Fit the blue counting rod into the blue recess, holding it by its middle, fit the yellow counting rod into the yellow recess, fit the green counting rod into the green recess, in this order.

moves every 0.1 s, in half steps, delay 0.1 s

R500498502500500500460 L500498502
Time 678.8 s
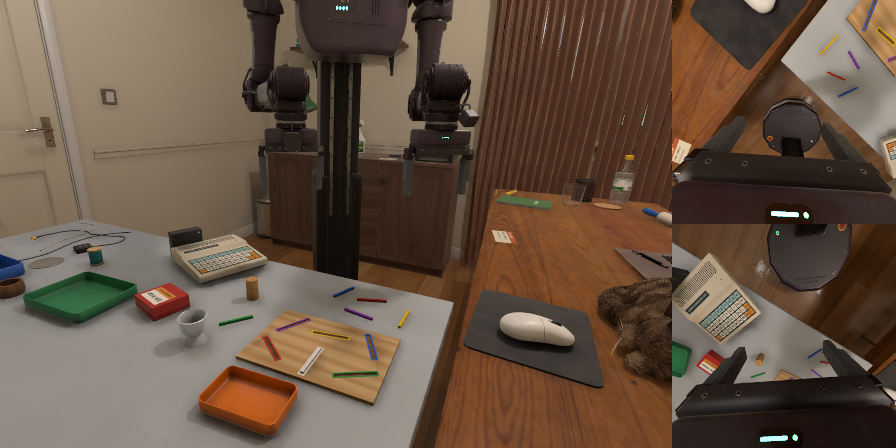C517 R473541439500600500598500518110e440487524 L549540427500600500402500482110e562492517

R504500499500494500460 L504486501496500499500
R507504495500484500460 L510468501490500497500
R515508490500472500500 L520442501481500497500
R520510485500460500500 L529418502473500496500
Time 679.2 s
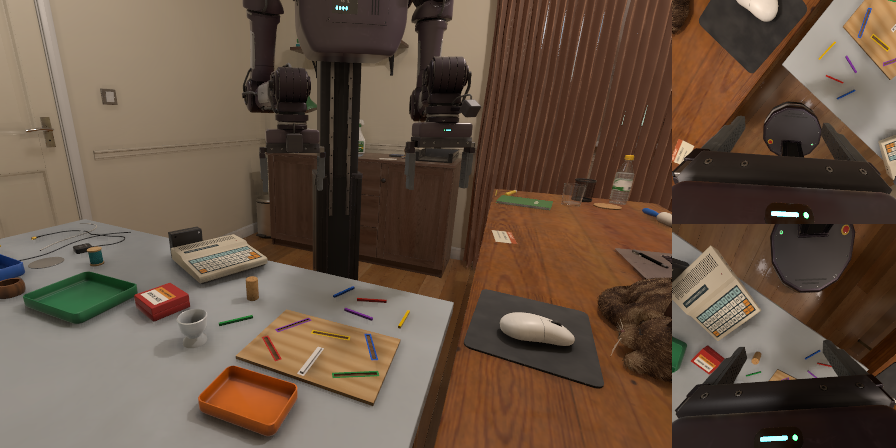C517 R474542438500600501596500527106e441488523 L551535427501600495402500482110e563492518

R524514483500452500460 L533404501469500494500
R527516478498446500460 L534400499467500493500
R529516476498442500460 L534400499467500493500
R529516476500442498500 L532402499467500495500
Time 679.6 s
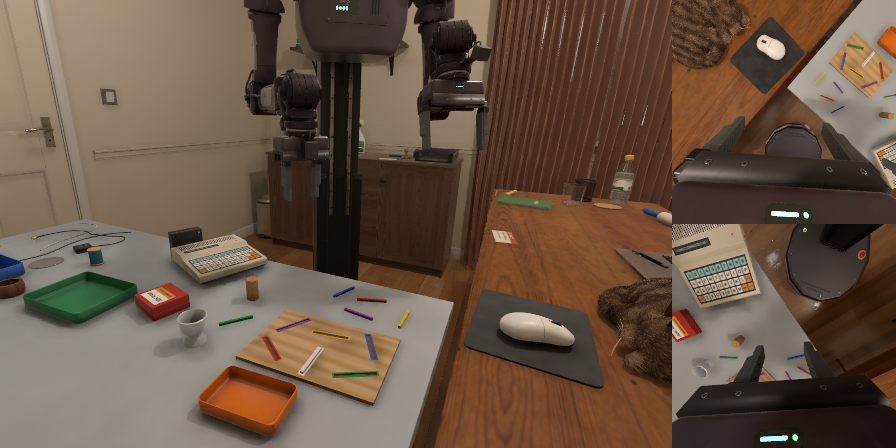C517 R479545433499600500579501561049e444490518 L558514427506595470402500482110e570491526

R527516476500444498500 L526412500471500496500
R527516476500444500500 L520428501477500495500
R527516476500442500500 L516448500483500496500
R527516476500442500500 L510466501490500497500
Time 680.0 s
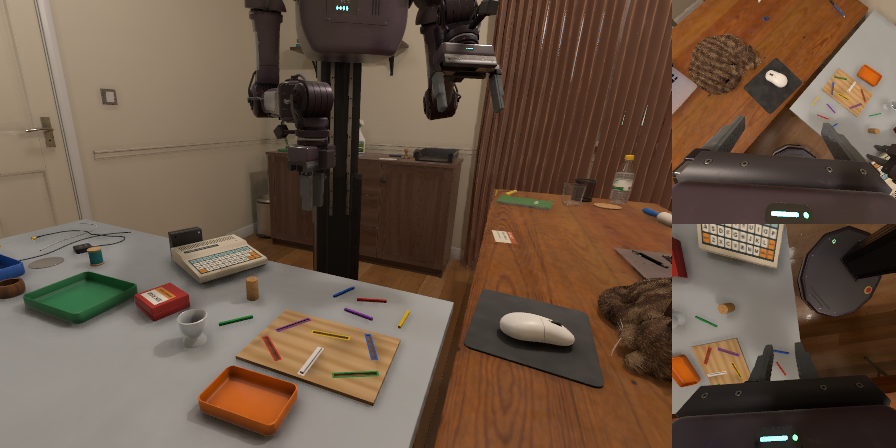C517 R486549428500600500545500589030e447491510 L564496426509587452402500482110e576490531

R527518478500444500500 L504482501
R527516478500444498500 L502492502498500498500
R525516476500442498500
R525516476498444500500
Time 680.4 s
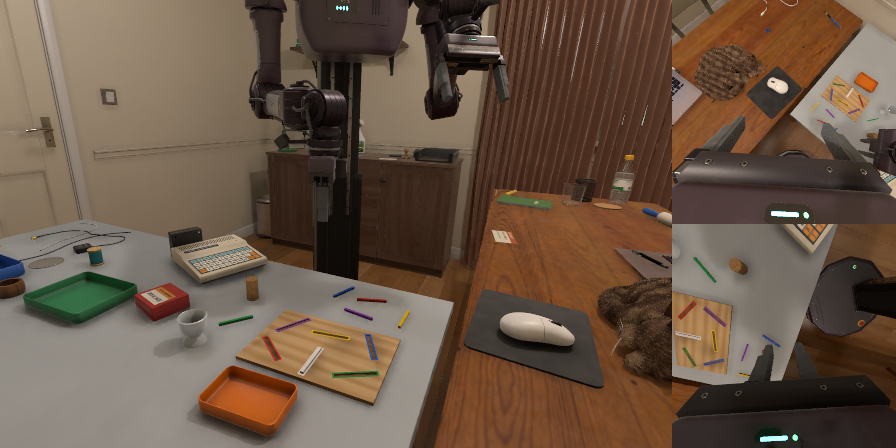C517 R492553422500600501502499600030e450492502 L565493426510585449402500482110e577489531

R527516476498444500500
R527516476500444498500
R525514478500446498500
R522512483500452500500
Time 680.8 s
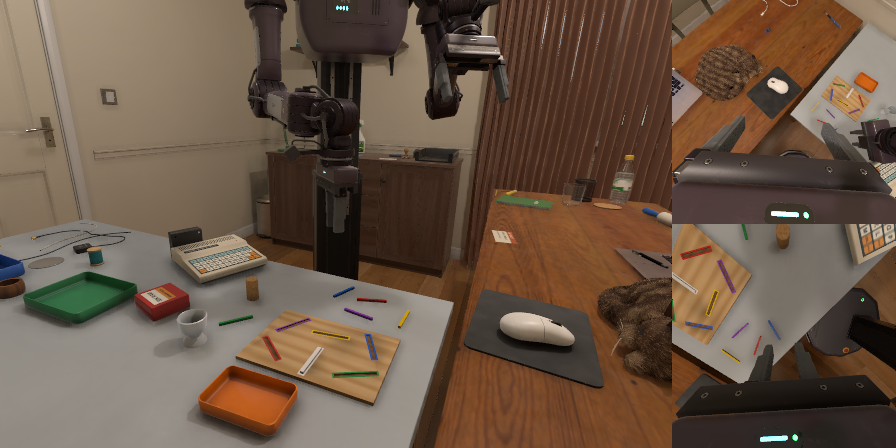C517 R498557416500600500459500591030e452491492 L565493426510585449402500482110e578489532

R516510486500462500500
R512508488500470498500
R509506493500478500500
R507504495500484500500
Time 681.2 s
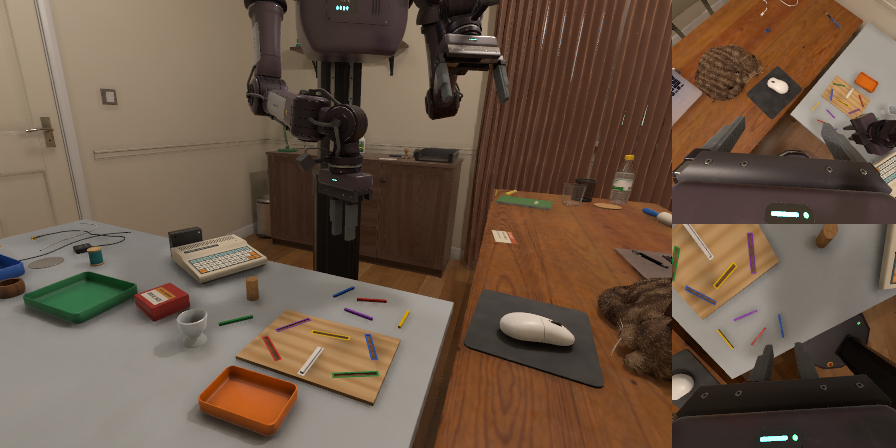C517 R501560413500600500435500576030e453490484 L565493426510585449402500482110e578489532

R504502497500490500500
hold
hold
hold
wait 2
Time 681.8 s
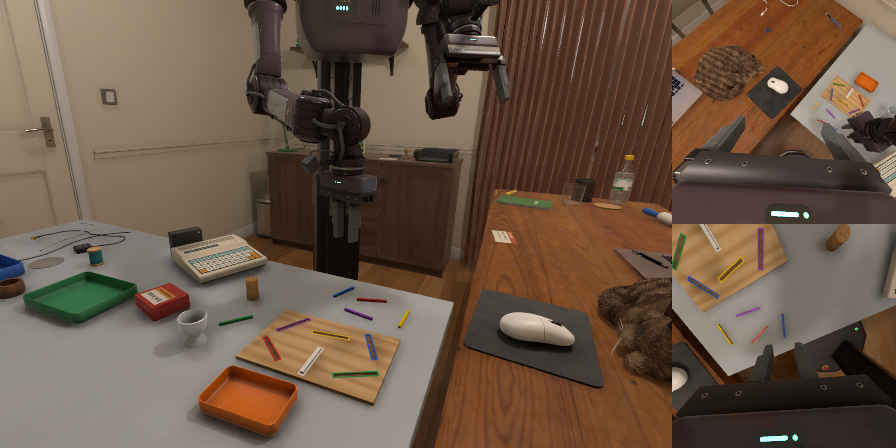C517 R502560412500600500431499572030e453490482 L565493426510585449402500482110e578489532

R499496504 L496498503
hold
L499498504
hold
hold
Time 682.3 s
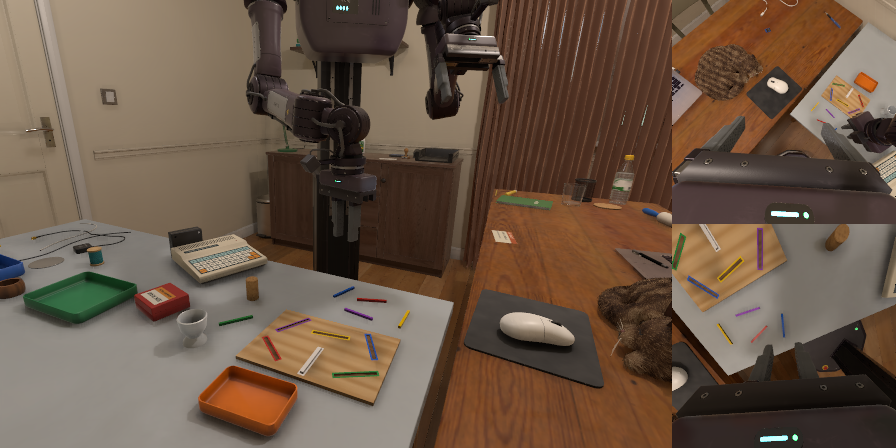C517 R502560412500600500431499572030e453490482 L565493426510585449402500482110e578489532

R500500500 L498500502
R500510500e500510500 L498510502e494512497
R498524502e500526500 L498524502e493528495
R499538504e498538498 L498538502e497540496
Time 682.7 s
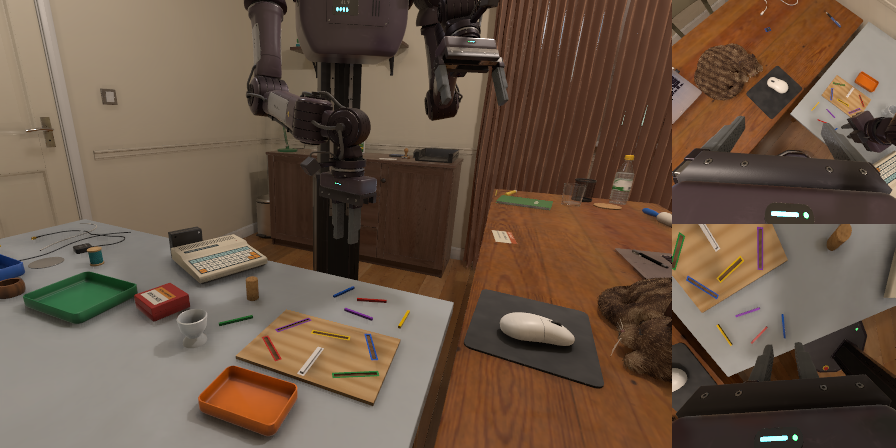C517 R502562412500600500431499572030e453490482 L565494426510585449402500482110e578490532

R498548500e497540494 L500548502e500542500
R498550500e497540494 L500550502e500542502
R500544500e497540496 L498544502e498542498
R500538502e500540498 L498538502e497542496
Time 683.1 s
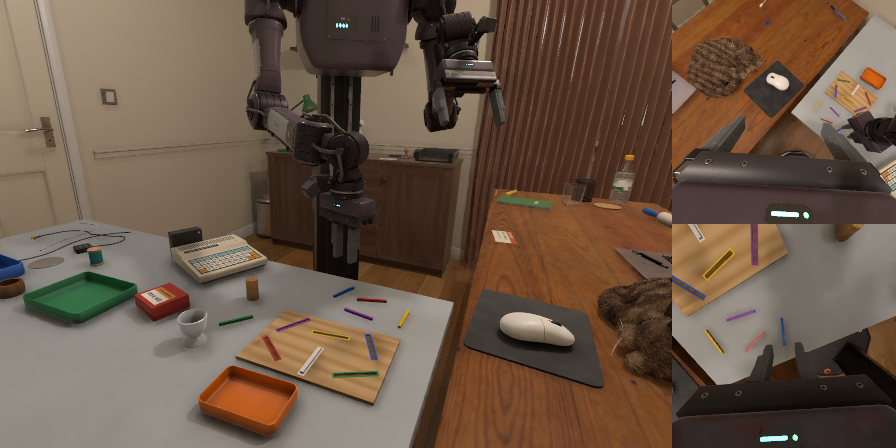C517 R502573412500600500431499572030e453499482 L565505426510585449402500482110e578499533

R498538502e500540498 L498538502e497542496
R498536502e500540500 L498536502e497542494
R498526502e503542504 L498526502e496544488
R500510502 L498510502e496526488
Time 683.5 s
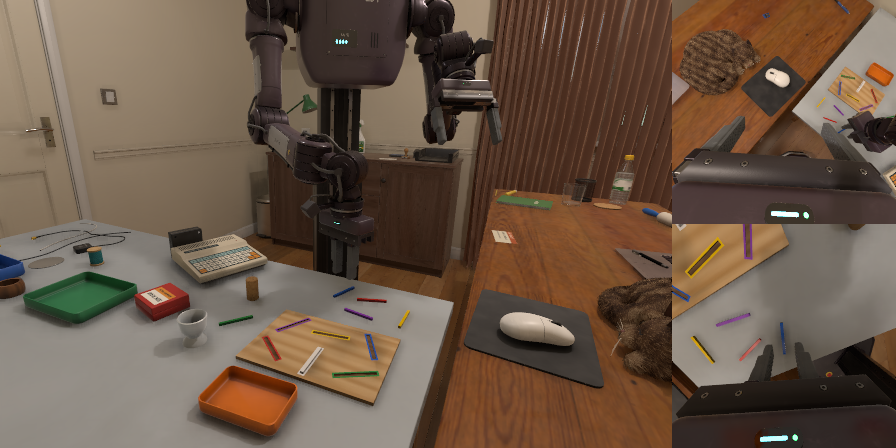C517 R502581412500600500431499572030e453508482 L565514426510585449402500482110e578508533

Le497506494
hold
hold
hold
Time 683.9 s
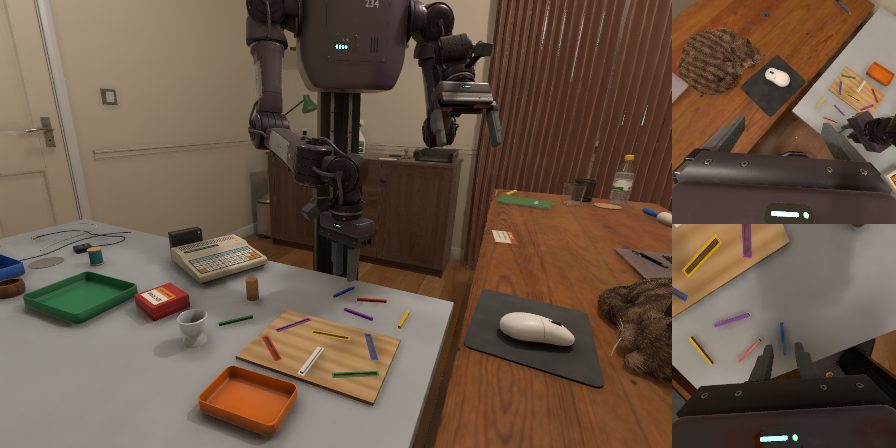C517 R502582412500600500431499572030e453511483 L565514426510585449402500482110e578511532

hold
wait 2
R498514500498500498487
R498530500
R498532500
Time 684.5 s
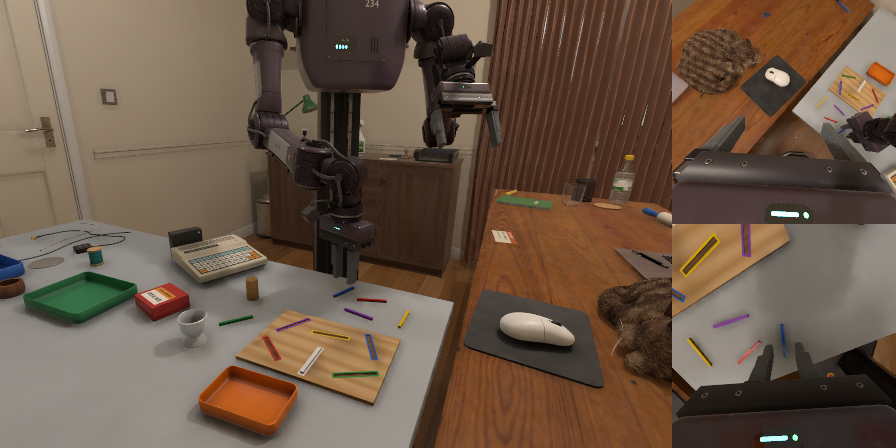C517 R502584412500600500431500572030e453511482 L565514427510585449402500482110e578511532

R500526500
R500520500
R500512502
hold
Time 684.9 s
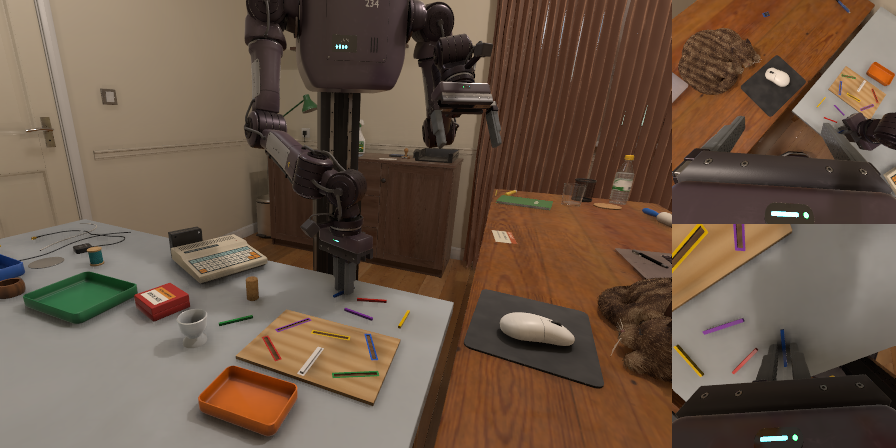C517 R502590412500600500431500572017e451511480 L565514426510585449402500482110e578511532

R498500502
R498500500500500500483
hold
hold
hold
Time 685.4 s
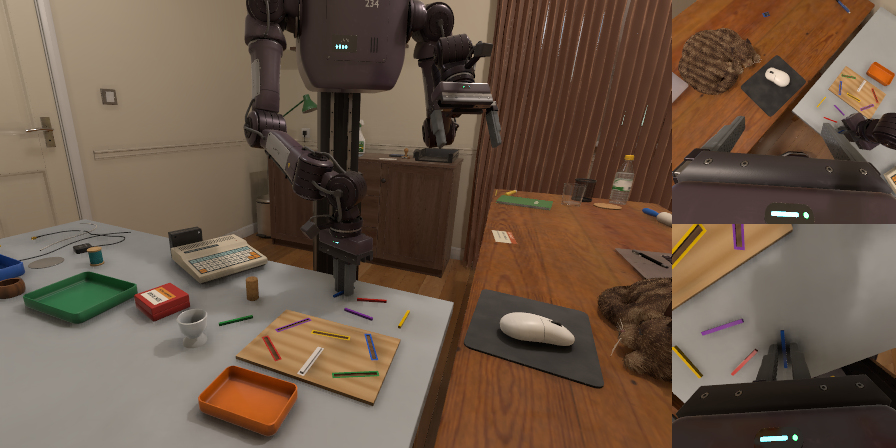C517 R502590412500600500431500572017e451510479 L565514426510585449402500482110e578511532

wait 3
R498498502
hold
hold
R500482500500496500500
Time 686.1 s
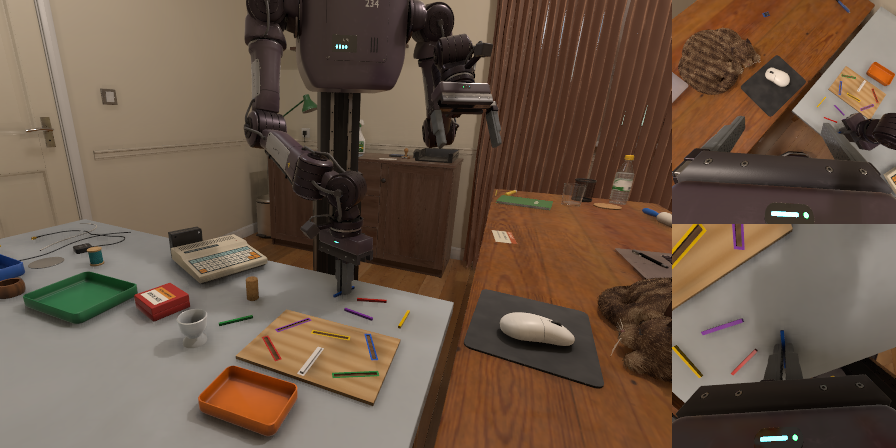C517 R502590412500600500431500572004e451511479 L565514426510585449402500482110e578511532

R501466496500490500500
R507454475500478500500
R511452450500468500500
R516466425500460500500
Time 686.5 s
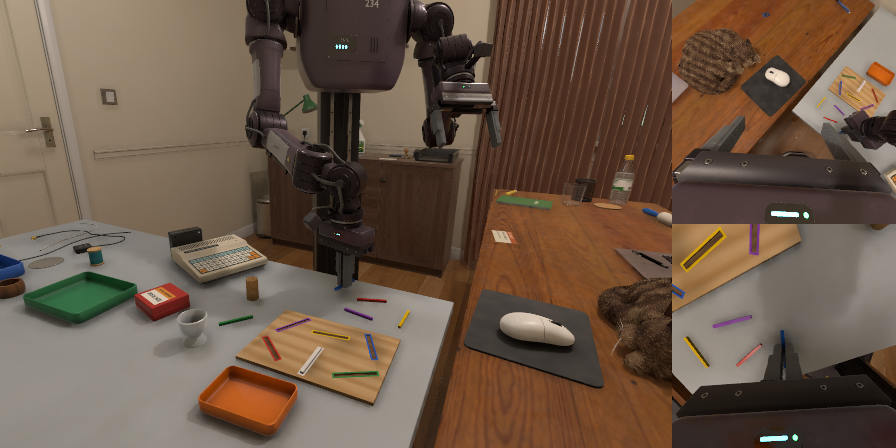C517 R503584409500600500425501566004e453510478 L565514427510585449402500482110e578511532

R518484411500456500500
R518492413500458500500
R516496425500464500500
R512498442498472498500
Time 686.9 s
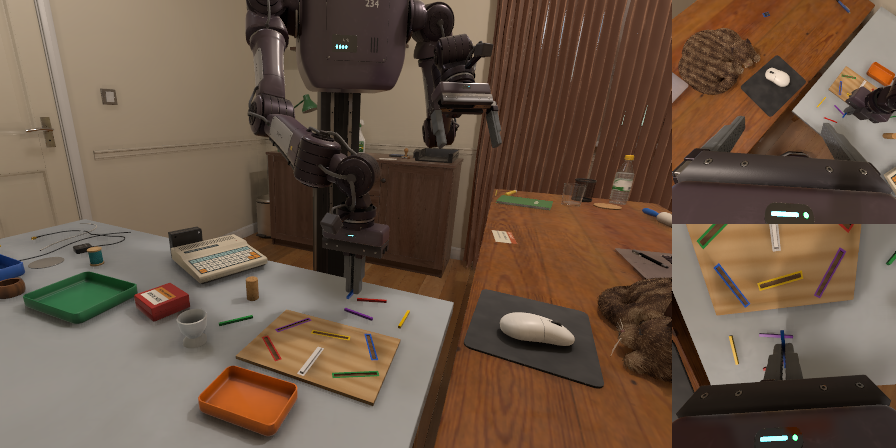C517 R507579391500600500408500539004e460500459 L565514426510585449402500482110e578511532

R508496454498478498500 L499498504
R504496471498484500500
R501496482498490500500
R501498494
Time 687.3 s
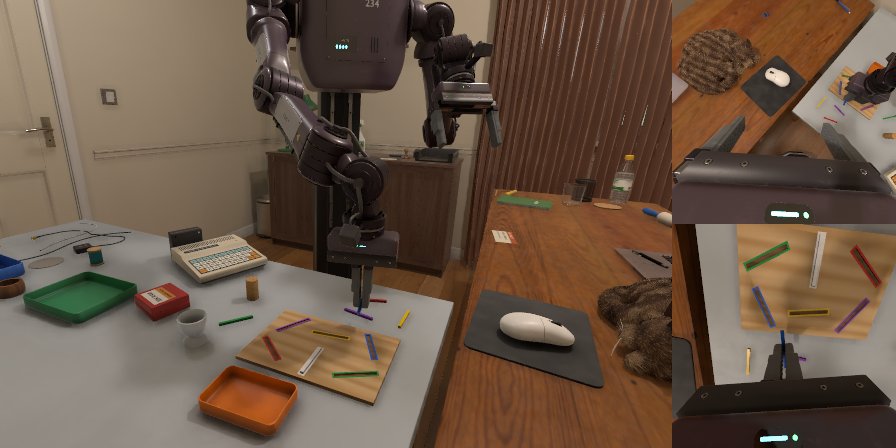C517 R509579380500600500402500522004e465489447 L565514426510585449402500482110e578511532

hold
hold
hold
hold
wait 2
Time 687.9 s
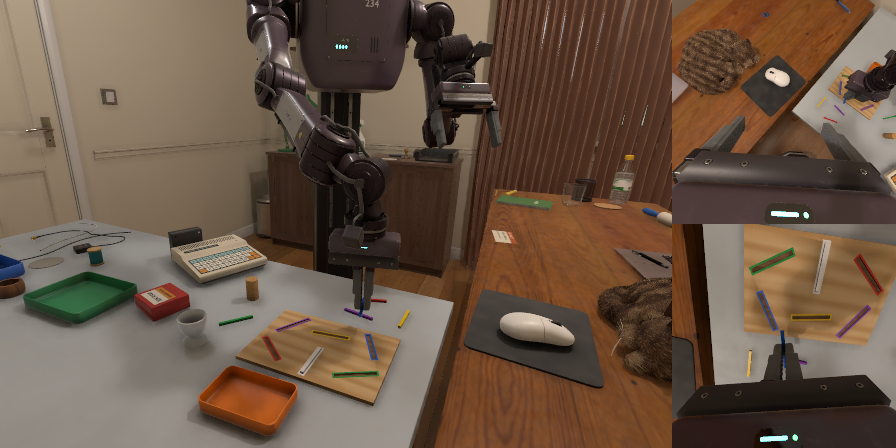C517 R509579379500600500402500520004e466488446 L565514426510585449402500482110e578511532

Re502504500 L498504502
Re498514502 L498510502e497512494
R497496505e496518501 L498514502e497518494
R498494502e496522499 L498518502e497522494
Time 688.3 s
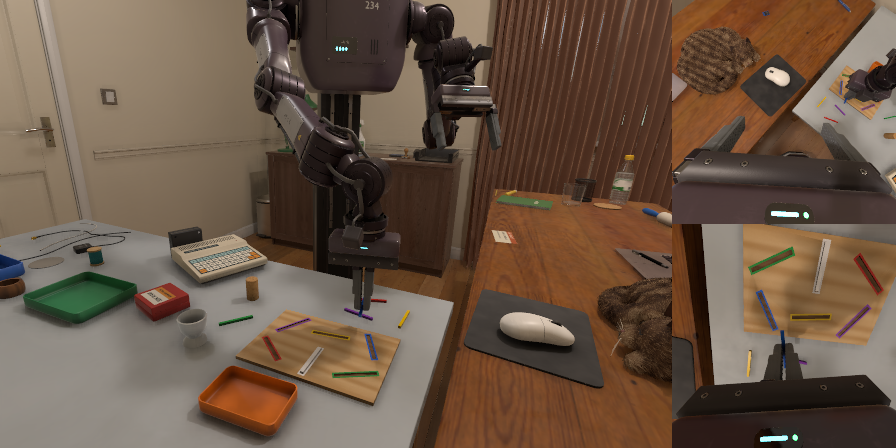C517 R509579379500600500402500520004e466490447 L565516426510585449402500482110e578512532

Re498526500 L498522502e497528494
Re498532500 L498528502e497532494
Re498534500 L500530502e497534494
Re500536500 L500534502e497538494
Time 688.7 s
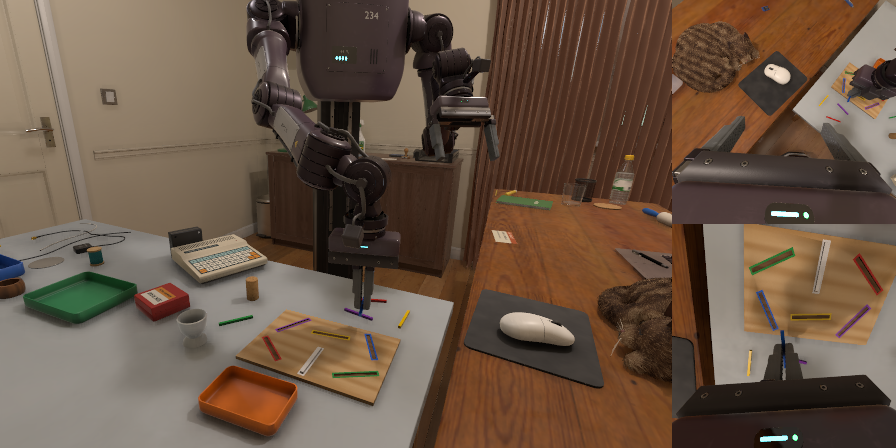C517 R509579379500600499402500520004e464497448 L565522426510585449402500482110e578518532

Re504538499 L498536502e497540494
Re506538499 L498540502e497542494
Re508538499 L498540502e497542496
Re510538501 L498542502e497542496
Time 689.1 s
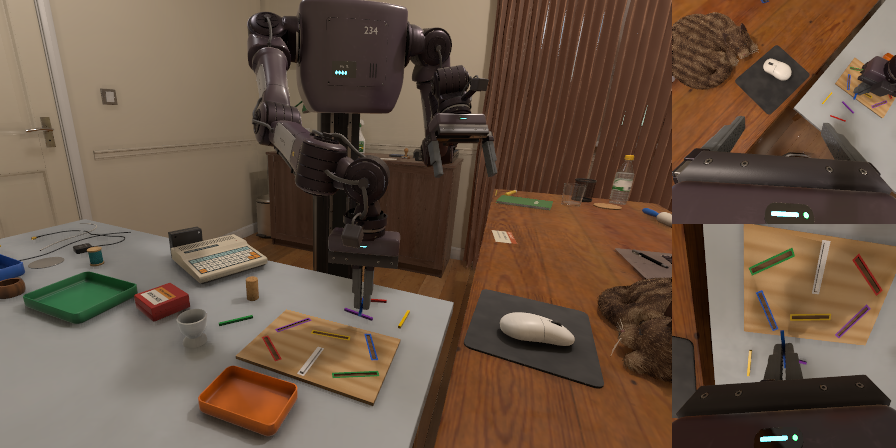C517 R509579379500600499402500520004e464506449 L565531426510585449402500482110e578526532

Re512536500 L498540502e497542496
Re514536500 L498540502e497542496
Re516534500 L500538502e497542496
Re518534499 L500536502e497542494
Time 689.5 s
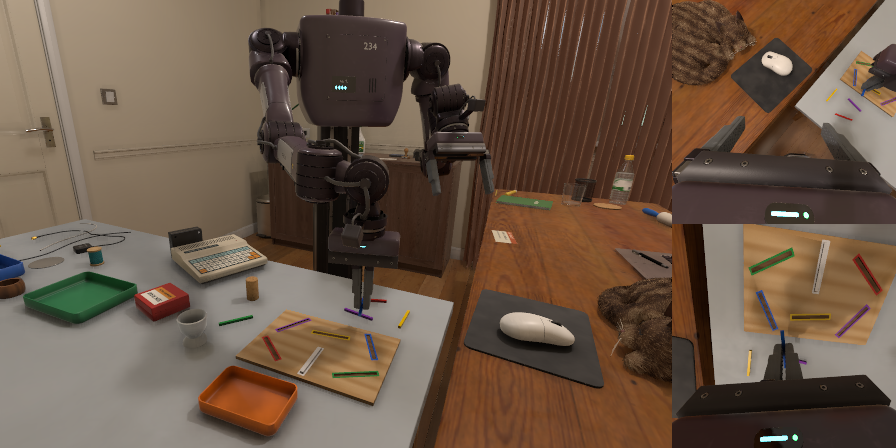C517 R509579379500600499402500520004e466516450 L565540426510585449402500482110e578535532

Re520532499 L498534502e495542493
Re518528499 L498530502e495536495
R498498502e516522498 L498526502e497530494
Re512516498 L498522502e497524496
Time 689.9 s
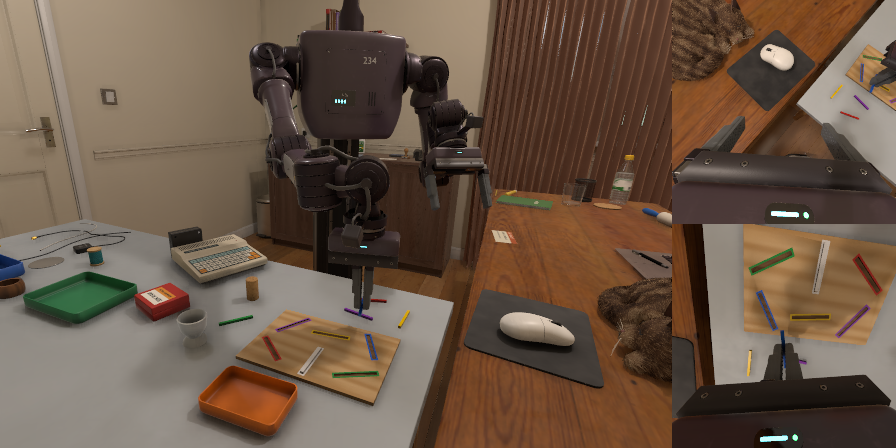C517 R509579379500600499402501520004e470524451 L565548426510585449402500482110e578544532

R498500502e510514499 L498518502e497520496
Re506510497 L498514502e497516496
L498508502e497510496
Le497504496
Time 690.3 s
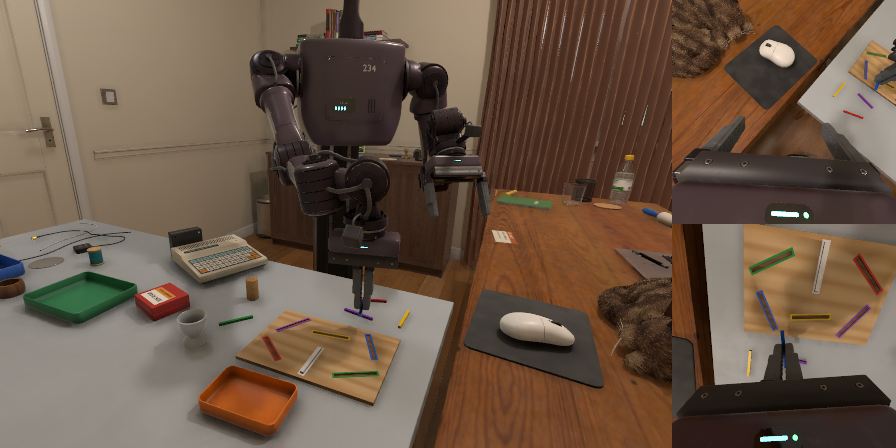C517 R509579379500600499402500520004e473528451 L565552427510585449402500482110e578548532

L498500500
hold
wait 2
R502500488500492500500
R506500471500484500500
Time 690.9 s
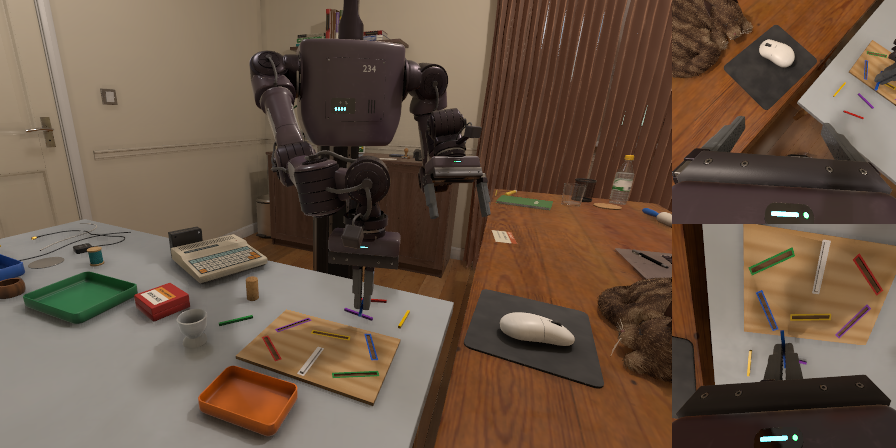C517 R509579378500600500402500519004e474528451 L565552426510585449402500482110e578549532

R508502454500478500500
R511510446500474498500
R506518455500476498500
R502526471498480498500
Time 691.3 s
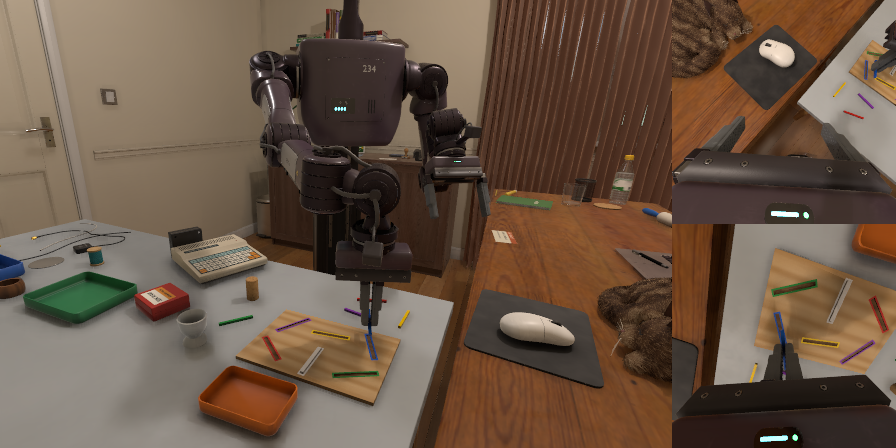C517 R511581368500600501400500502004e470517440 L565552426510585449402500482110e578549532

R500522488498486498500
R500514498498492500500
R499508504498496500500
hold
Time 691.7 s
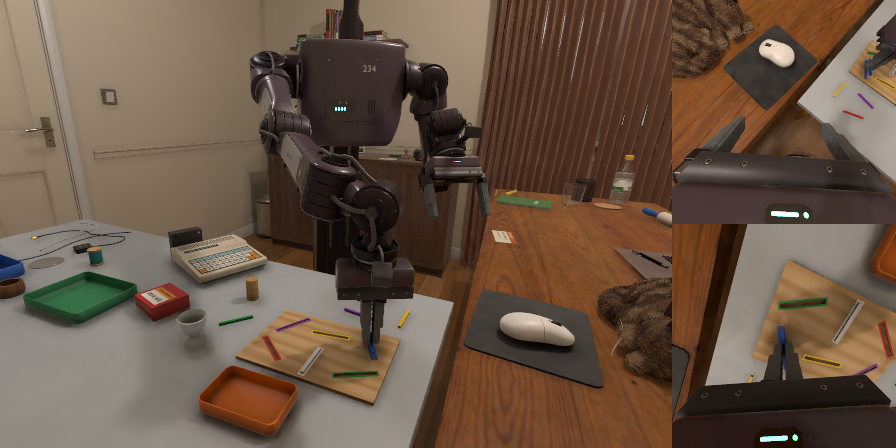C517 R512586365500600500400500493004e470511437 L565552426510585449402500482110e578549532

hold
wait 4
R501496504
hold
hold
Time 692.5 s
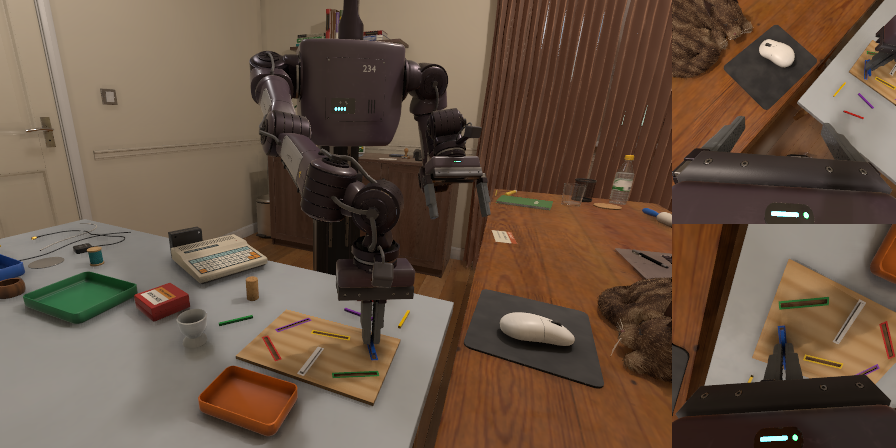C517 R512586365500600500400500492004e470511437 L565552426510585449402500482110e578549532

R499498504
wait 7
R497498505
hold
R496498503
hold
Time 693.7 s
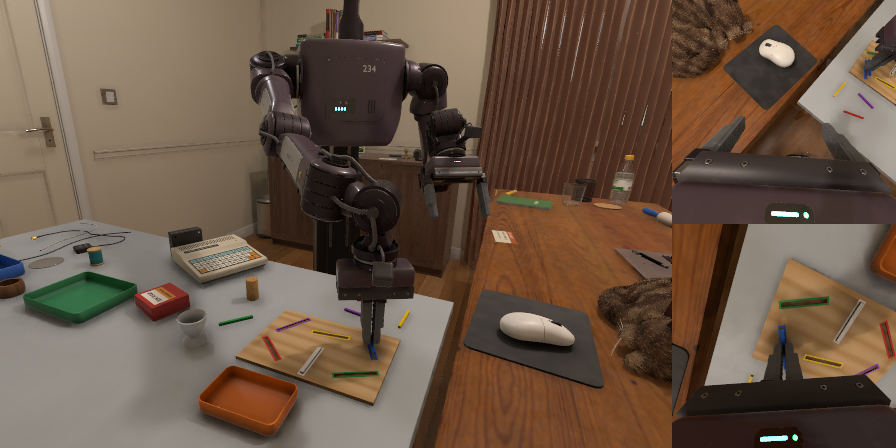C517 R512586365500600500400500492004e470512437 L565552426510585449402500482110e578549532

hold
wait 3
R499500504500500500506
R499502504
R501504504
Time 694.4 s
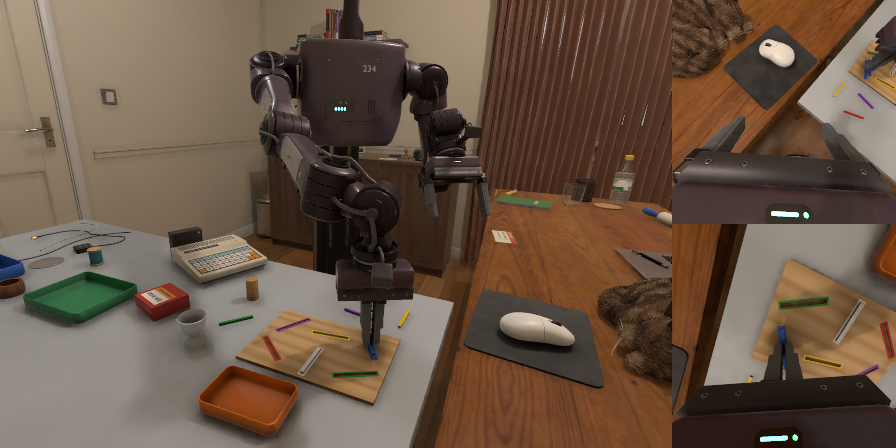C517 R512587365500600500400500492004e470511437 L565552426510585449402500482110e578549532

R500506502
R498506502
R497504505
R499502504
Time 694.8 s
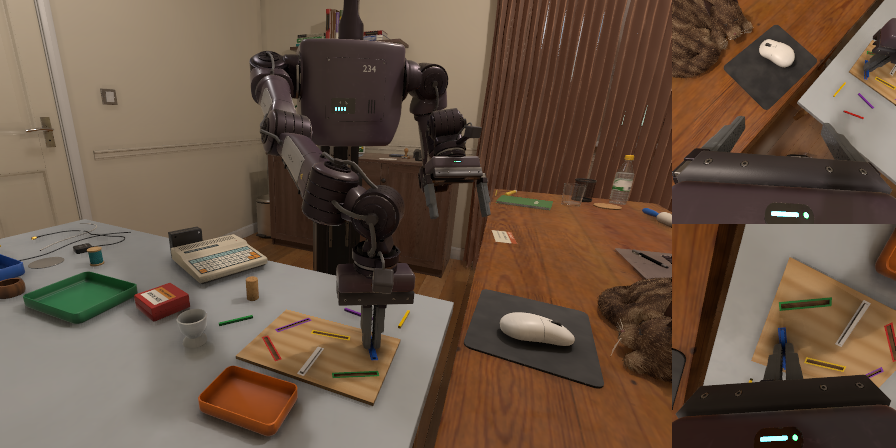C517 R512588365500600500400500492004e470511437 L565552426510585449402500482110e578549532

hold
R501502504
hold
R499504504
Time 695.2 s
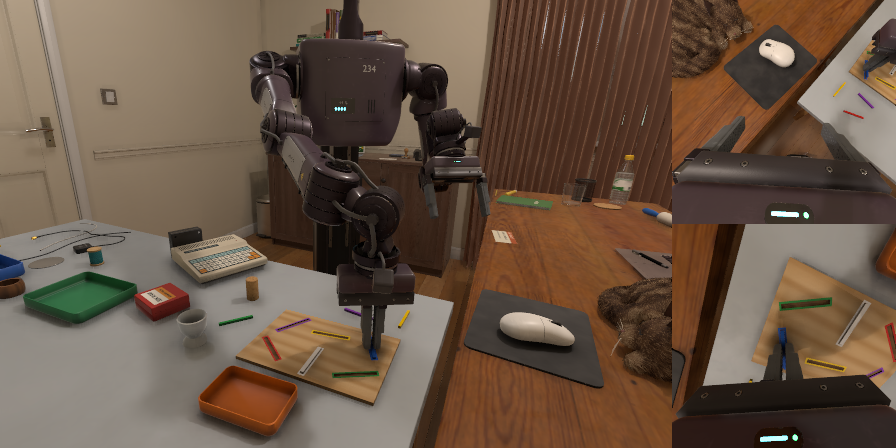C517 R512588365500600500400500493004e471511437 L565552426510585449402500482110e578549532

hold
R499502504502500500506
hold
hold
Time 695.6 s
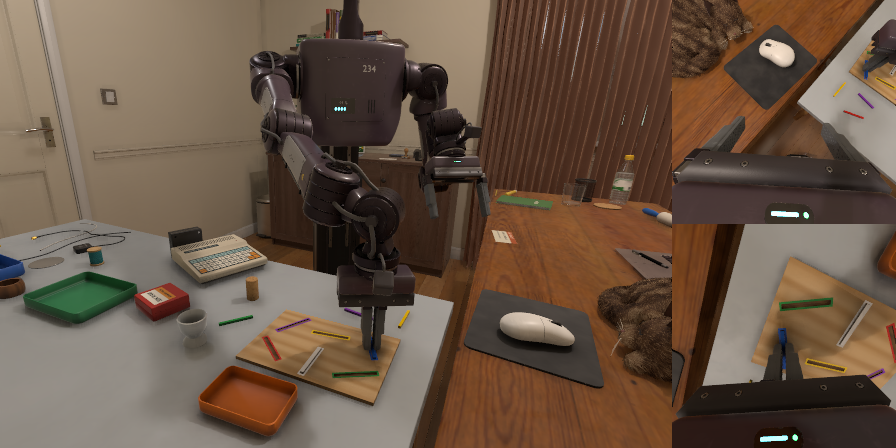C517 R512589365500600500400500492004e471510437 L565552426510585449402500482110e578549532

hold
hold
hold
R497498506500500500514
R497496506
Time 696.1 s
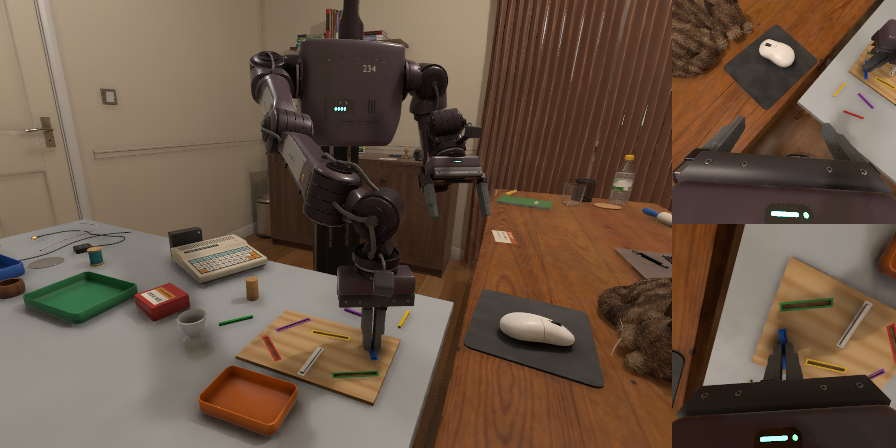C517 R512589365500600500400500492011e471510437 L565552426510585449402500482110e578549532

hold
R498496502
hold
hold
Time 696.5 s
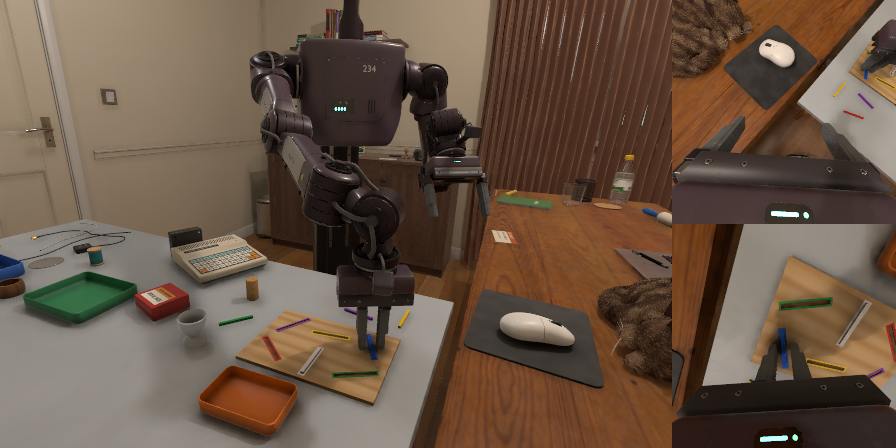C517 R512589365500600500400500492018e471511437 L565552426510585449402500482110e578549532

R499496504 L500498502
R499486504e500492500 L500488502e497490496
R499472504e500474500 L498472502e497474496
R499456504e500458498 L498458502e497462494
R497448505e500454498 L498450502e497460490
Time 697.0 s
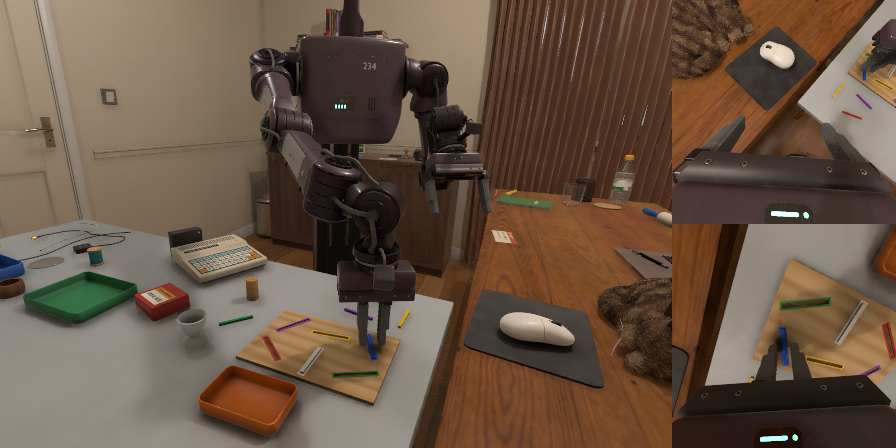C517 R512586365500600500400500492018e471508437 L565549426510585449402500482110e578546532

R497448505e500456498 L498450502e496462488
R499456504e500456498 L498456502e497462492
R499468504e502456498 L498468502e498460500
Re504468497 Le499472504
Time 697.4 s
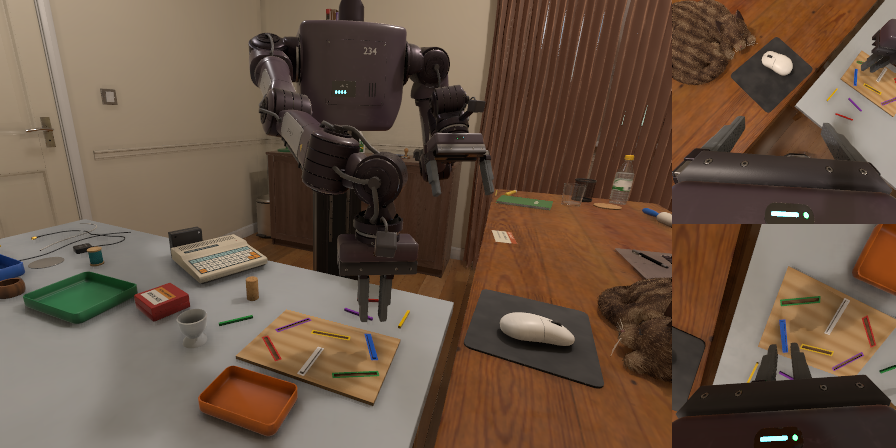C517 R512575365500600500400500492018e471500437 L565538426510585449402500482110e577537531

hold
hold
hold
hold
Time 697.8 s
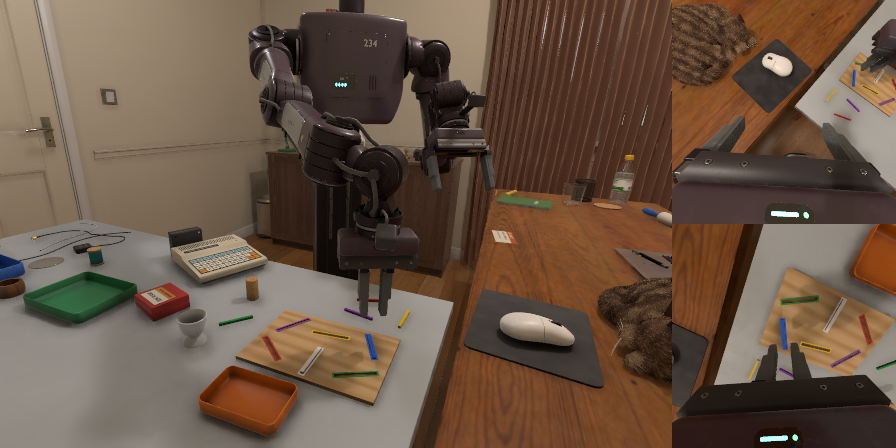C517 R512574365500600500400500492018e471496437 L565537427510585449402500482110e578534532

R508498517500508498512
R523500535500520498500
R538502555500532500500
R550504568500540500500
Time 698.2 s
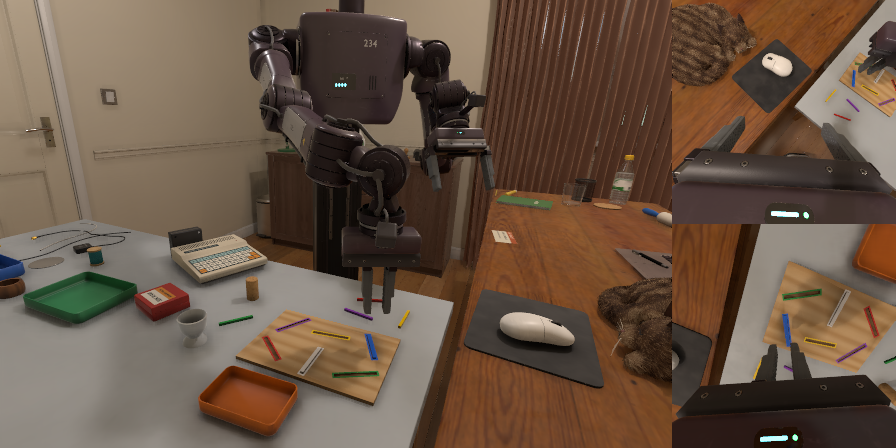C517 R515574368501600500400501500018e471500439 L565537426510585449402500482110e578534532

R555510573500542500500
R550514568500540500500
R535524550500534500500
R523532531500528500500 L498498500
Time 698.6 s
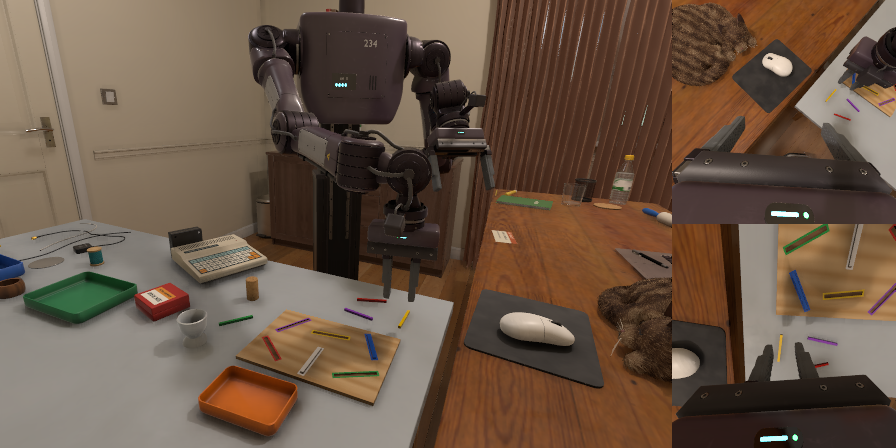C517 R526576383500600500405500530030e474511450 L565537427509585449402500482110e578534532

R508528515500518500500
R501520506500510500500
R496510503500506500500
hold
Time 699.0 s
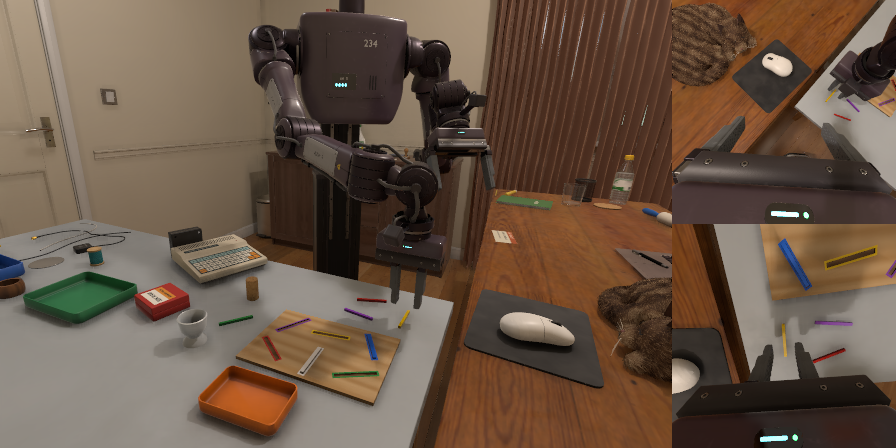C517 R530583387500600500410500545030e475514453 L565537426509585449402500482110e578534532

hold
hold
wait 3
R500498500
hold
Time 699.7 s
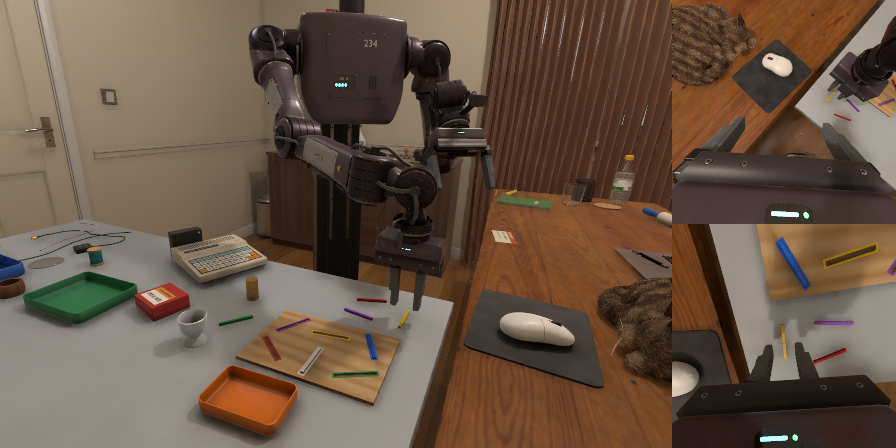C517 R529583387500600500411500545030e475514453 L565537426509585449402500482110e578534532

hold
hold
R496510503500500500487
R496524503
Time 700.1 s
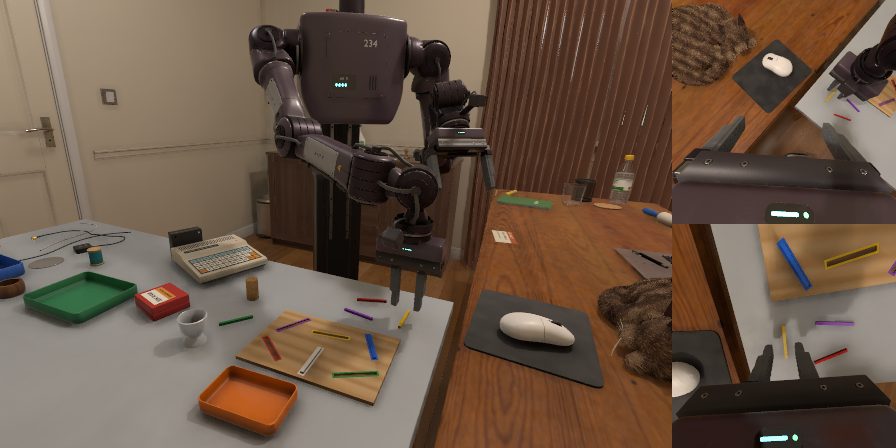C517 R530583387500600500411500545030e475513452 L565537426509585449402500482110e578534532

R498526502
R498520502
R499514504
R498510502
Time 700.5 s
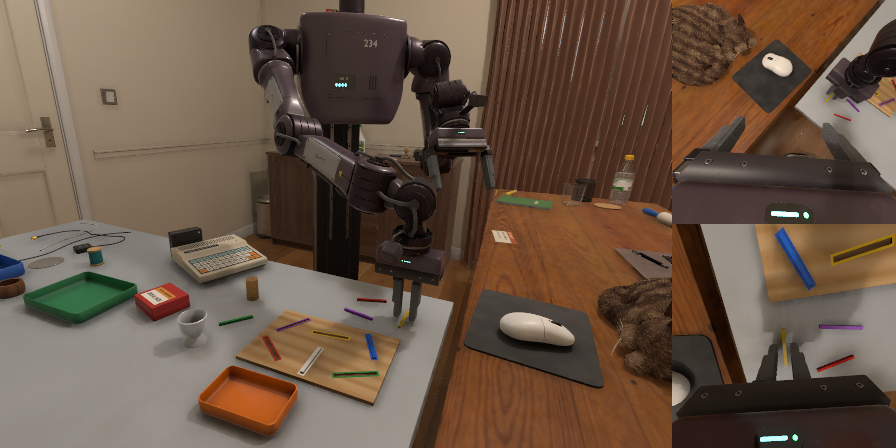C517 R530589387500600500411500545017e475512451 L565537426509585449402500482110e578534532

hold
hold
hold
R498498502500500498483
hold
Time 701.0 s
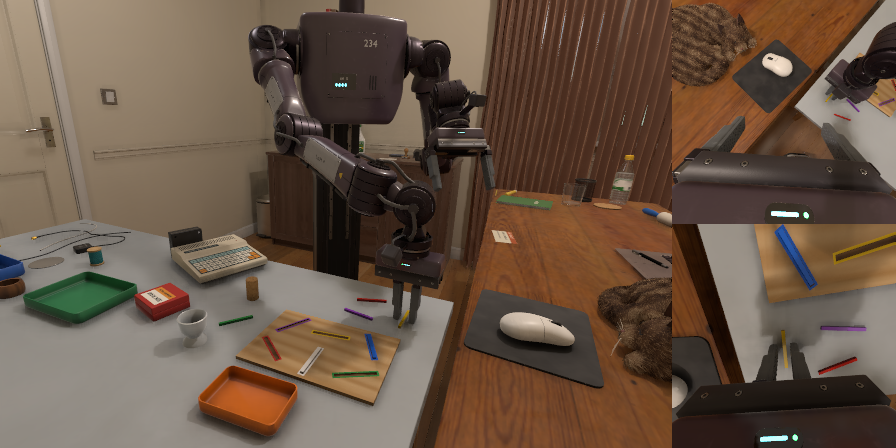C517 R530590387500600500411500546017e475512451 L565537426509585449402500482110e578534532

hold
hold
hold
hold
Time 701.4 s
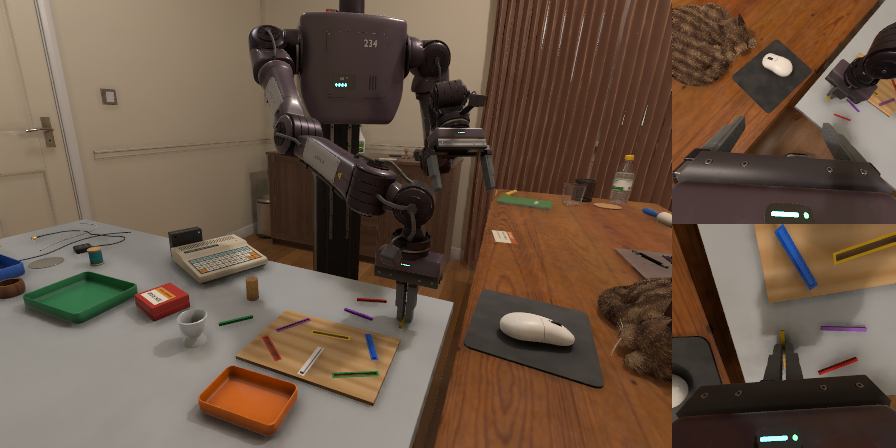C517 R530590387501600500411501546004e475512451 L565537426509585449402500482110e578534532

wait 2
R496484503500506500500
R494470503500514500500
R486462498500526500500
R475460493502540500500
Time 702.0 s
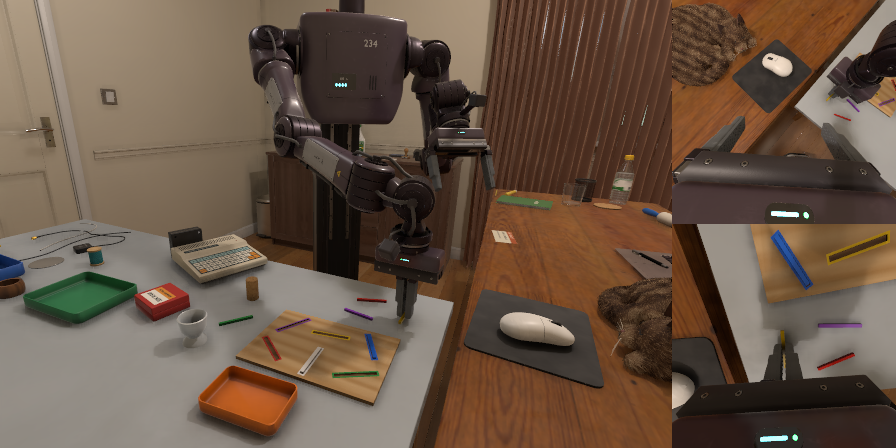C517 R529587387501600500413501550004e474514452 L565537426509585449402500482110e578534532

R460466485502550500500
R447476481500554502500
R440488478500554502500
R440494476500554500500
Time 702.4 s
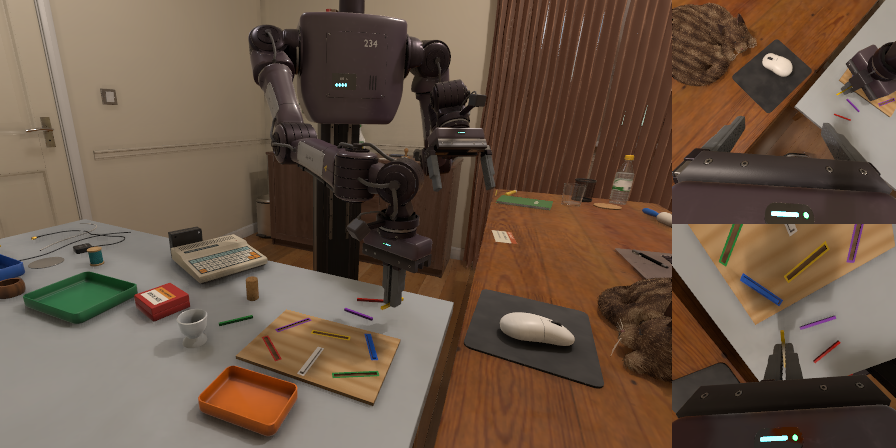C517 R521580383500600500437500577004e472517455 L565537426509585449402500482110e577534532

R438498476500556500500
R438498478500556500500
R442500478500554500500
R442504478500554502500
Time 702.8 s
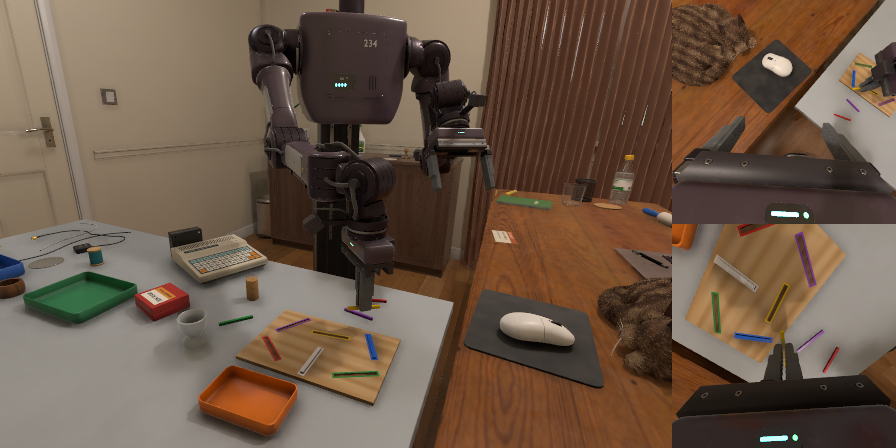C517 R508579378501600500474500597004e468520457 L565537426509585449402500482110e577534532

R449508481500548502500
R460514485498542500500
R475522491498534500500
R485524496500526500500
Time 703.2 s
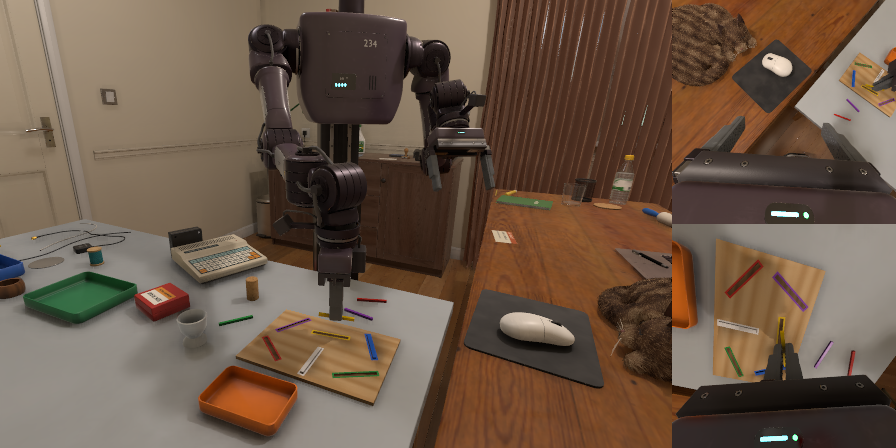C517 R497582373500600500512500599004e464521457 L565537426510585449402500482110e578534532

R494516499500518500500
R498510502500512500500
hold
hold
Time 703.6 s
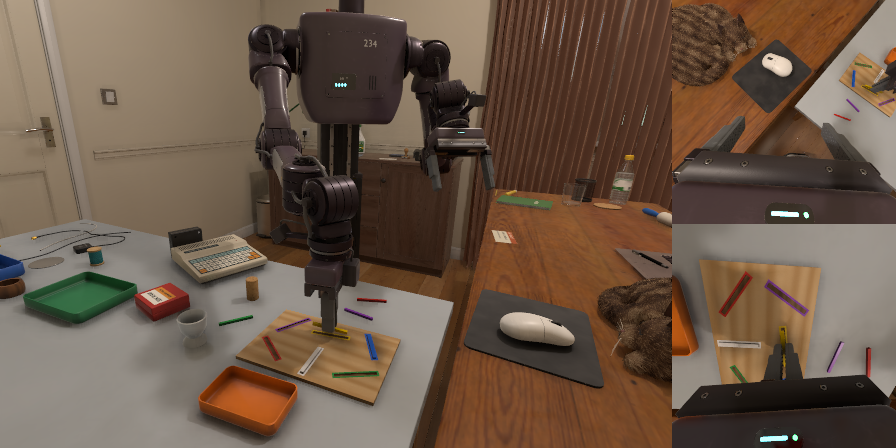C517 R495586373500600501527499596004e464520456 L565537426510585449402500482110e578534532

hold
hold
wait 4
R500502502498500500506
R502504502
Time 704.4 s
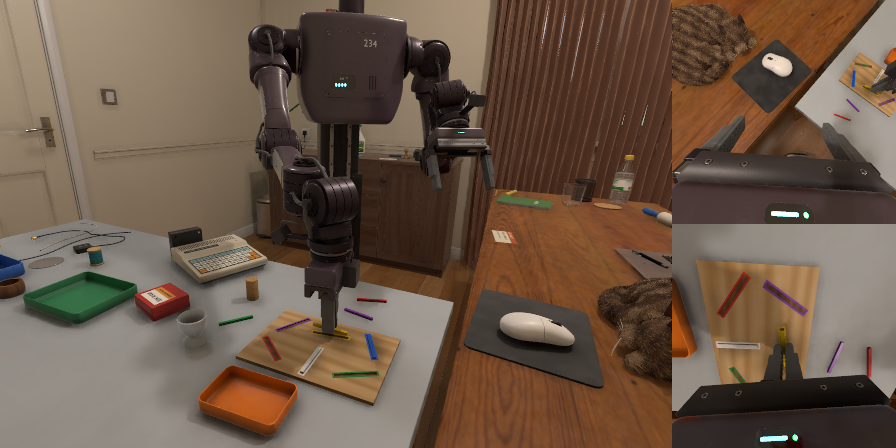C517 R495586373500600500527500596004e464520456 L565537426510585449402500482110e578534532

R500506502
R498504500
R498504502
R498506502
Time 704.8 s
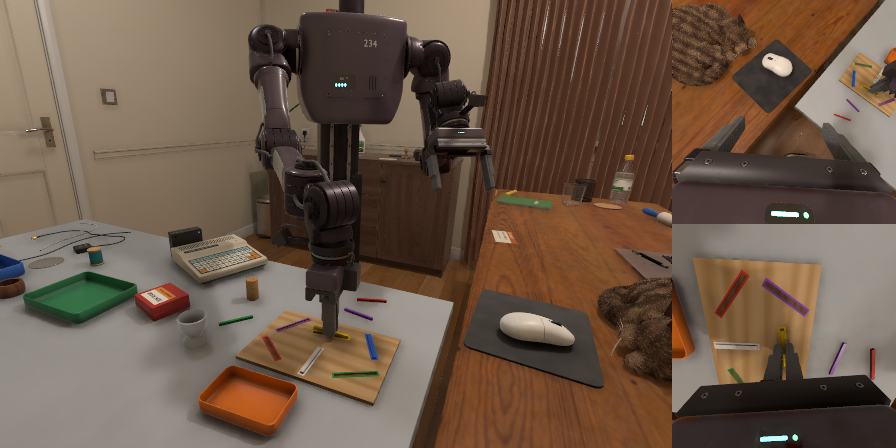C517 R496588373500600500527500596004e463520456 L565537426510585449402500482110e578534532

hold
R498502500
hold
R498502500
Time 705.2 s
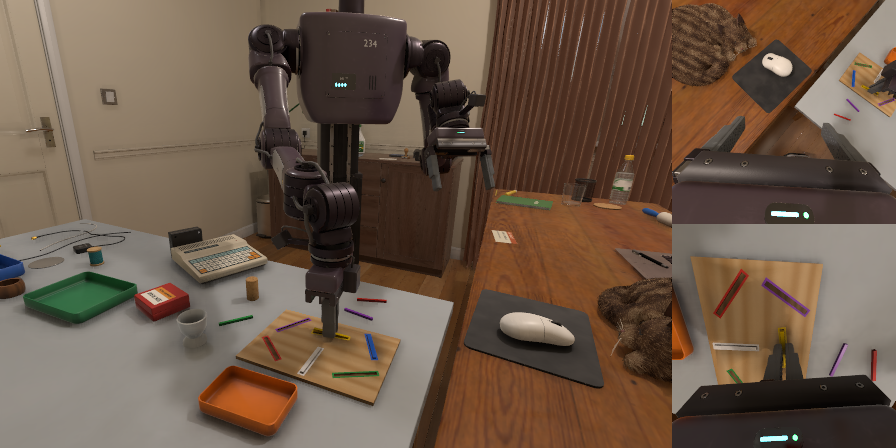C517 R496588373500600500527500596004e463520456 L565537427510585449402500482110e578534532

R498504500
R498504502
hold
hold
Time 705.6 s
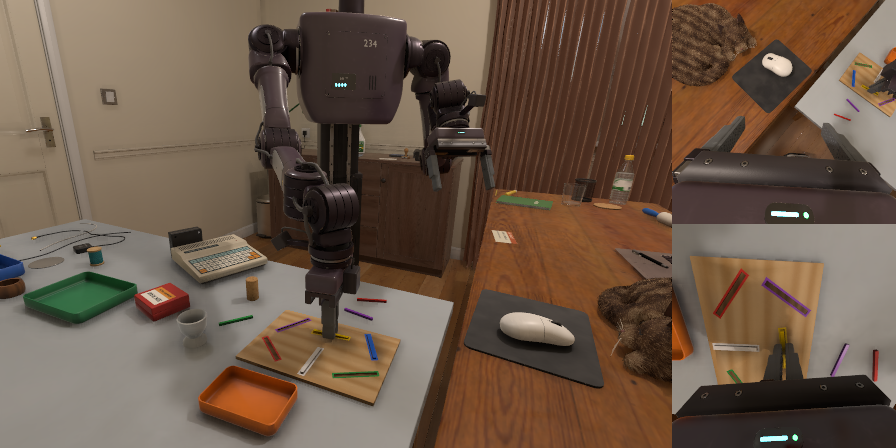C517 R496589372500600500527500596004e463520456 L565537426510585449402500482110e577534532

hold
R499498504500500500514
hold
hold
R500496502
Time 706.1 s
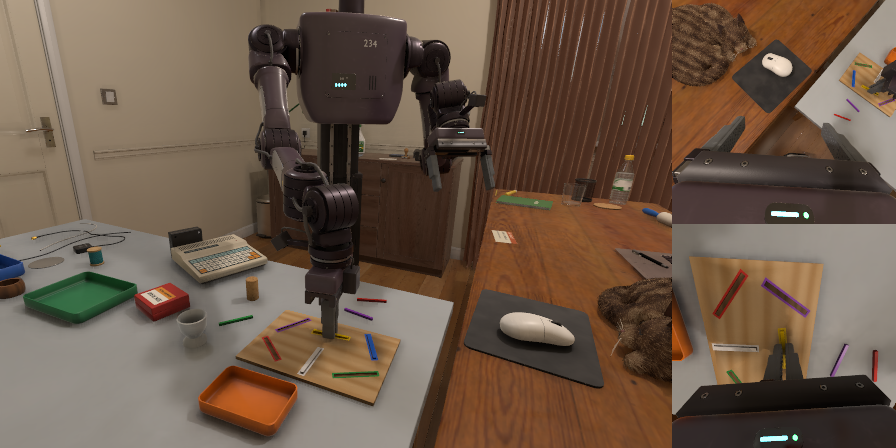C517 R496589372501600500527500596004e463520456 L565537426510585449402500482110e577534532

hold
hold
hold
hold
R494478503500494500500
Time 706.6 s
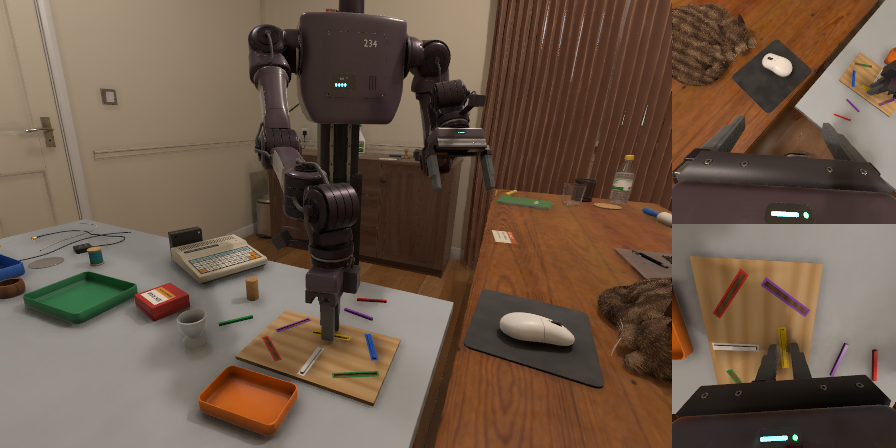C517 R496589372500600500527500596018e463520456 L565537426510585449402500482110e578534532

R485458506500486500512
R453456513500472500500
R418464522500460500500
R393478527500452498500
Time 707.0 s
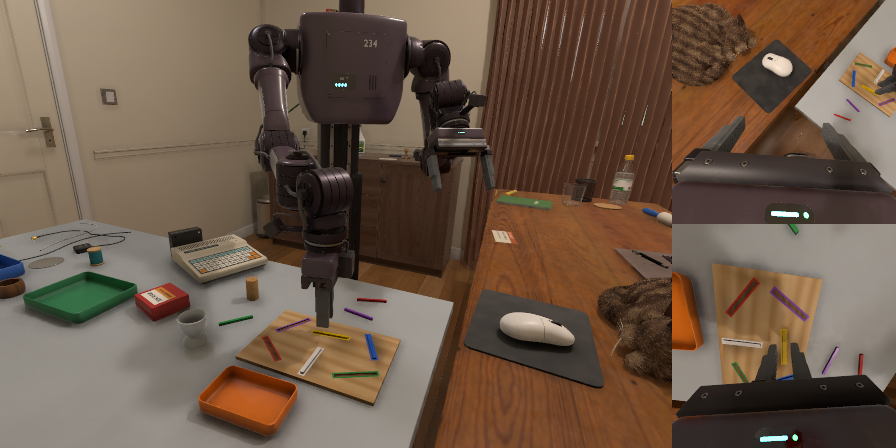C517 R491582374500600500516500599018e462522458 L565537426509585449402500482110e578534532

R383492531502448498500
R389500530502450500500
R401502526500456500500
R418506522500464500500
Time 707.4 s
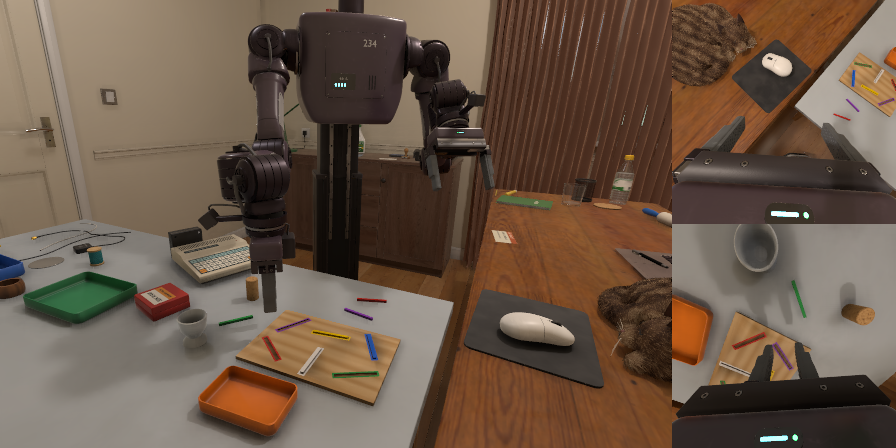C517 R467579380502600500478500598030e456527466 L564537426510585449402500482110e577534532

R438510517502472500500
R465514511502480500500
R487516506500488500500e487502506
R496510503
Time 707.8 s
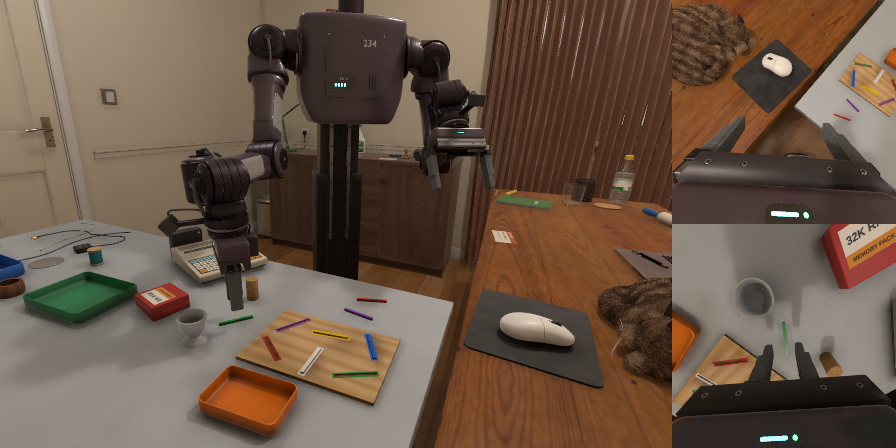C517 R453582383502600501457500590030e453528467 L564537426510585449402500482110e577534532

hold
hold
hold
hold
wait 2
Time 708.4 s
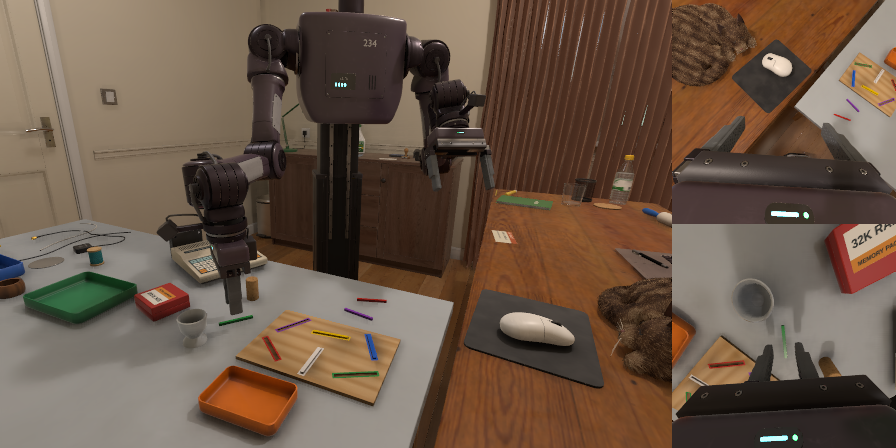C517 R453583383502600501455500589030e452529469 L565537426510585449402500482110e578534532

R502498502
hold
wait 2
R503498504500502500500
R503498504500504500500
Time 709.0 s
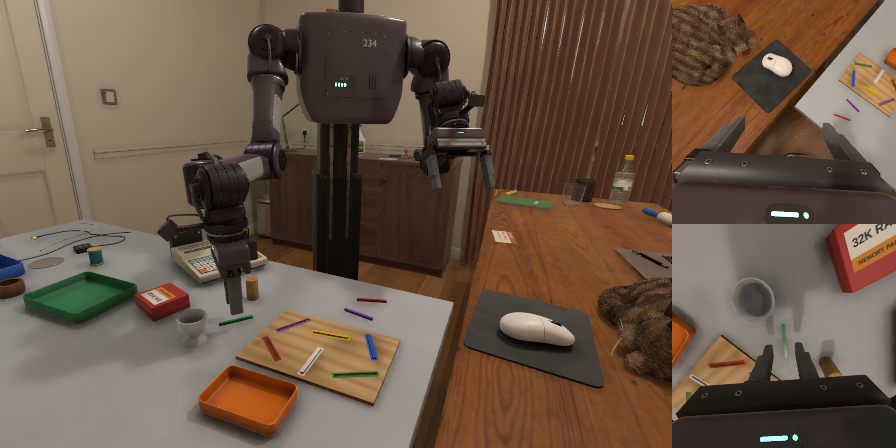C517 R453583383502600501455500589030e452529469 L565537426510585449402500482110e578534532

hold
hold
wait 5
R500512502500498500487
R498524502
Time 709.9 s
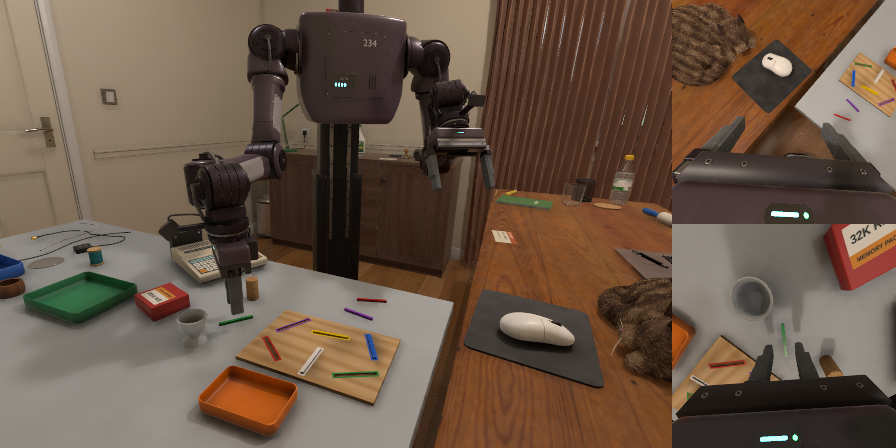C517 R453583383502600501457500590030e452529469 L565537426510585449402500482110e578534532

R499526504500498500500
R501522504
R500514502
R498508502
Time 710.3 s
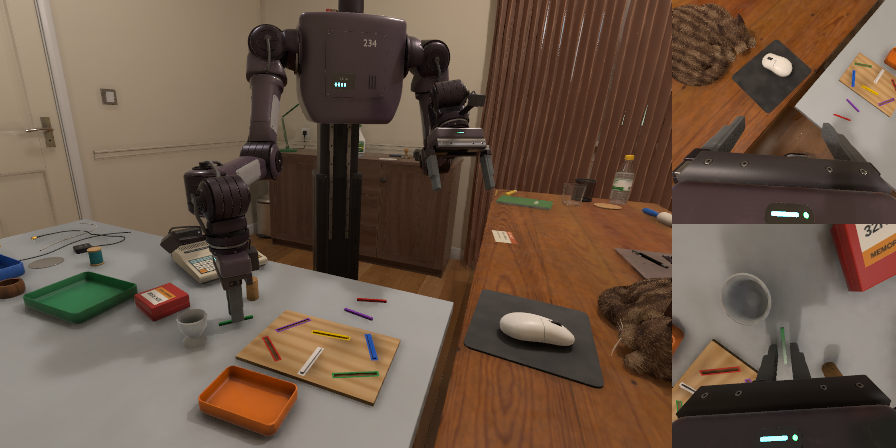C517 R453589384502600501455500589017e449529469 L564537426510585449402500482110e578534532

hold
R500500502
R502498502498498500483
hold
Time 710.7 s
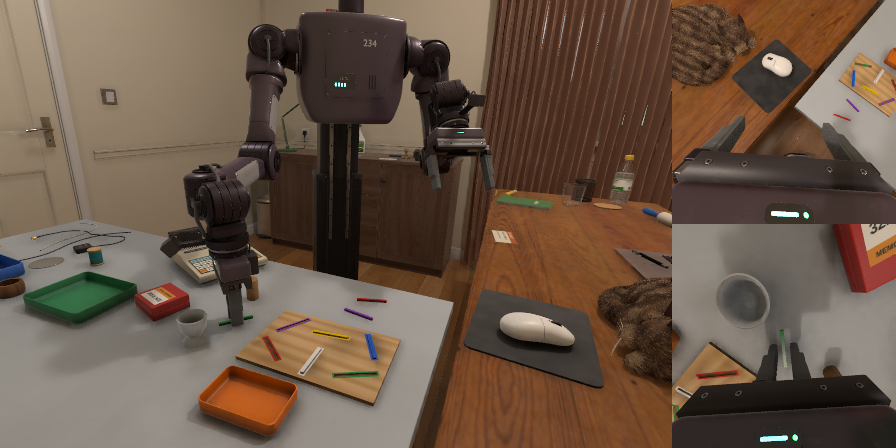C517 R453590384502600501455500589017e449529469 L565537426510585449402500482110e578534532

R500498502500500500500
hold
hold
hold
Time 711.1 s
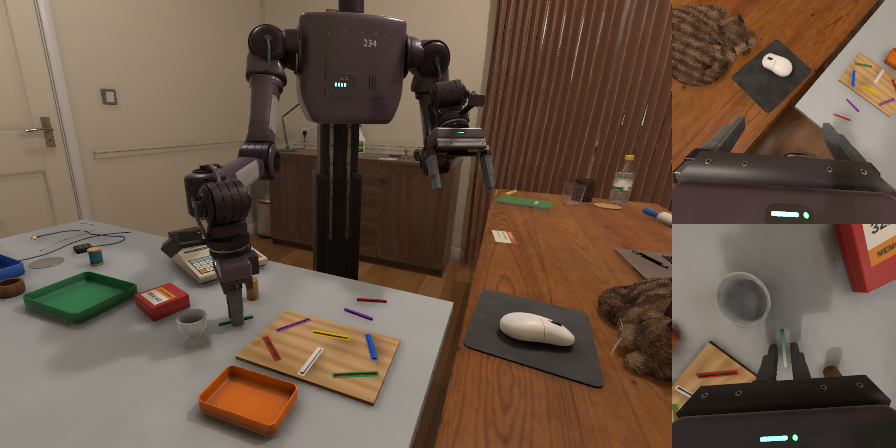C517 R453590384502600501455500589017e448529469 L565537426510585449402500482110e578534532

hold
hold
hold
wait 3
R500482502500502500500
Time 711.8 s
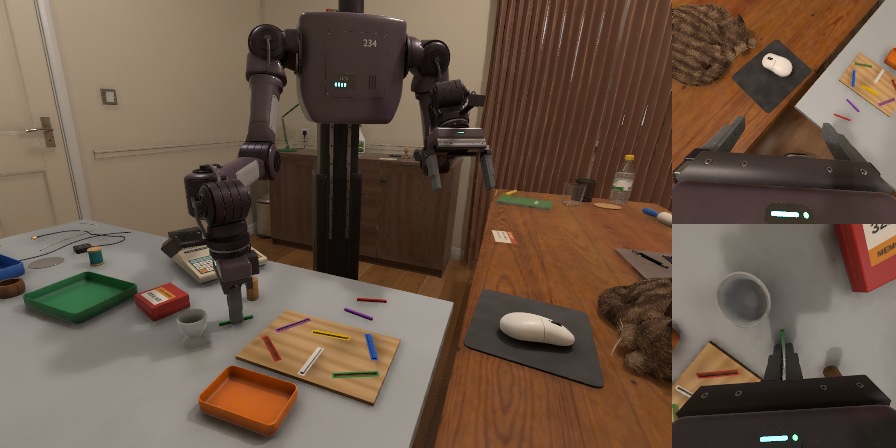C517 R453590384502600501455500589004e449529469 L565537426510585449402500482110e578534532

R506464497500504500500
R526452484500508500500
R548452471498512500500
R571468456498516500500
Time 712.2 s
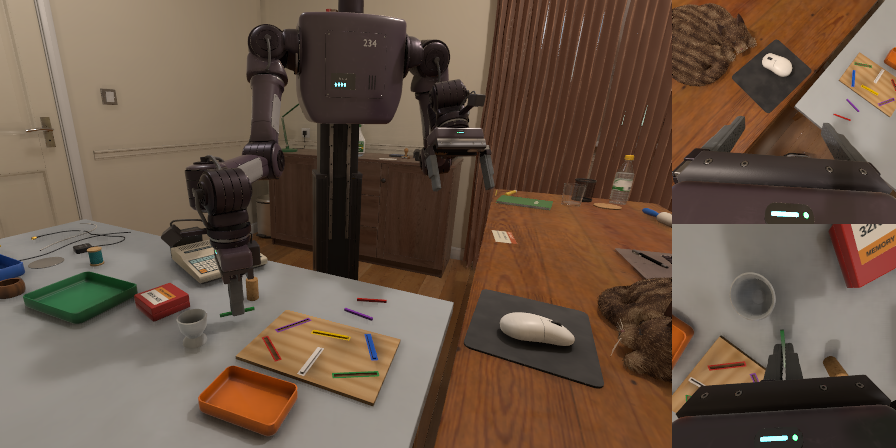C517 R456584382502600501458500591004e452528468 L564537426510585449402500482110e578534532

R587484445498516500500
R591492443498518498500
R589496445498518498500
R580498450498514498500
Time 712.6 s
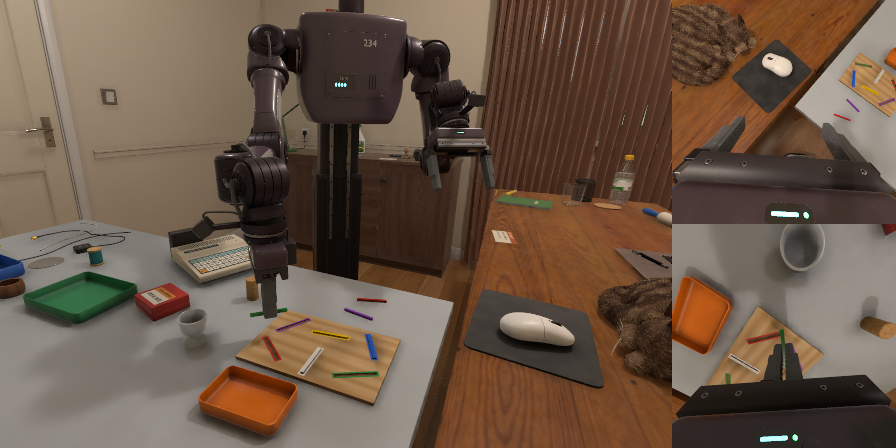C517 R473579370502600500470501595004e456522457 L565537426510585449402500482110e578534532

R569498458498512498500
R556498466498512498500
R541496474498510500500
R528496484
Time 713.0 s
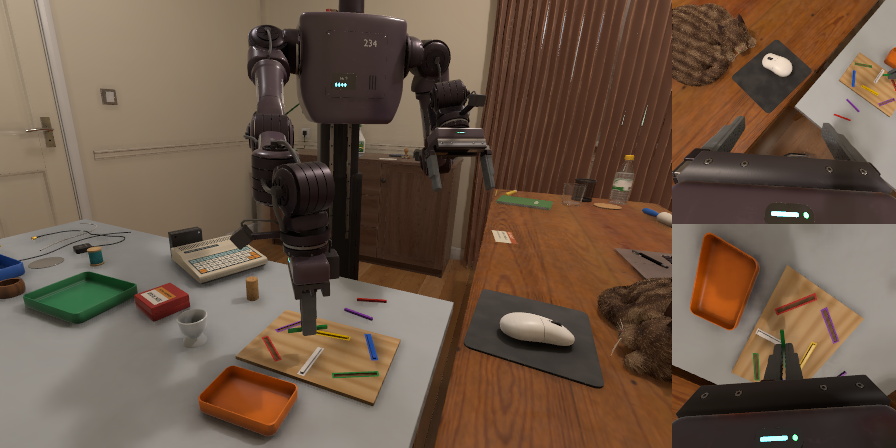C517 R489579360503600499480502598004e461511445 L565537426510585449402500482110e578533532

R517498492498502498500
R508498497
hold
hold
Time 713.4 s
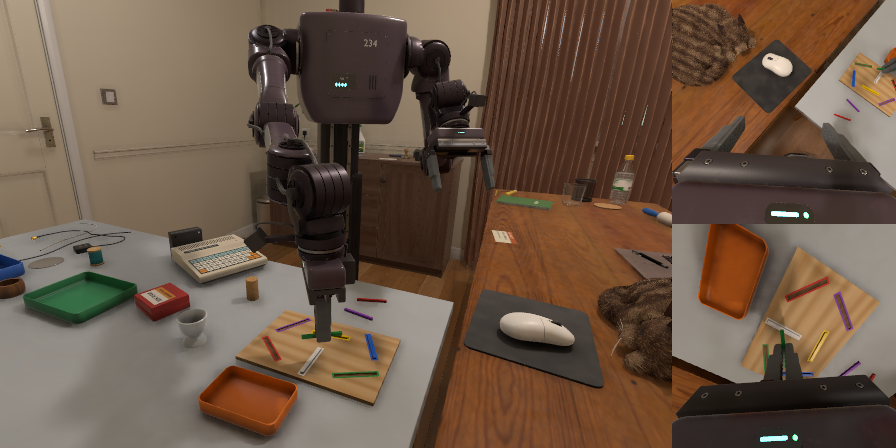C517 R493579357503600498482503598004e464506442 L565537426510585449402500482110e578533532

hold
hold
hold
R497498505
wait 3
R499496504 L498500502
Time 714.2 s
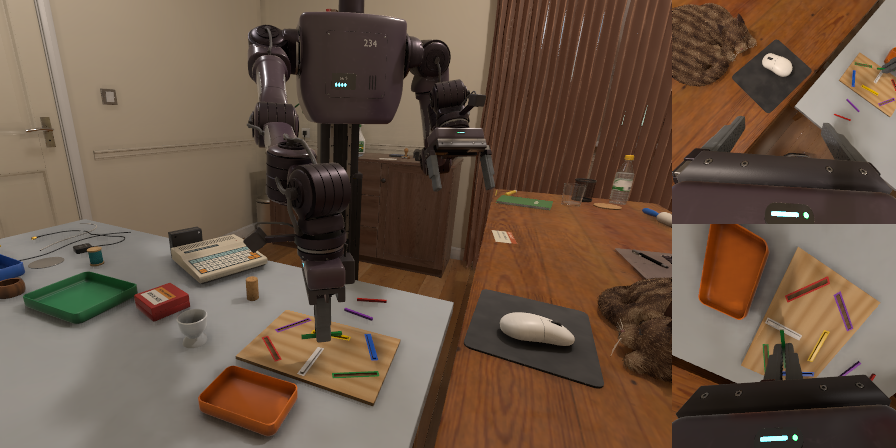C517 R493579357503600498482503598004e464506442 L565537426510585449402500482110e578533532

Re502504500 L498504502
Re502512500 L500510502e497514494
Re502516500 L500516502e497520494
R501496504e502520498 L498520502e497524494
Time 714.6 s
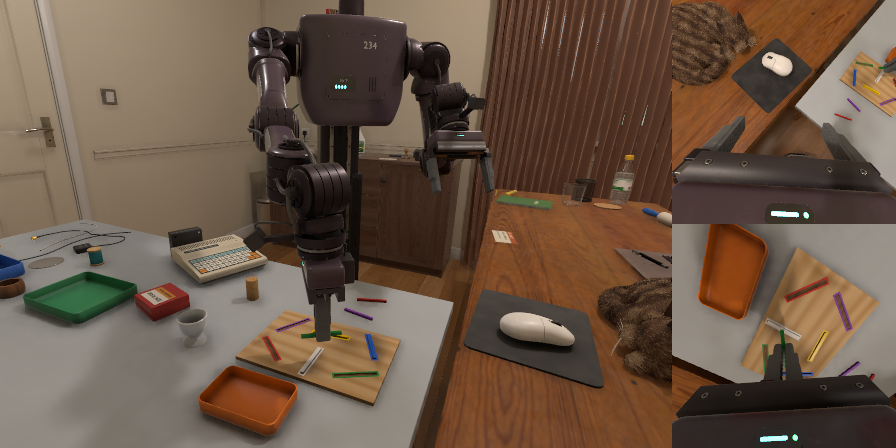C517 R493579357503600498482503598004e464508443 L565539426510585449402500482110e578535532

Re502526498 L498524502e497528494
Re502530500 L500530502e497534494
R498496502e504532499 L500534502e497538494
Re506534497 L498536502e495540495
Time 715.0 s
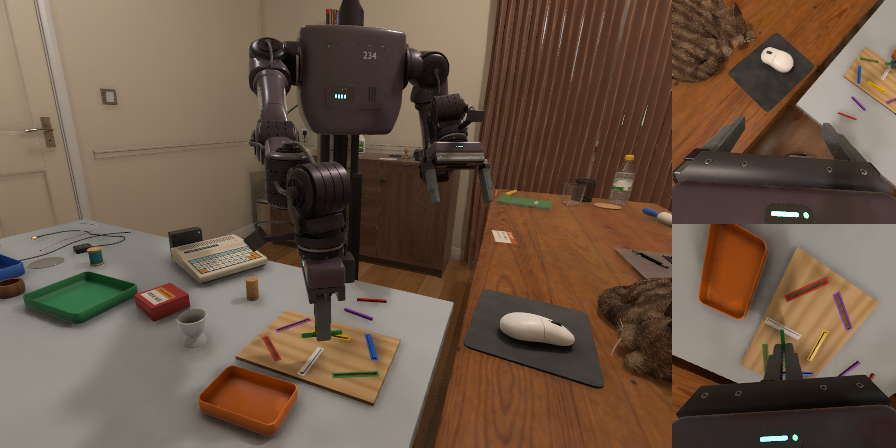C517 R493579357503600498482503598004e464515444 L565545426510585449402500482110e578541532

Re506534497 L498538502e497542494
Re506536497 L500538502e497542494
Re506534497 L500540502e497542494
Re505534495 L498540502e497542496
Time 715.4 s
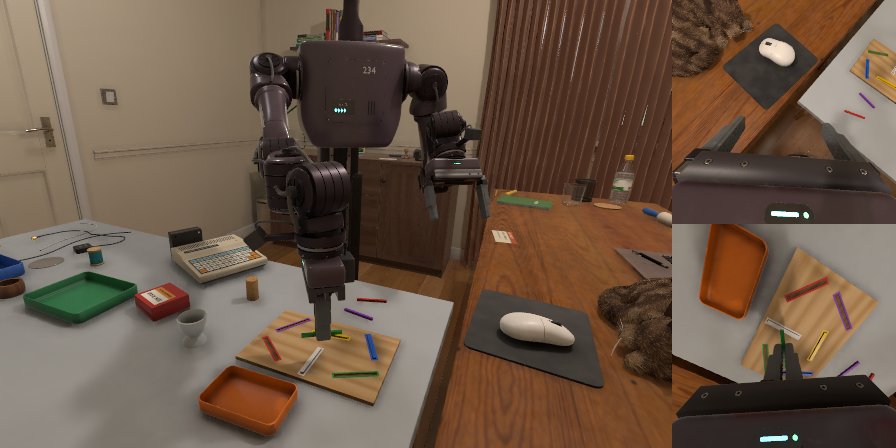C517 R493579357503600498482503598004e465525444 L565554426510585449402500482110e578550532

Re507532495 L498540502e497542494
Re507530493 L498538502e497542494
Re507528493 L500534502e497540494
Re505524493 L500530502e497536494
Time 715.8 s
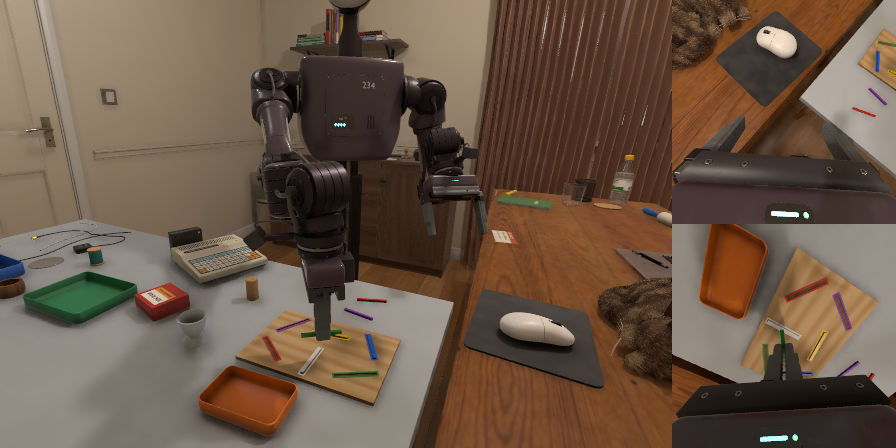C517 R493579357503600498482503598004e467533444 L565563426510585449402500482110e578559532

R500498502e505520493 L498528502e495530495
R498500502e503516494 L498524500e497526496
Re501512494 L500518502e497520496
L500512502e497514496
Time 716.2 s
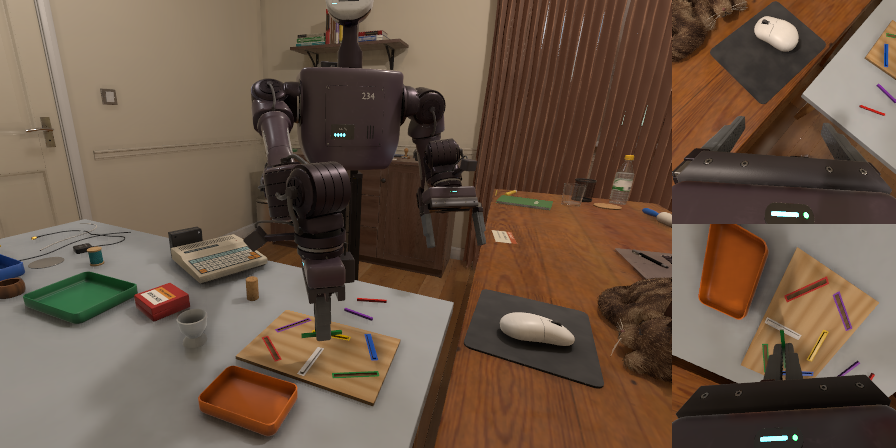C517 R493579357503600498482503598004e468539443 L565569426510585449402500482110e578565532

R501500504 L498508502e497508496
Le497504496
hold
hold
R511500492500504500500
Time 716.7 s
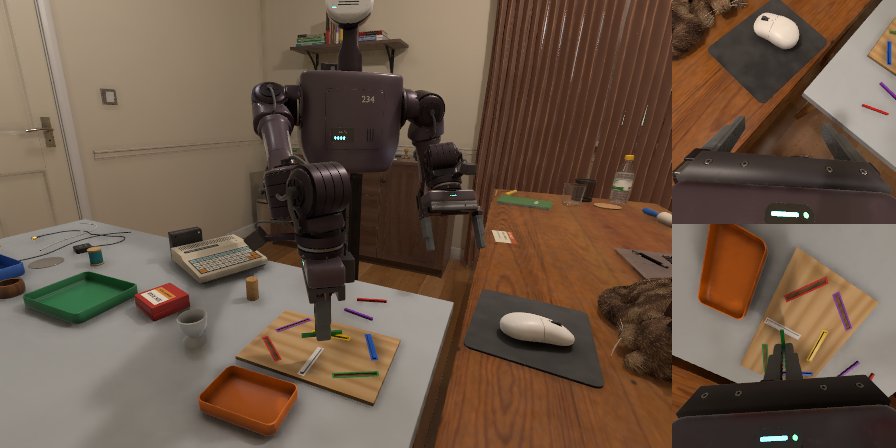C517 R493579357503600498482503598004e468540443 L565571426510585449402500482110e578567532

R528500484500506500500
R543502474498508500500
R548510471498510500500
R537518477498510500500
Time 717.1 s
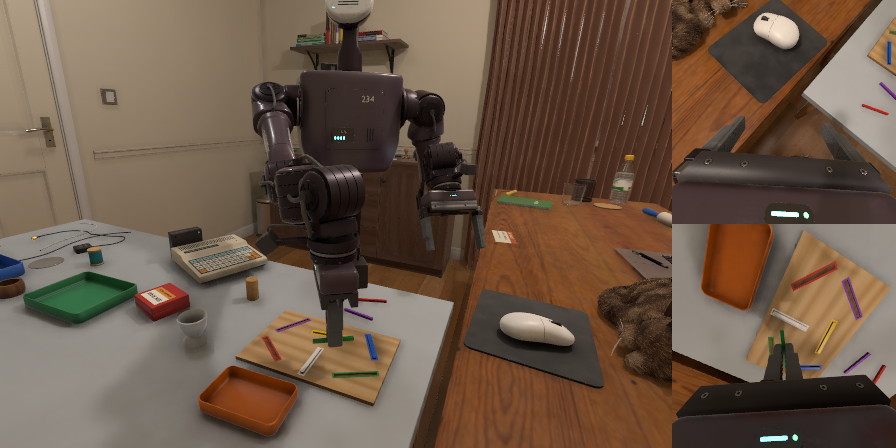C517 R499580354503600498486503599004e470535439 L565571426510585449402500482110e578567532

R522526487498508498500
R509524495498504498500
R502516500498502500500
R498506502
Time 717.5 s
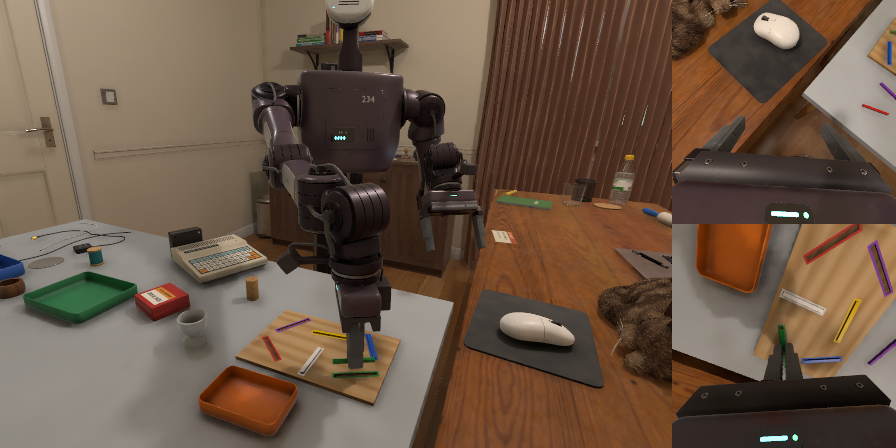C517 R505585349502600497492503600004e471527436 L565571426510585449402500482110e578567532

hold
hold
hold
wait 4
R500504514502500500500
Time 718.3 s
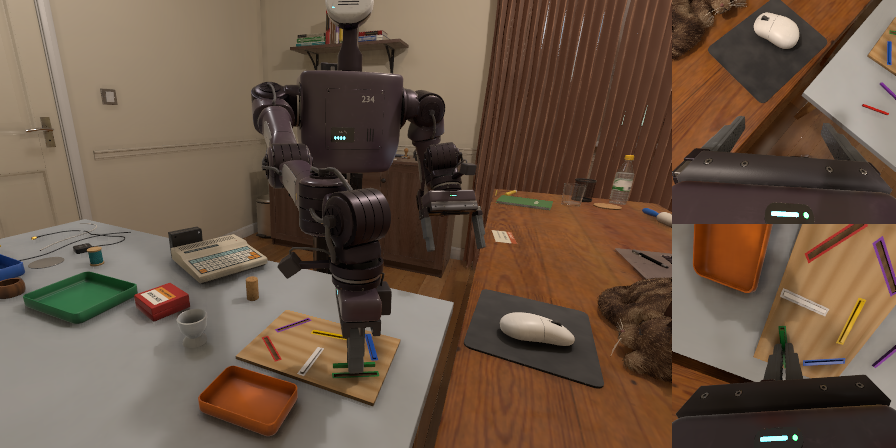C517 R505586349502600497493504600004e471527436 L565571426510585449402500482110e578567532

R501510524506500499500
R501510520
R500508512504500499518
R499504508
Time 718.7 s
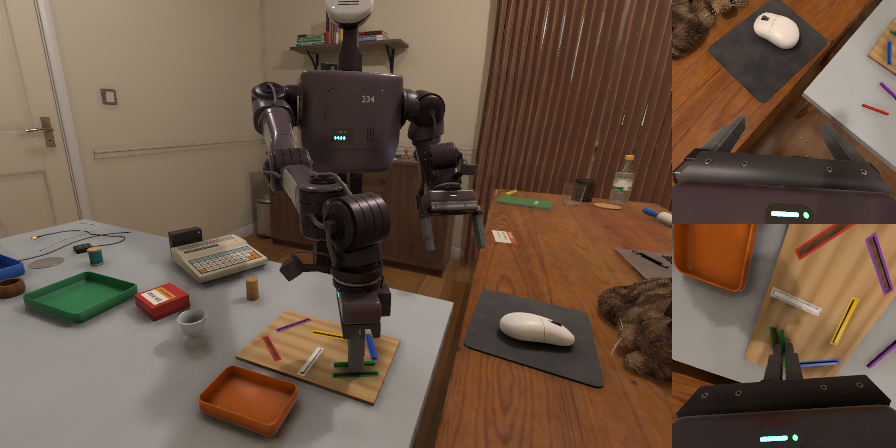C517 R505588352502600499493501600004e471529437 L565571426510585449402500482110e578567532

hold
hold
hold
hold
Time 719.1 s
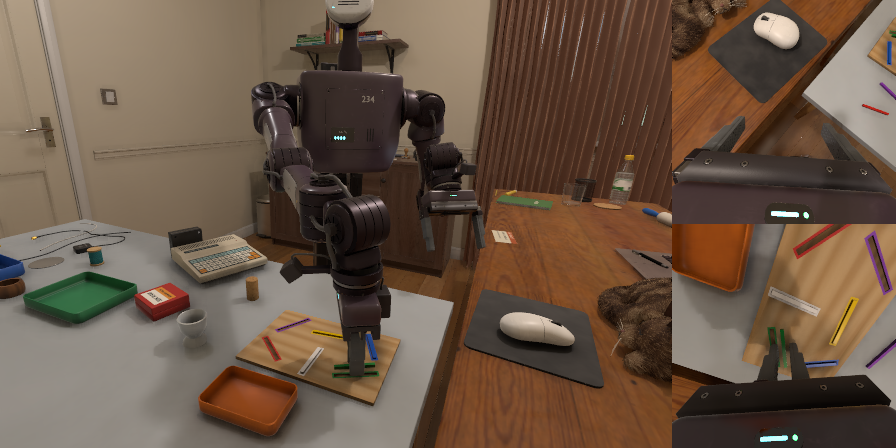C517 R505589353503600500493500600021e472529437 L565571426510585449402500482110e578567532

hold
R498498502
hold
hold
R497496505500500500495
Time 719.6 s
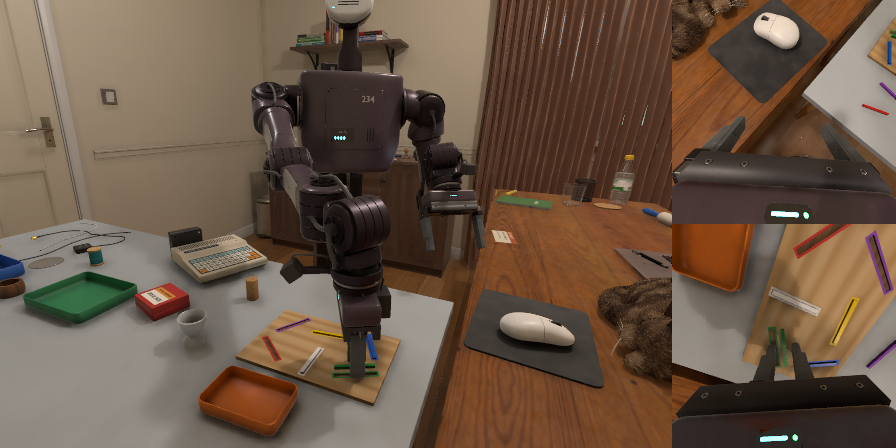C517 R505589353503600500493500600022e472529437 L565571426510585449402500482110e578567532

R497494505500500500478
hold
hold
hold
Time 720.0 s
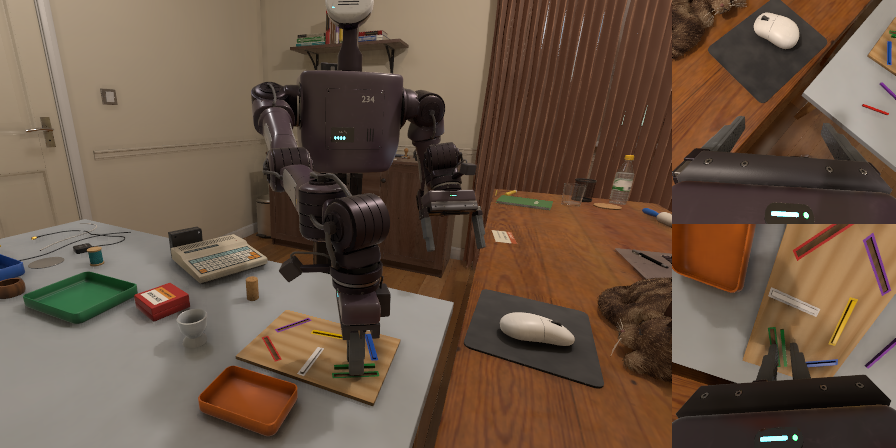C517 R505588353503600500493500600009e472529437 L565571426510585449402500482110e578567532

hold
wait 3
R499490496496500501500
R499484490494500501500
R498488488494500499500
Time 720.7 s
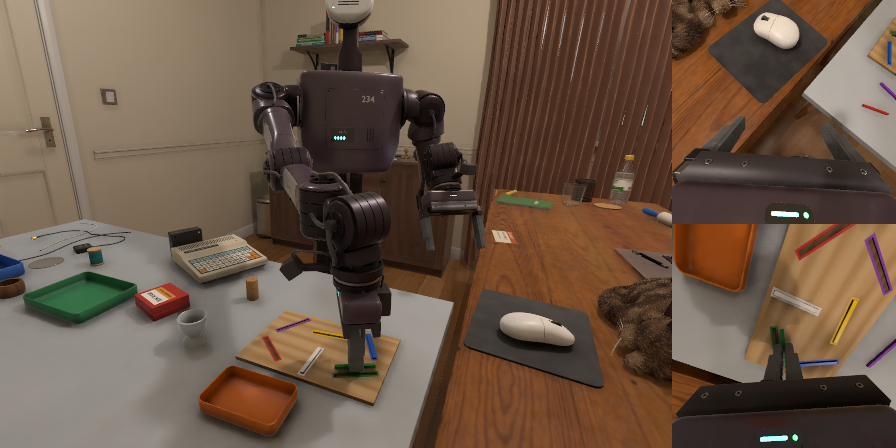C517 R505587352502600499492501600004e472529437 L565571426510585449402500482110e578567532

R499496490
R499498496
hold
hold
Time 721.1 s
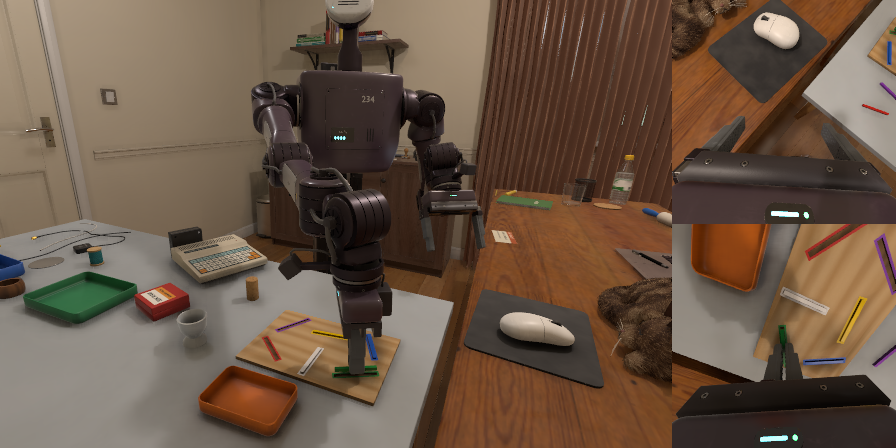C517 R505586349503600497493503600004e471526435 L565571426510585449402500482110e578567532

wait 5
R498502502
R498508502
R498508502
R499506504498500500500
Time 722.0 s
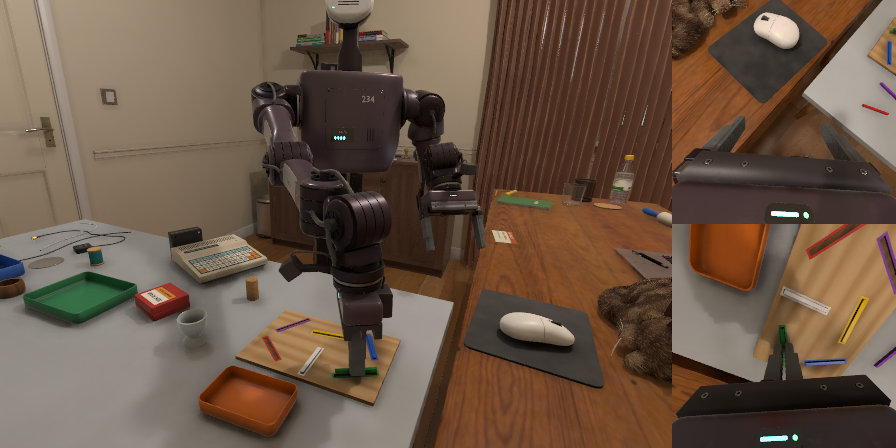C517 R505588349503600497492503600004e472526435 L565571426510585449402500482110e578567532

hold
hold
R497502506
hold
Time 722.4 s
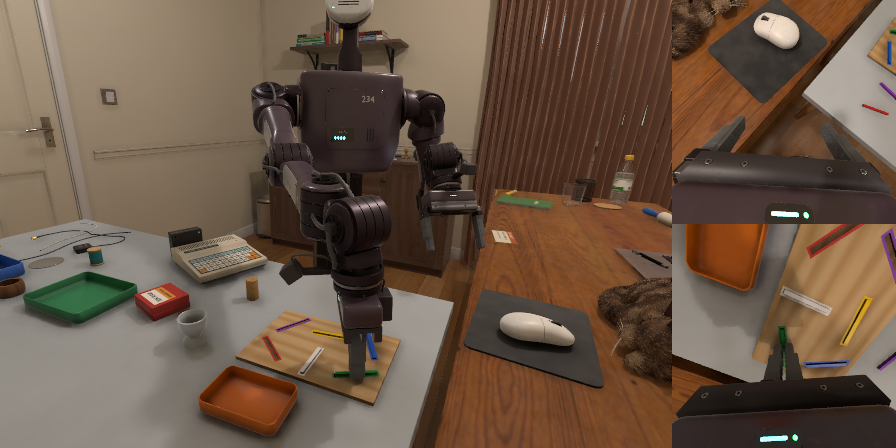C517 R505588349503600496493504600004e472526435 L565571427510585449402500482110e578567532

hold
R498500502
hold
hold
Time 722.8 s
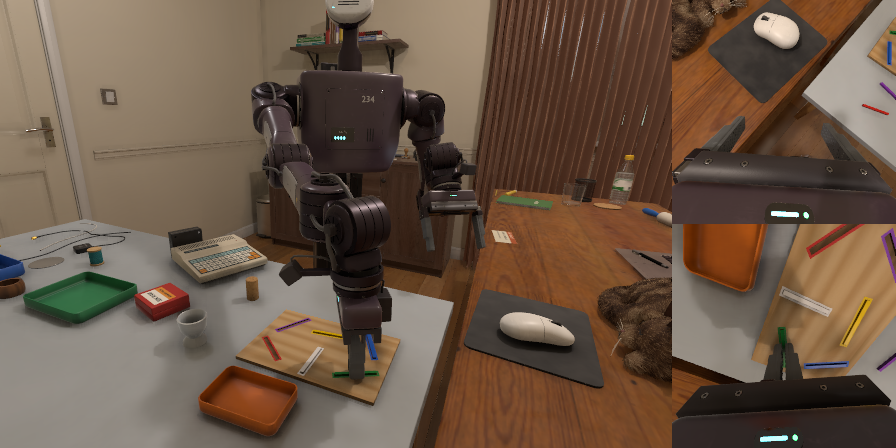C517 R505589349503600496493504600004e471527435 L565571427510585449402500482110e578567532

hold
R499498504500500500514
hold
hold
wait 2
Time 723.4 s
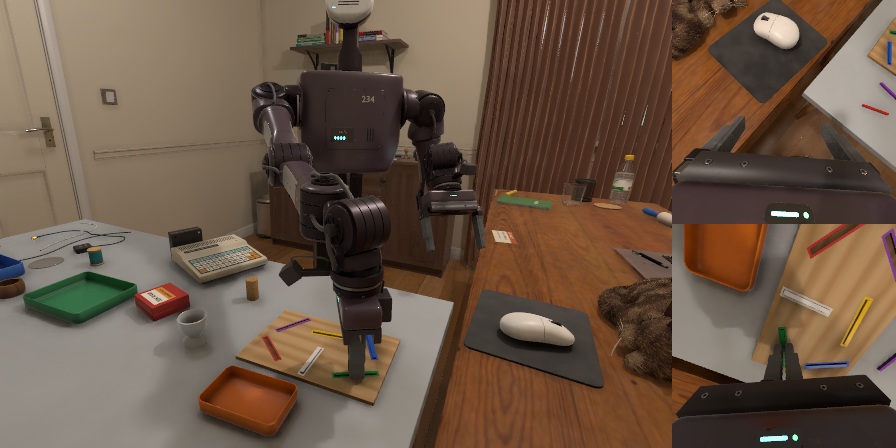C517 R505589349503600496493504600009e471526435 L565571426510585449402500482110e578567532

hold
hold
hold
R499476504
R499452504500500500532
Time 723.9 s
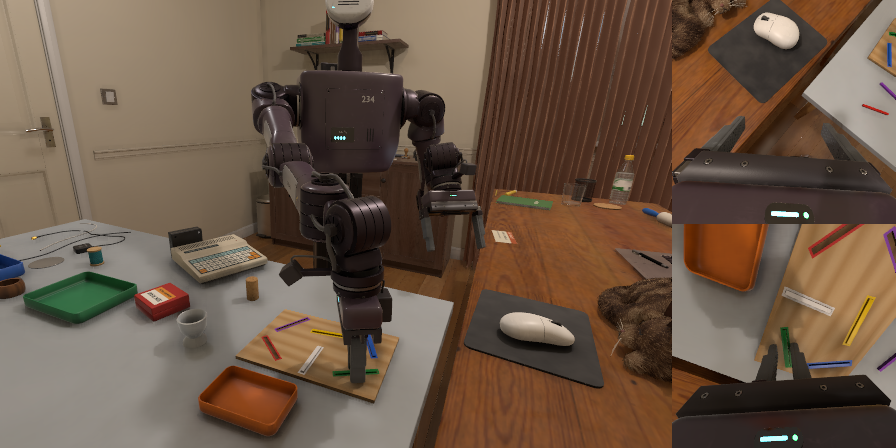C517 R505588349502600497492504600018e471526435 L565571426510585449402500482110e578567532

R499428504
R499416504
R498420502
R498432502
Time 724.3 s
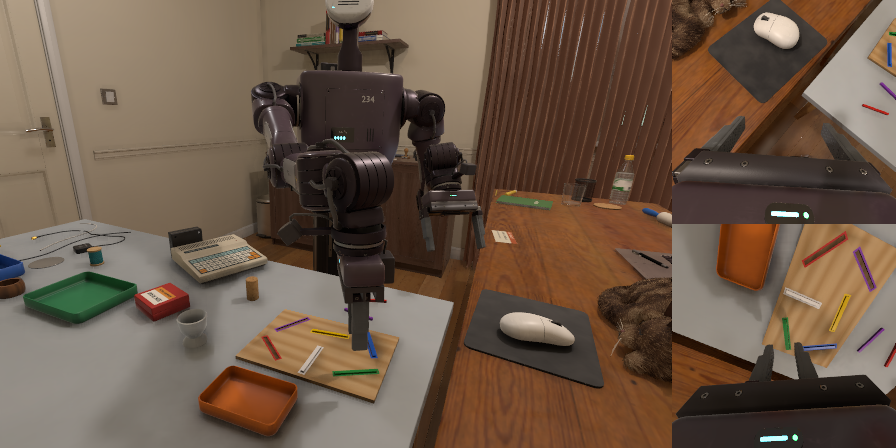C517 R505573349503600496493504600036e472527436 L565571427510585449402500482110e578567532

R501454504
R501470504
R499486504
hold
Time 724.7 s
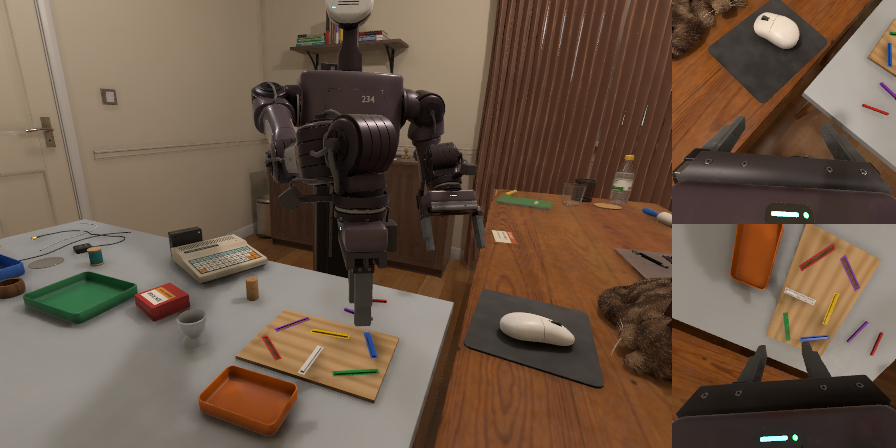C517 R505564350502600496492504600050e473524435 L565571426510585449402500482110e578567532

hold
hold
hold
hold
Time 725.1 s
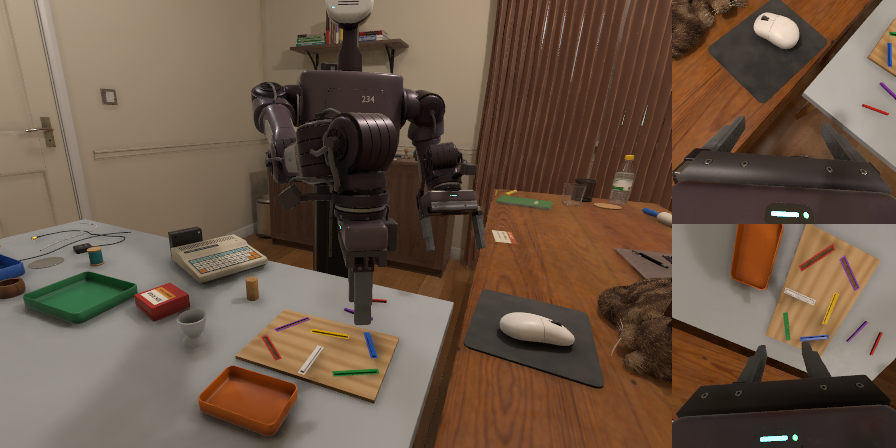C517 R505564350502600496492504600050e473524435 L565571426510585449402500482110e578567532

R498498502
hold
hold
hold
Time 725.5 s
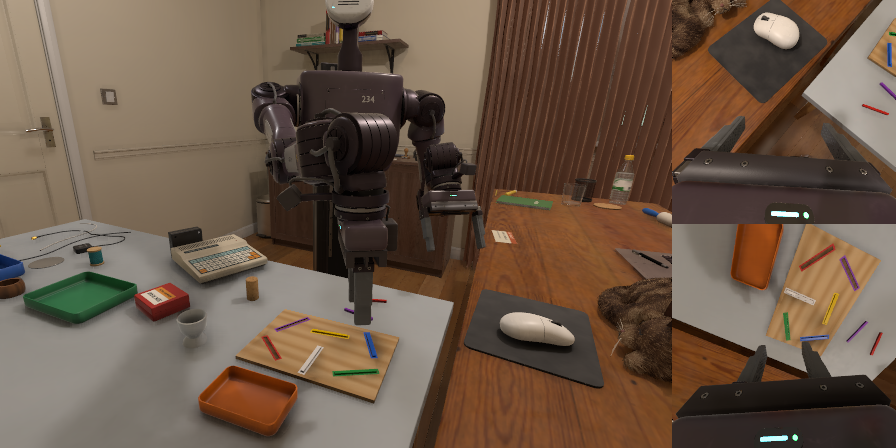C517 R505564349502600496492504600050e473524435 L565571426510585449402500482110e578567532

done
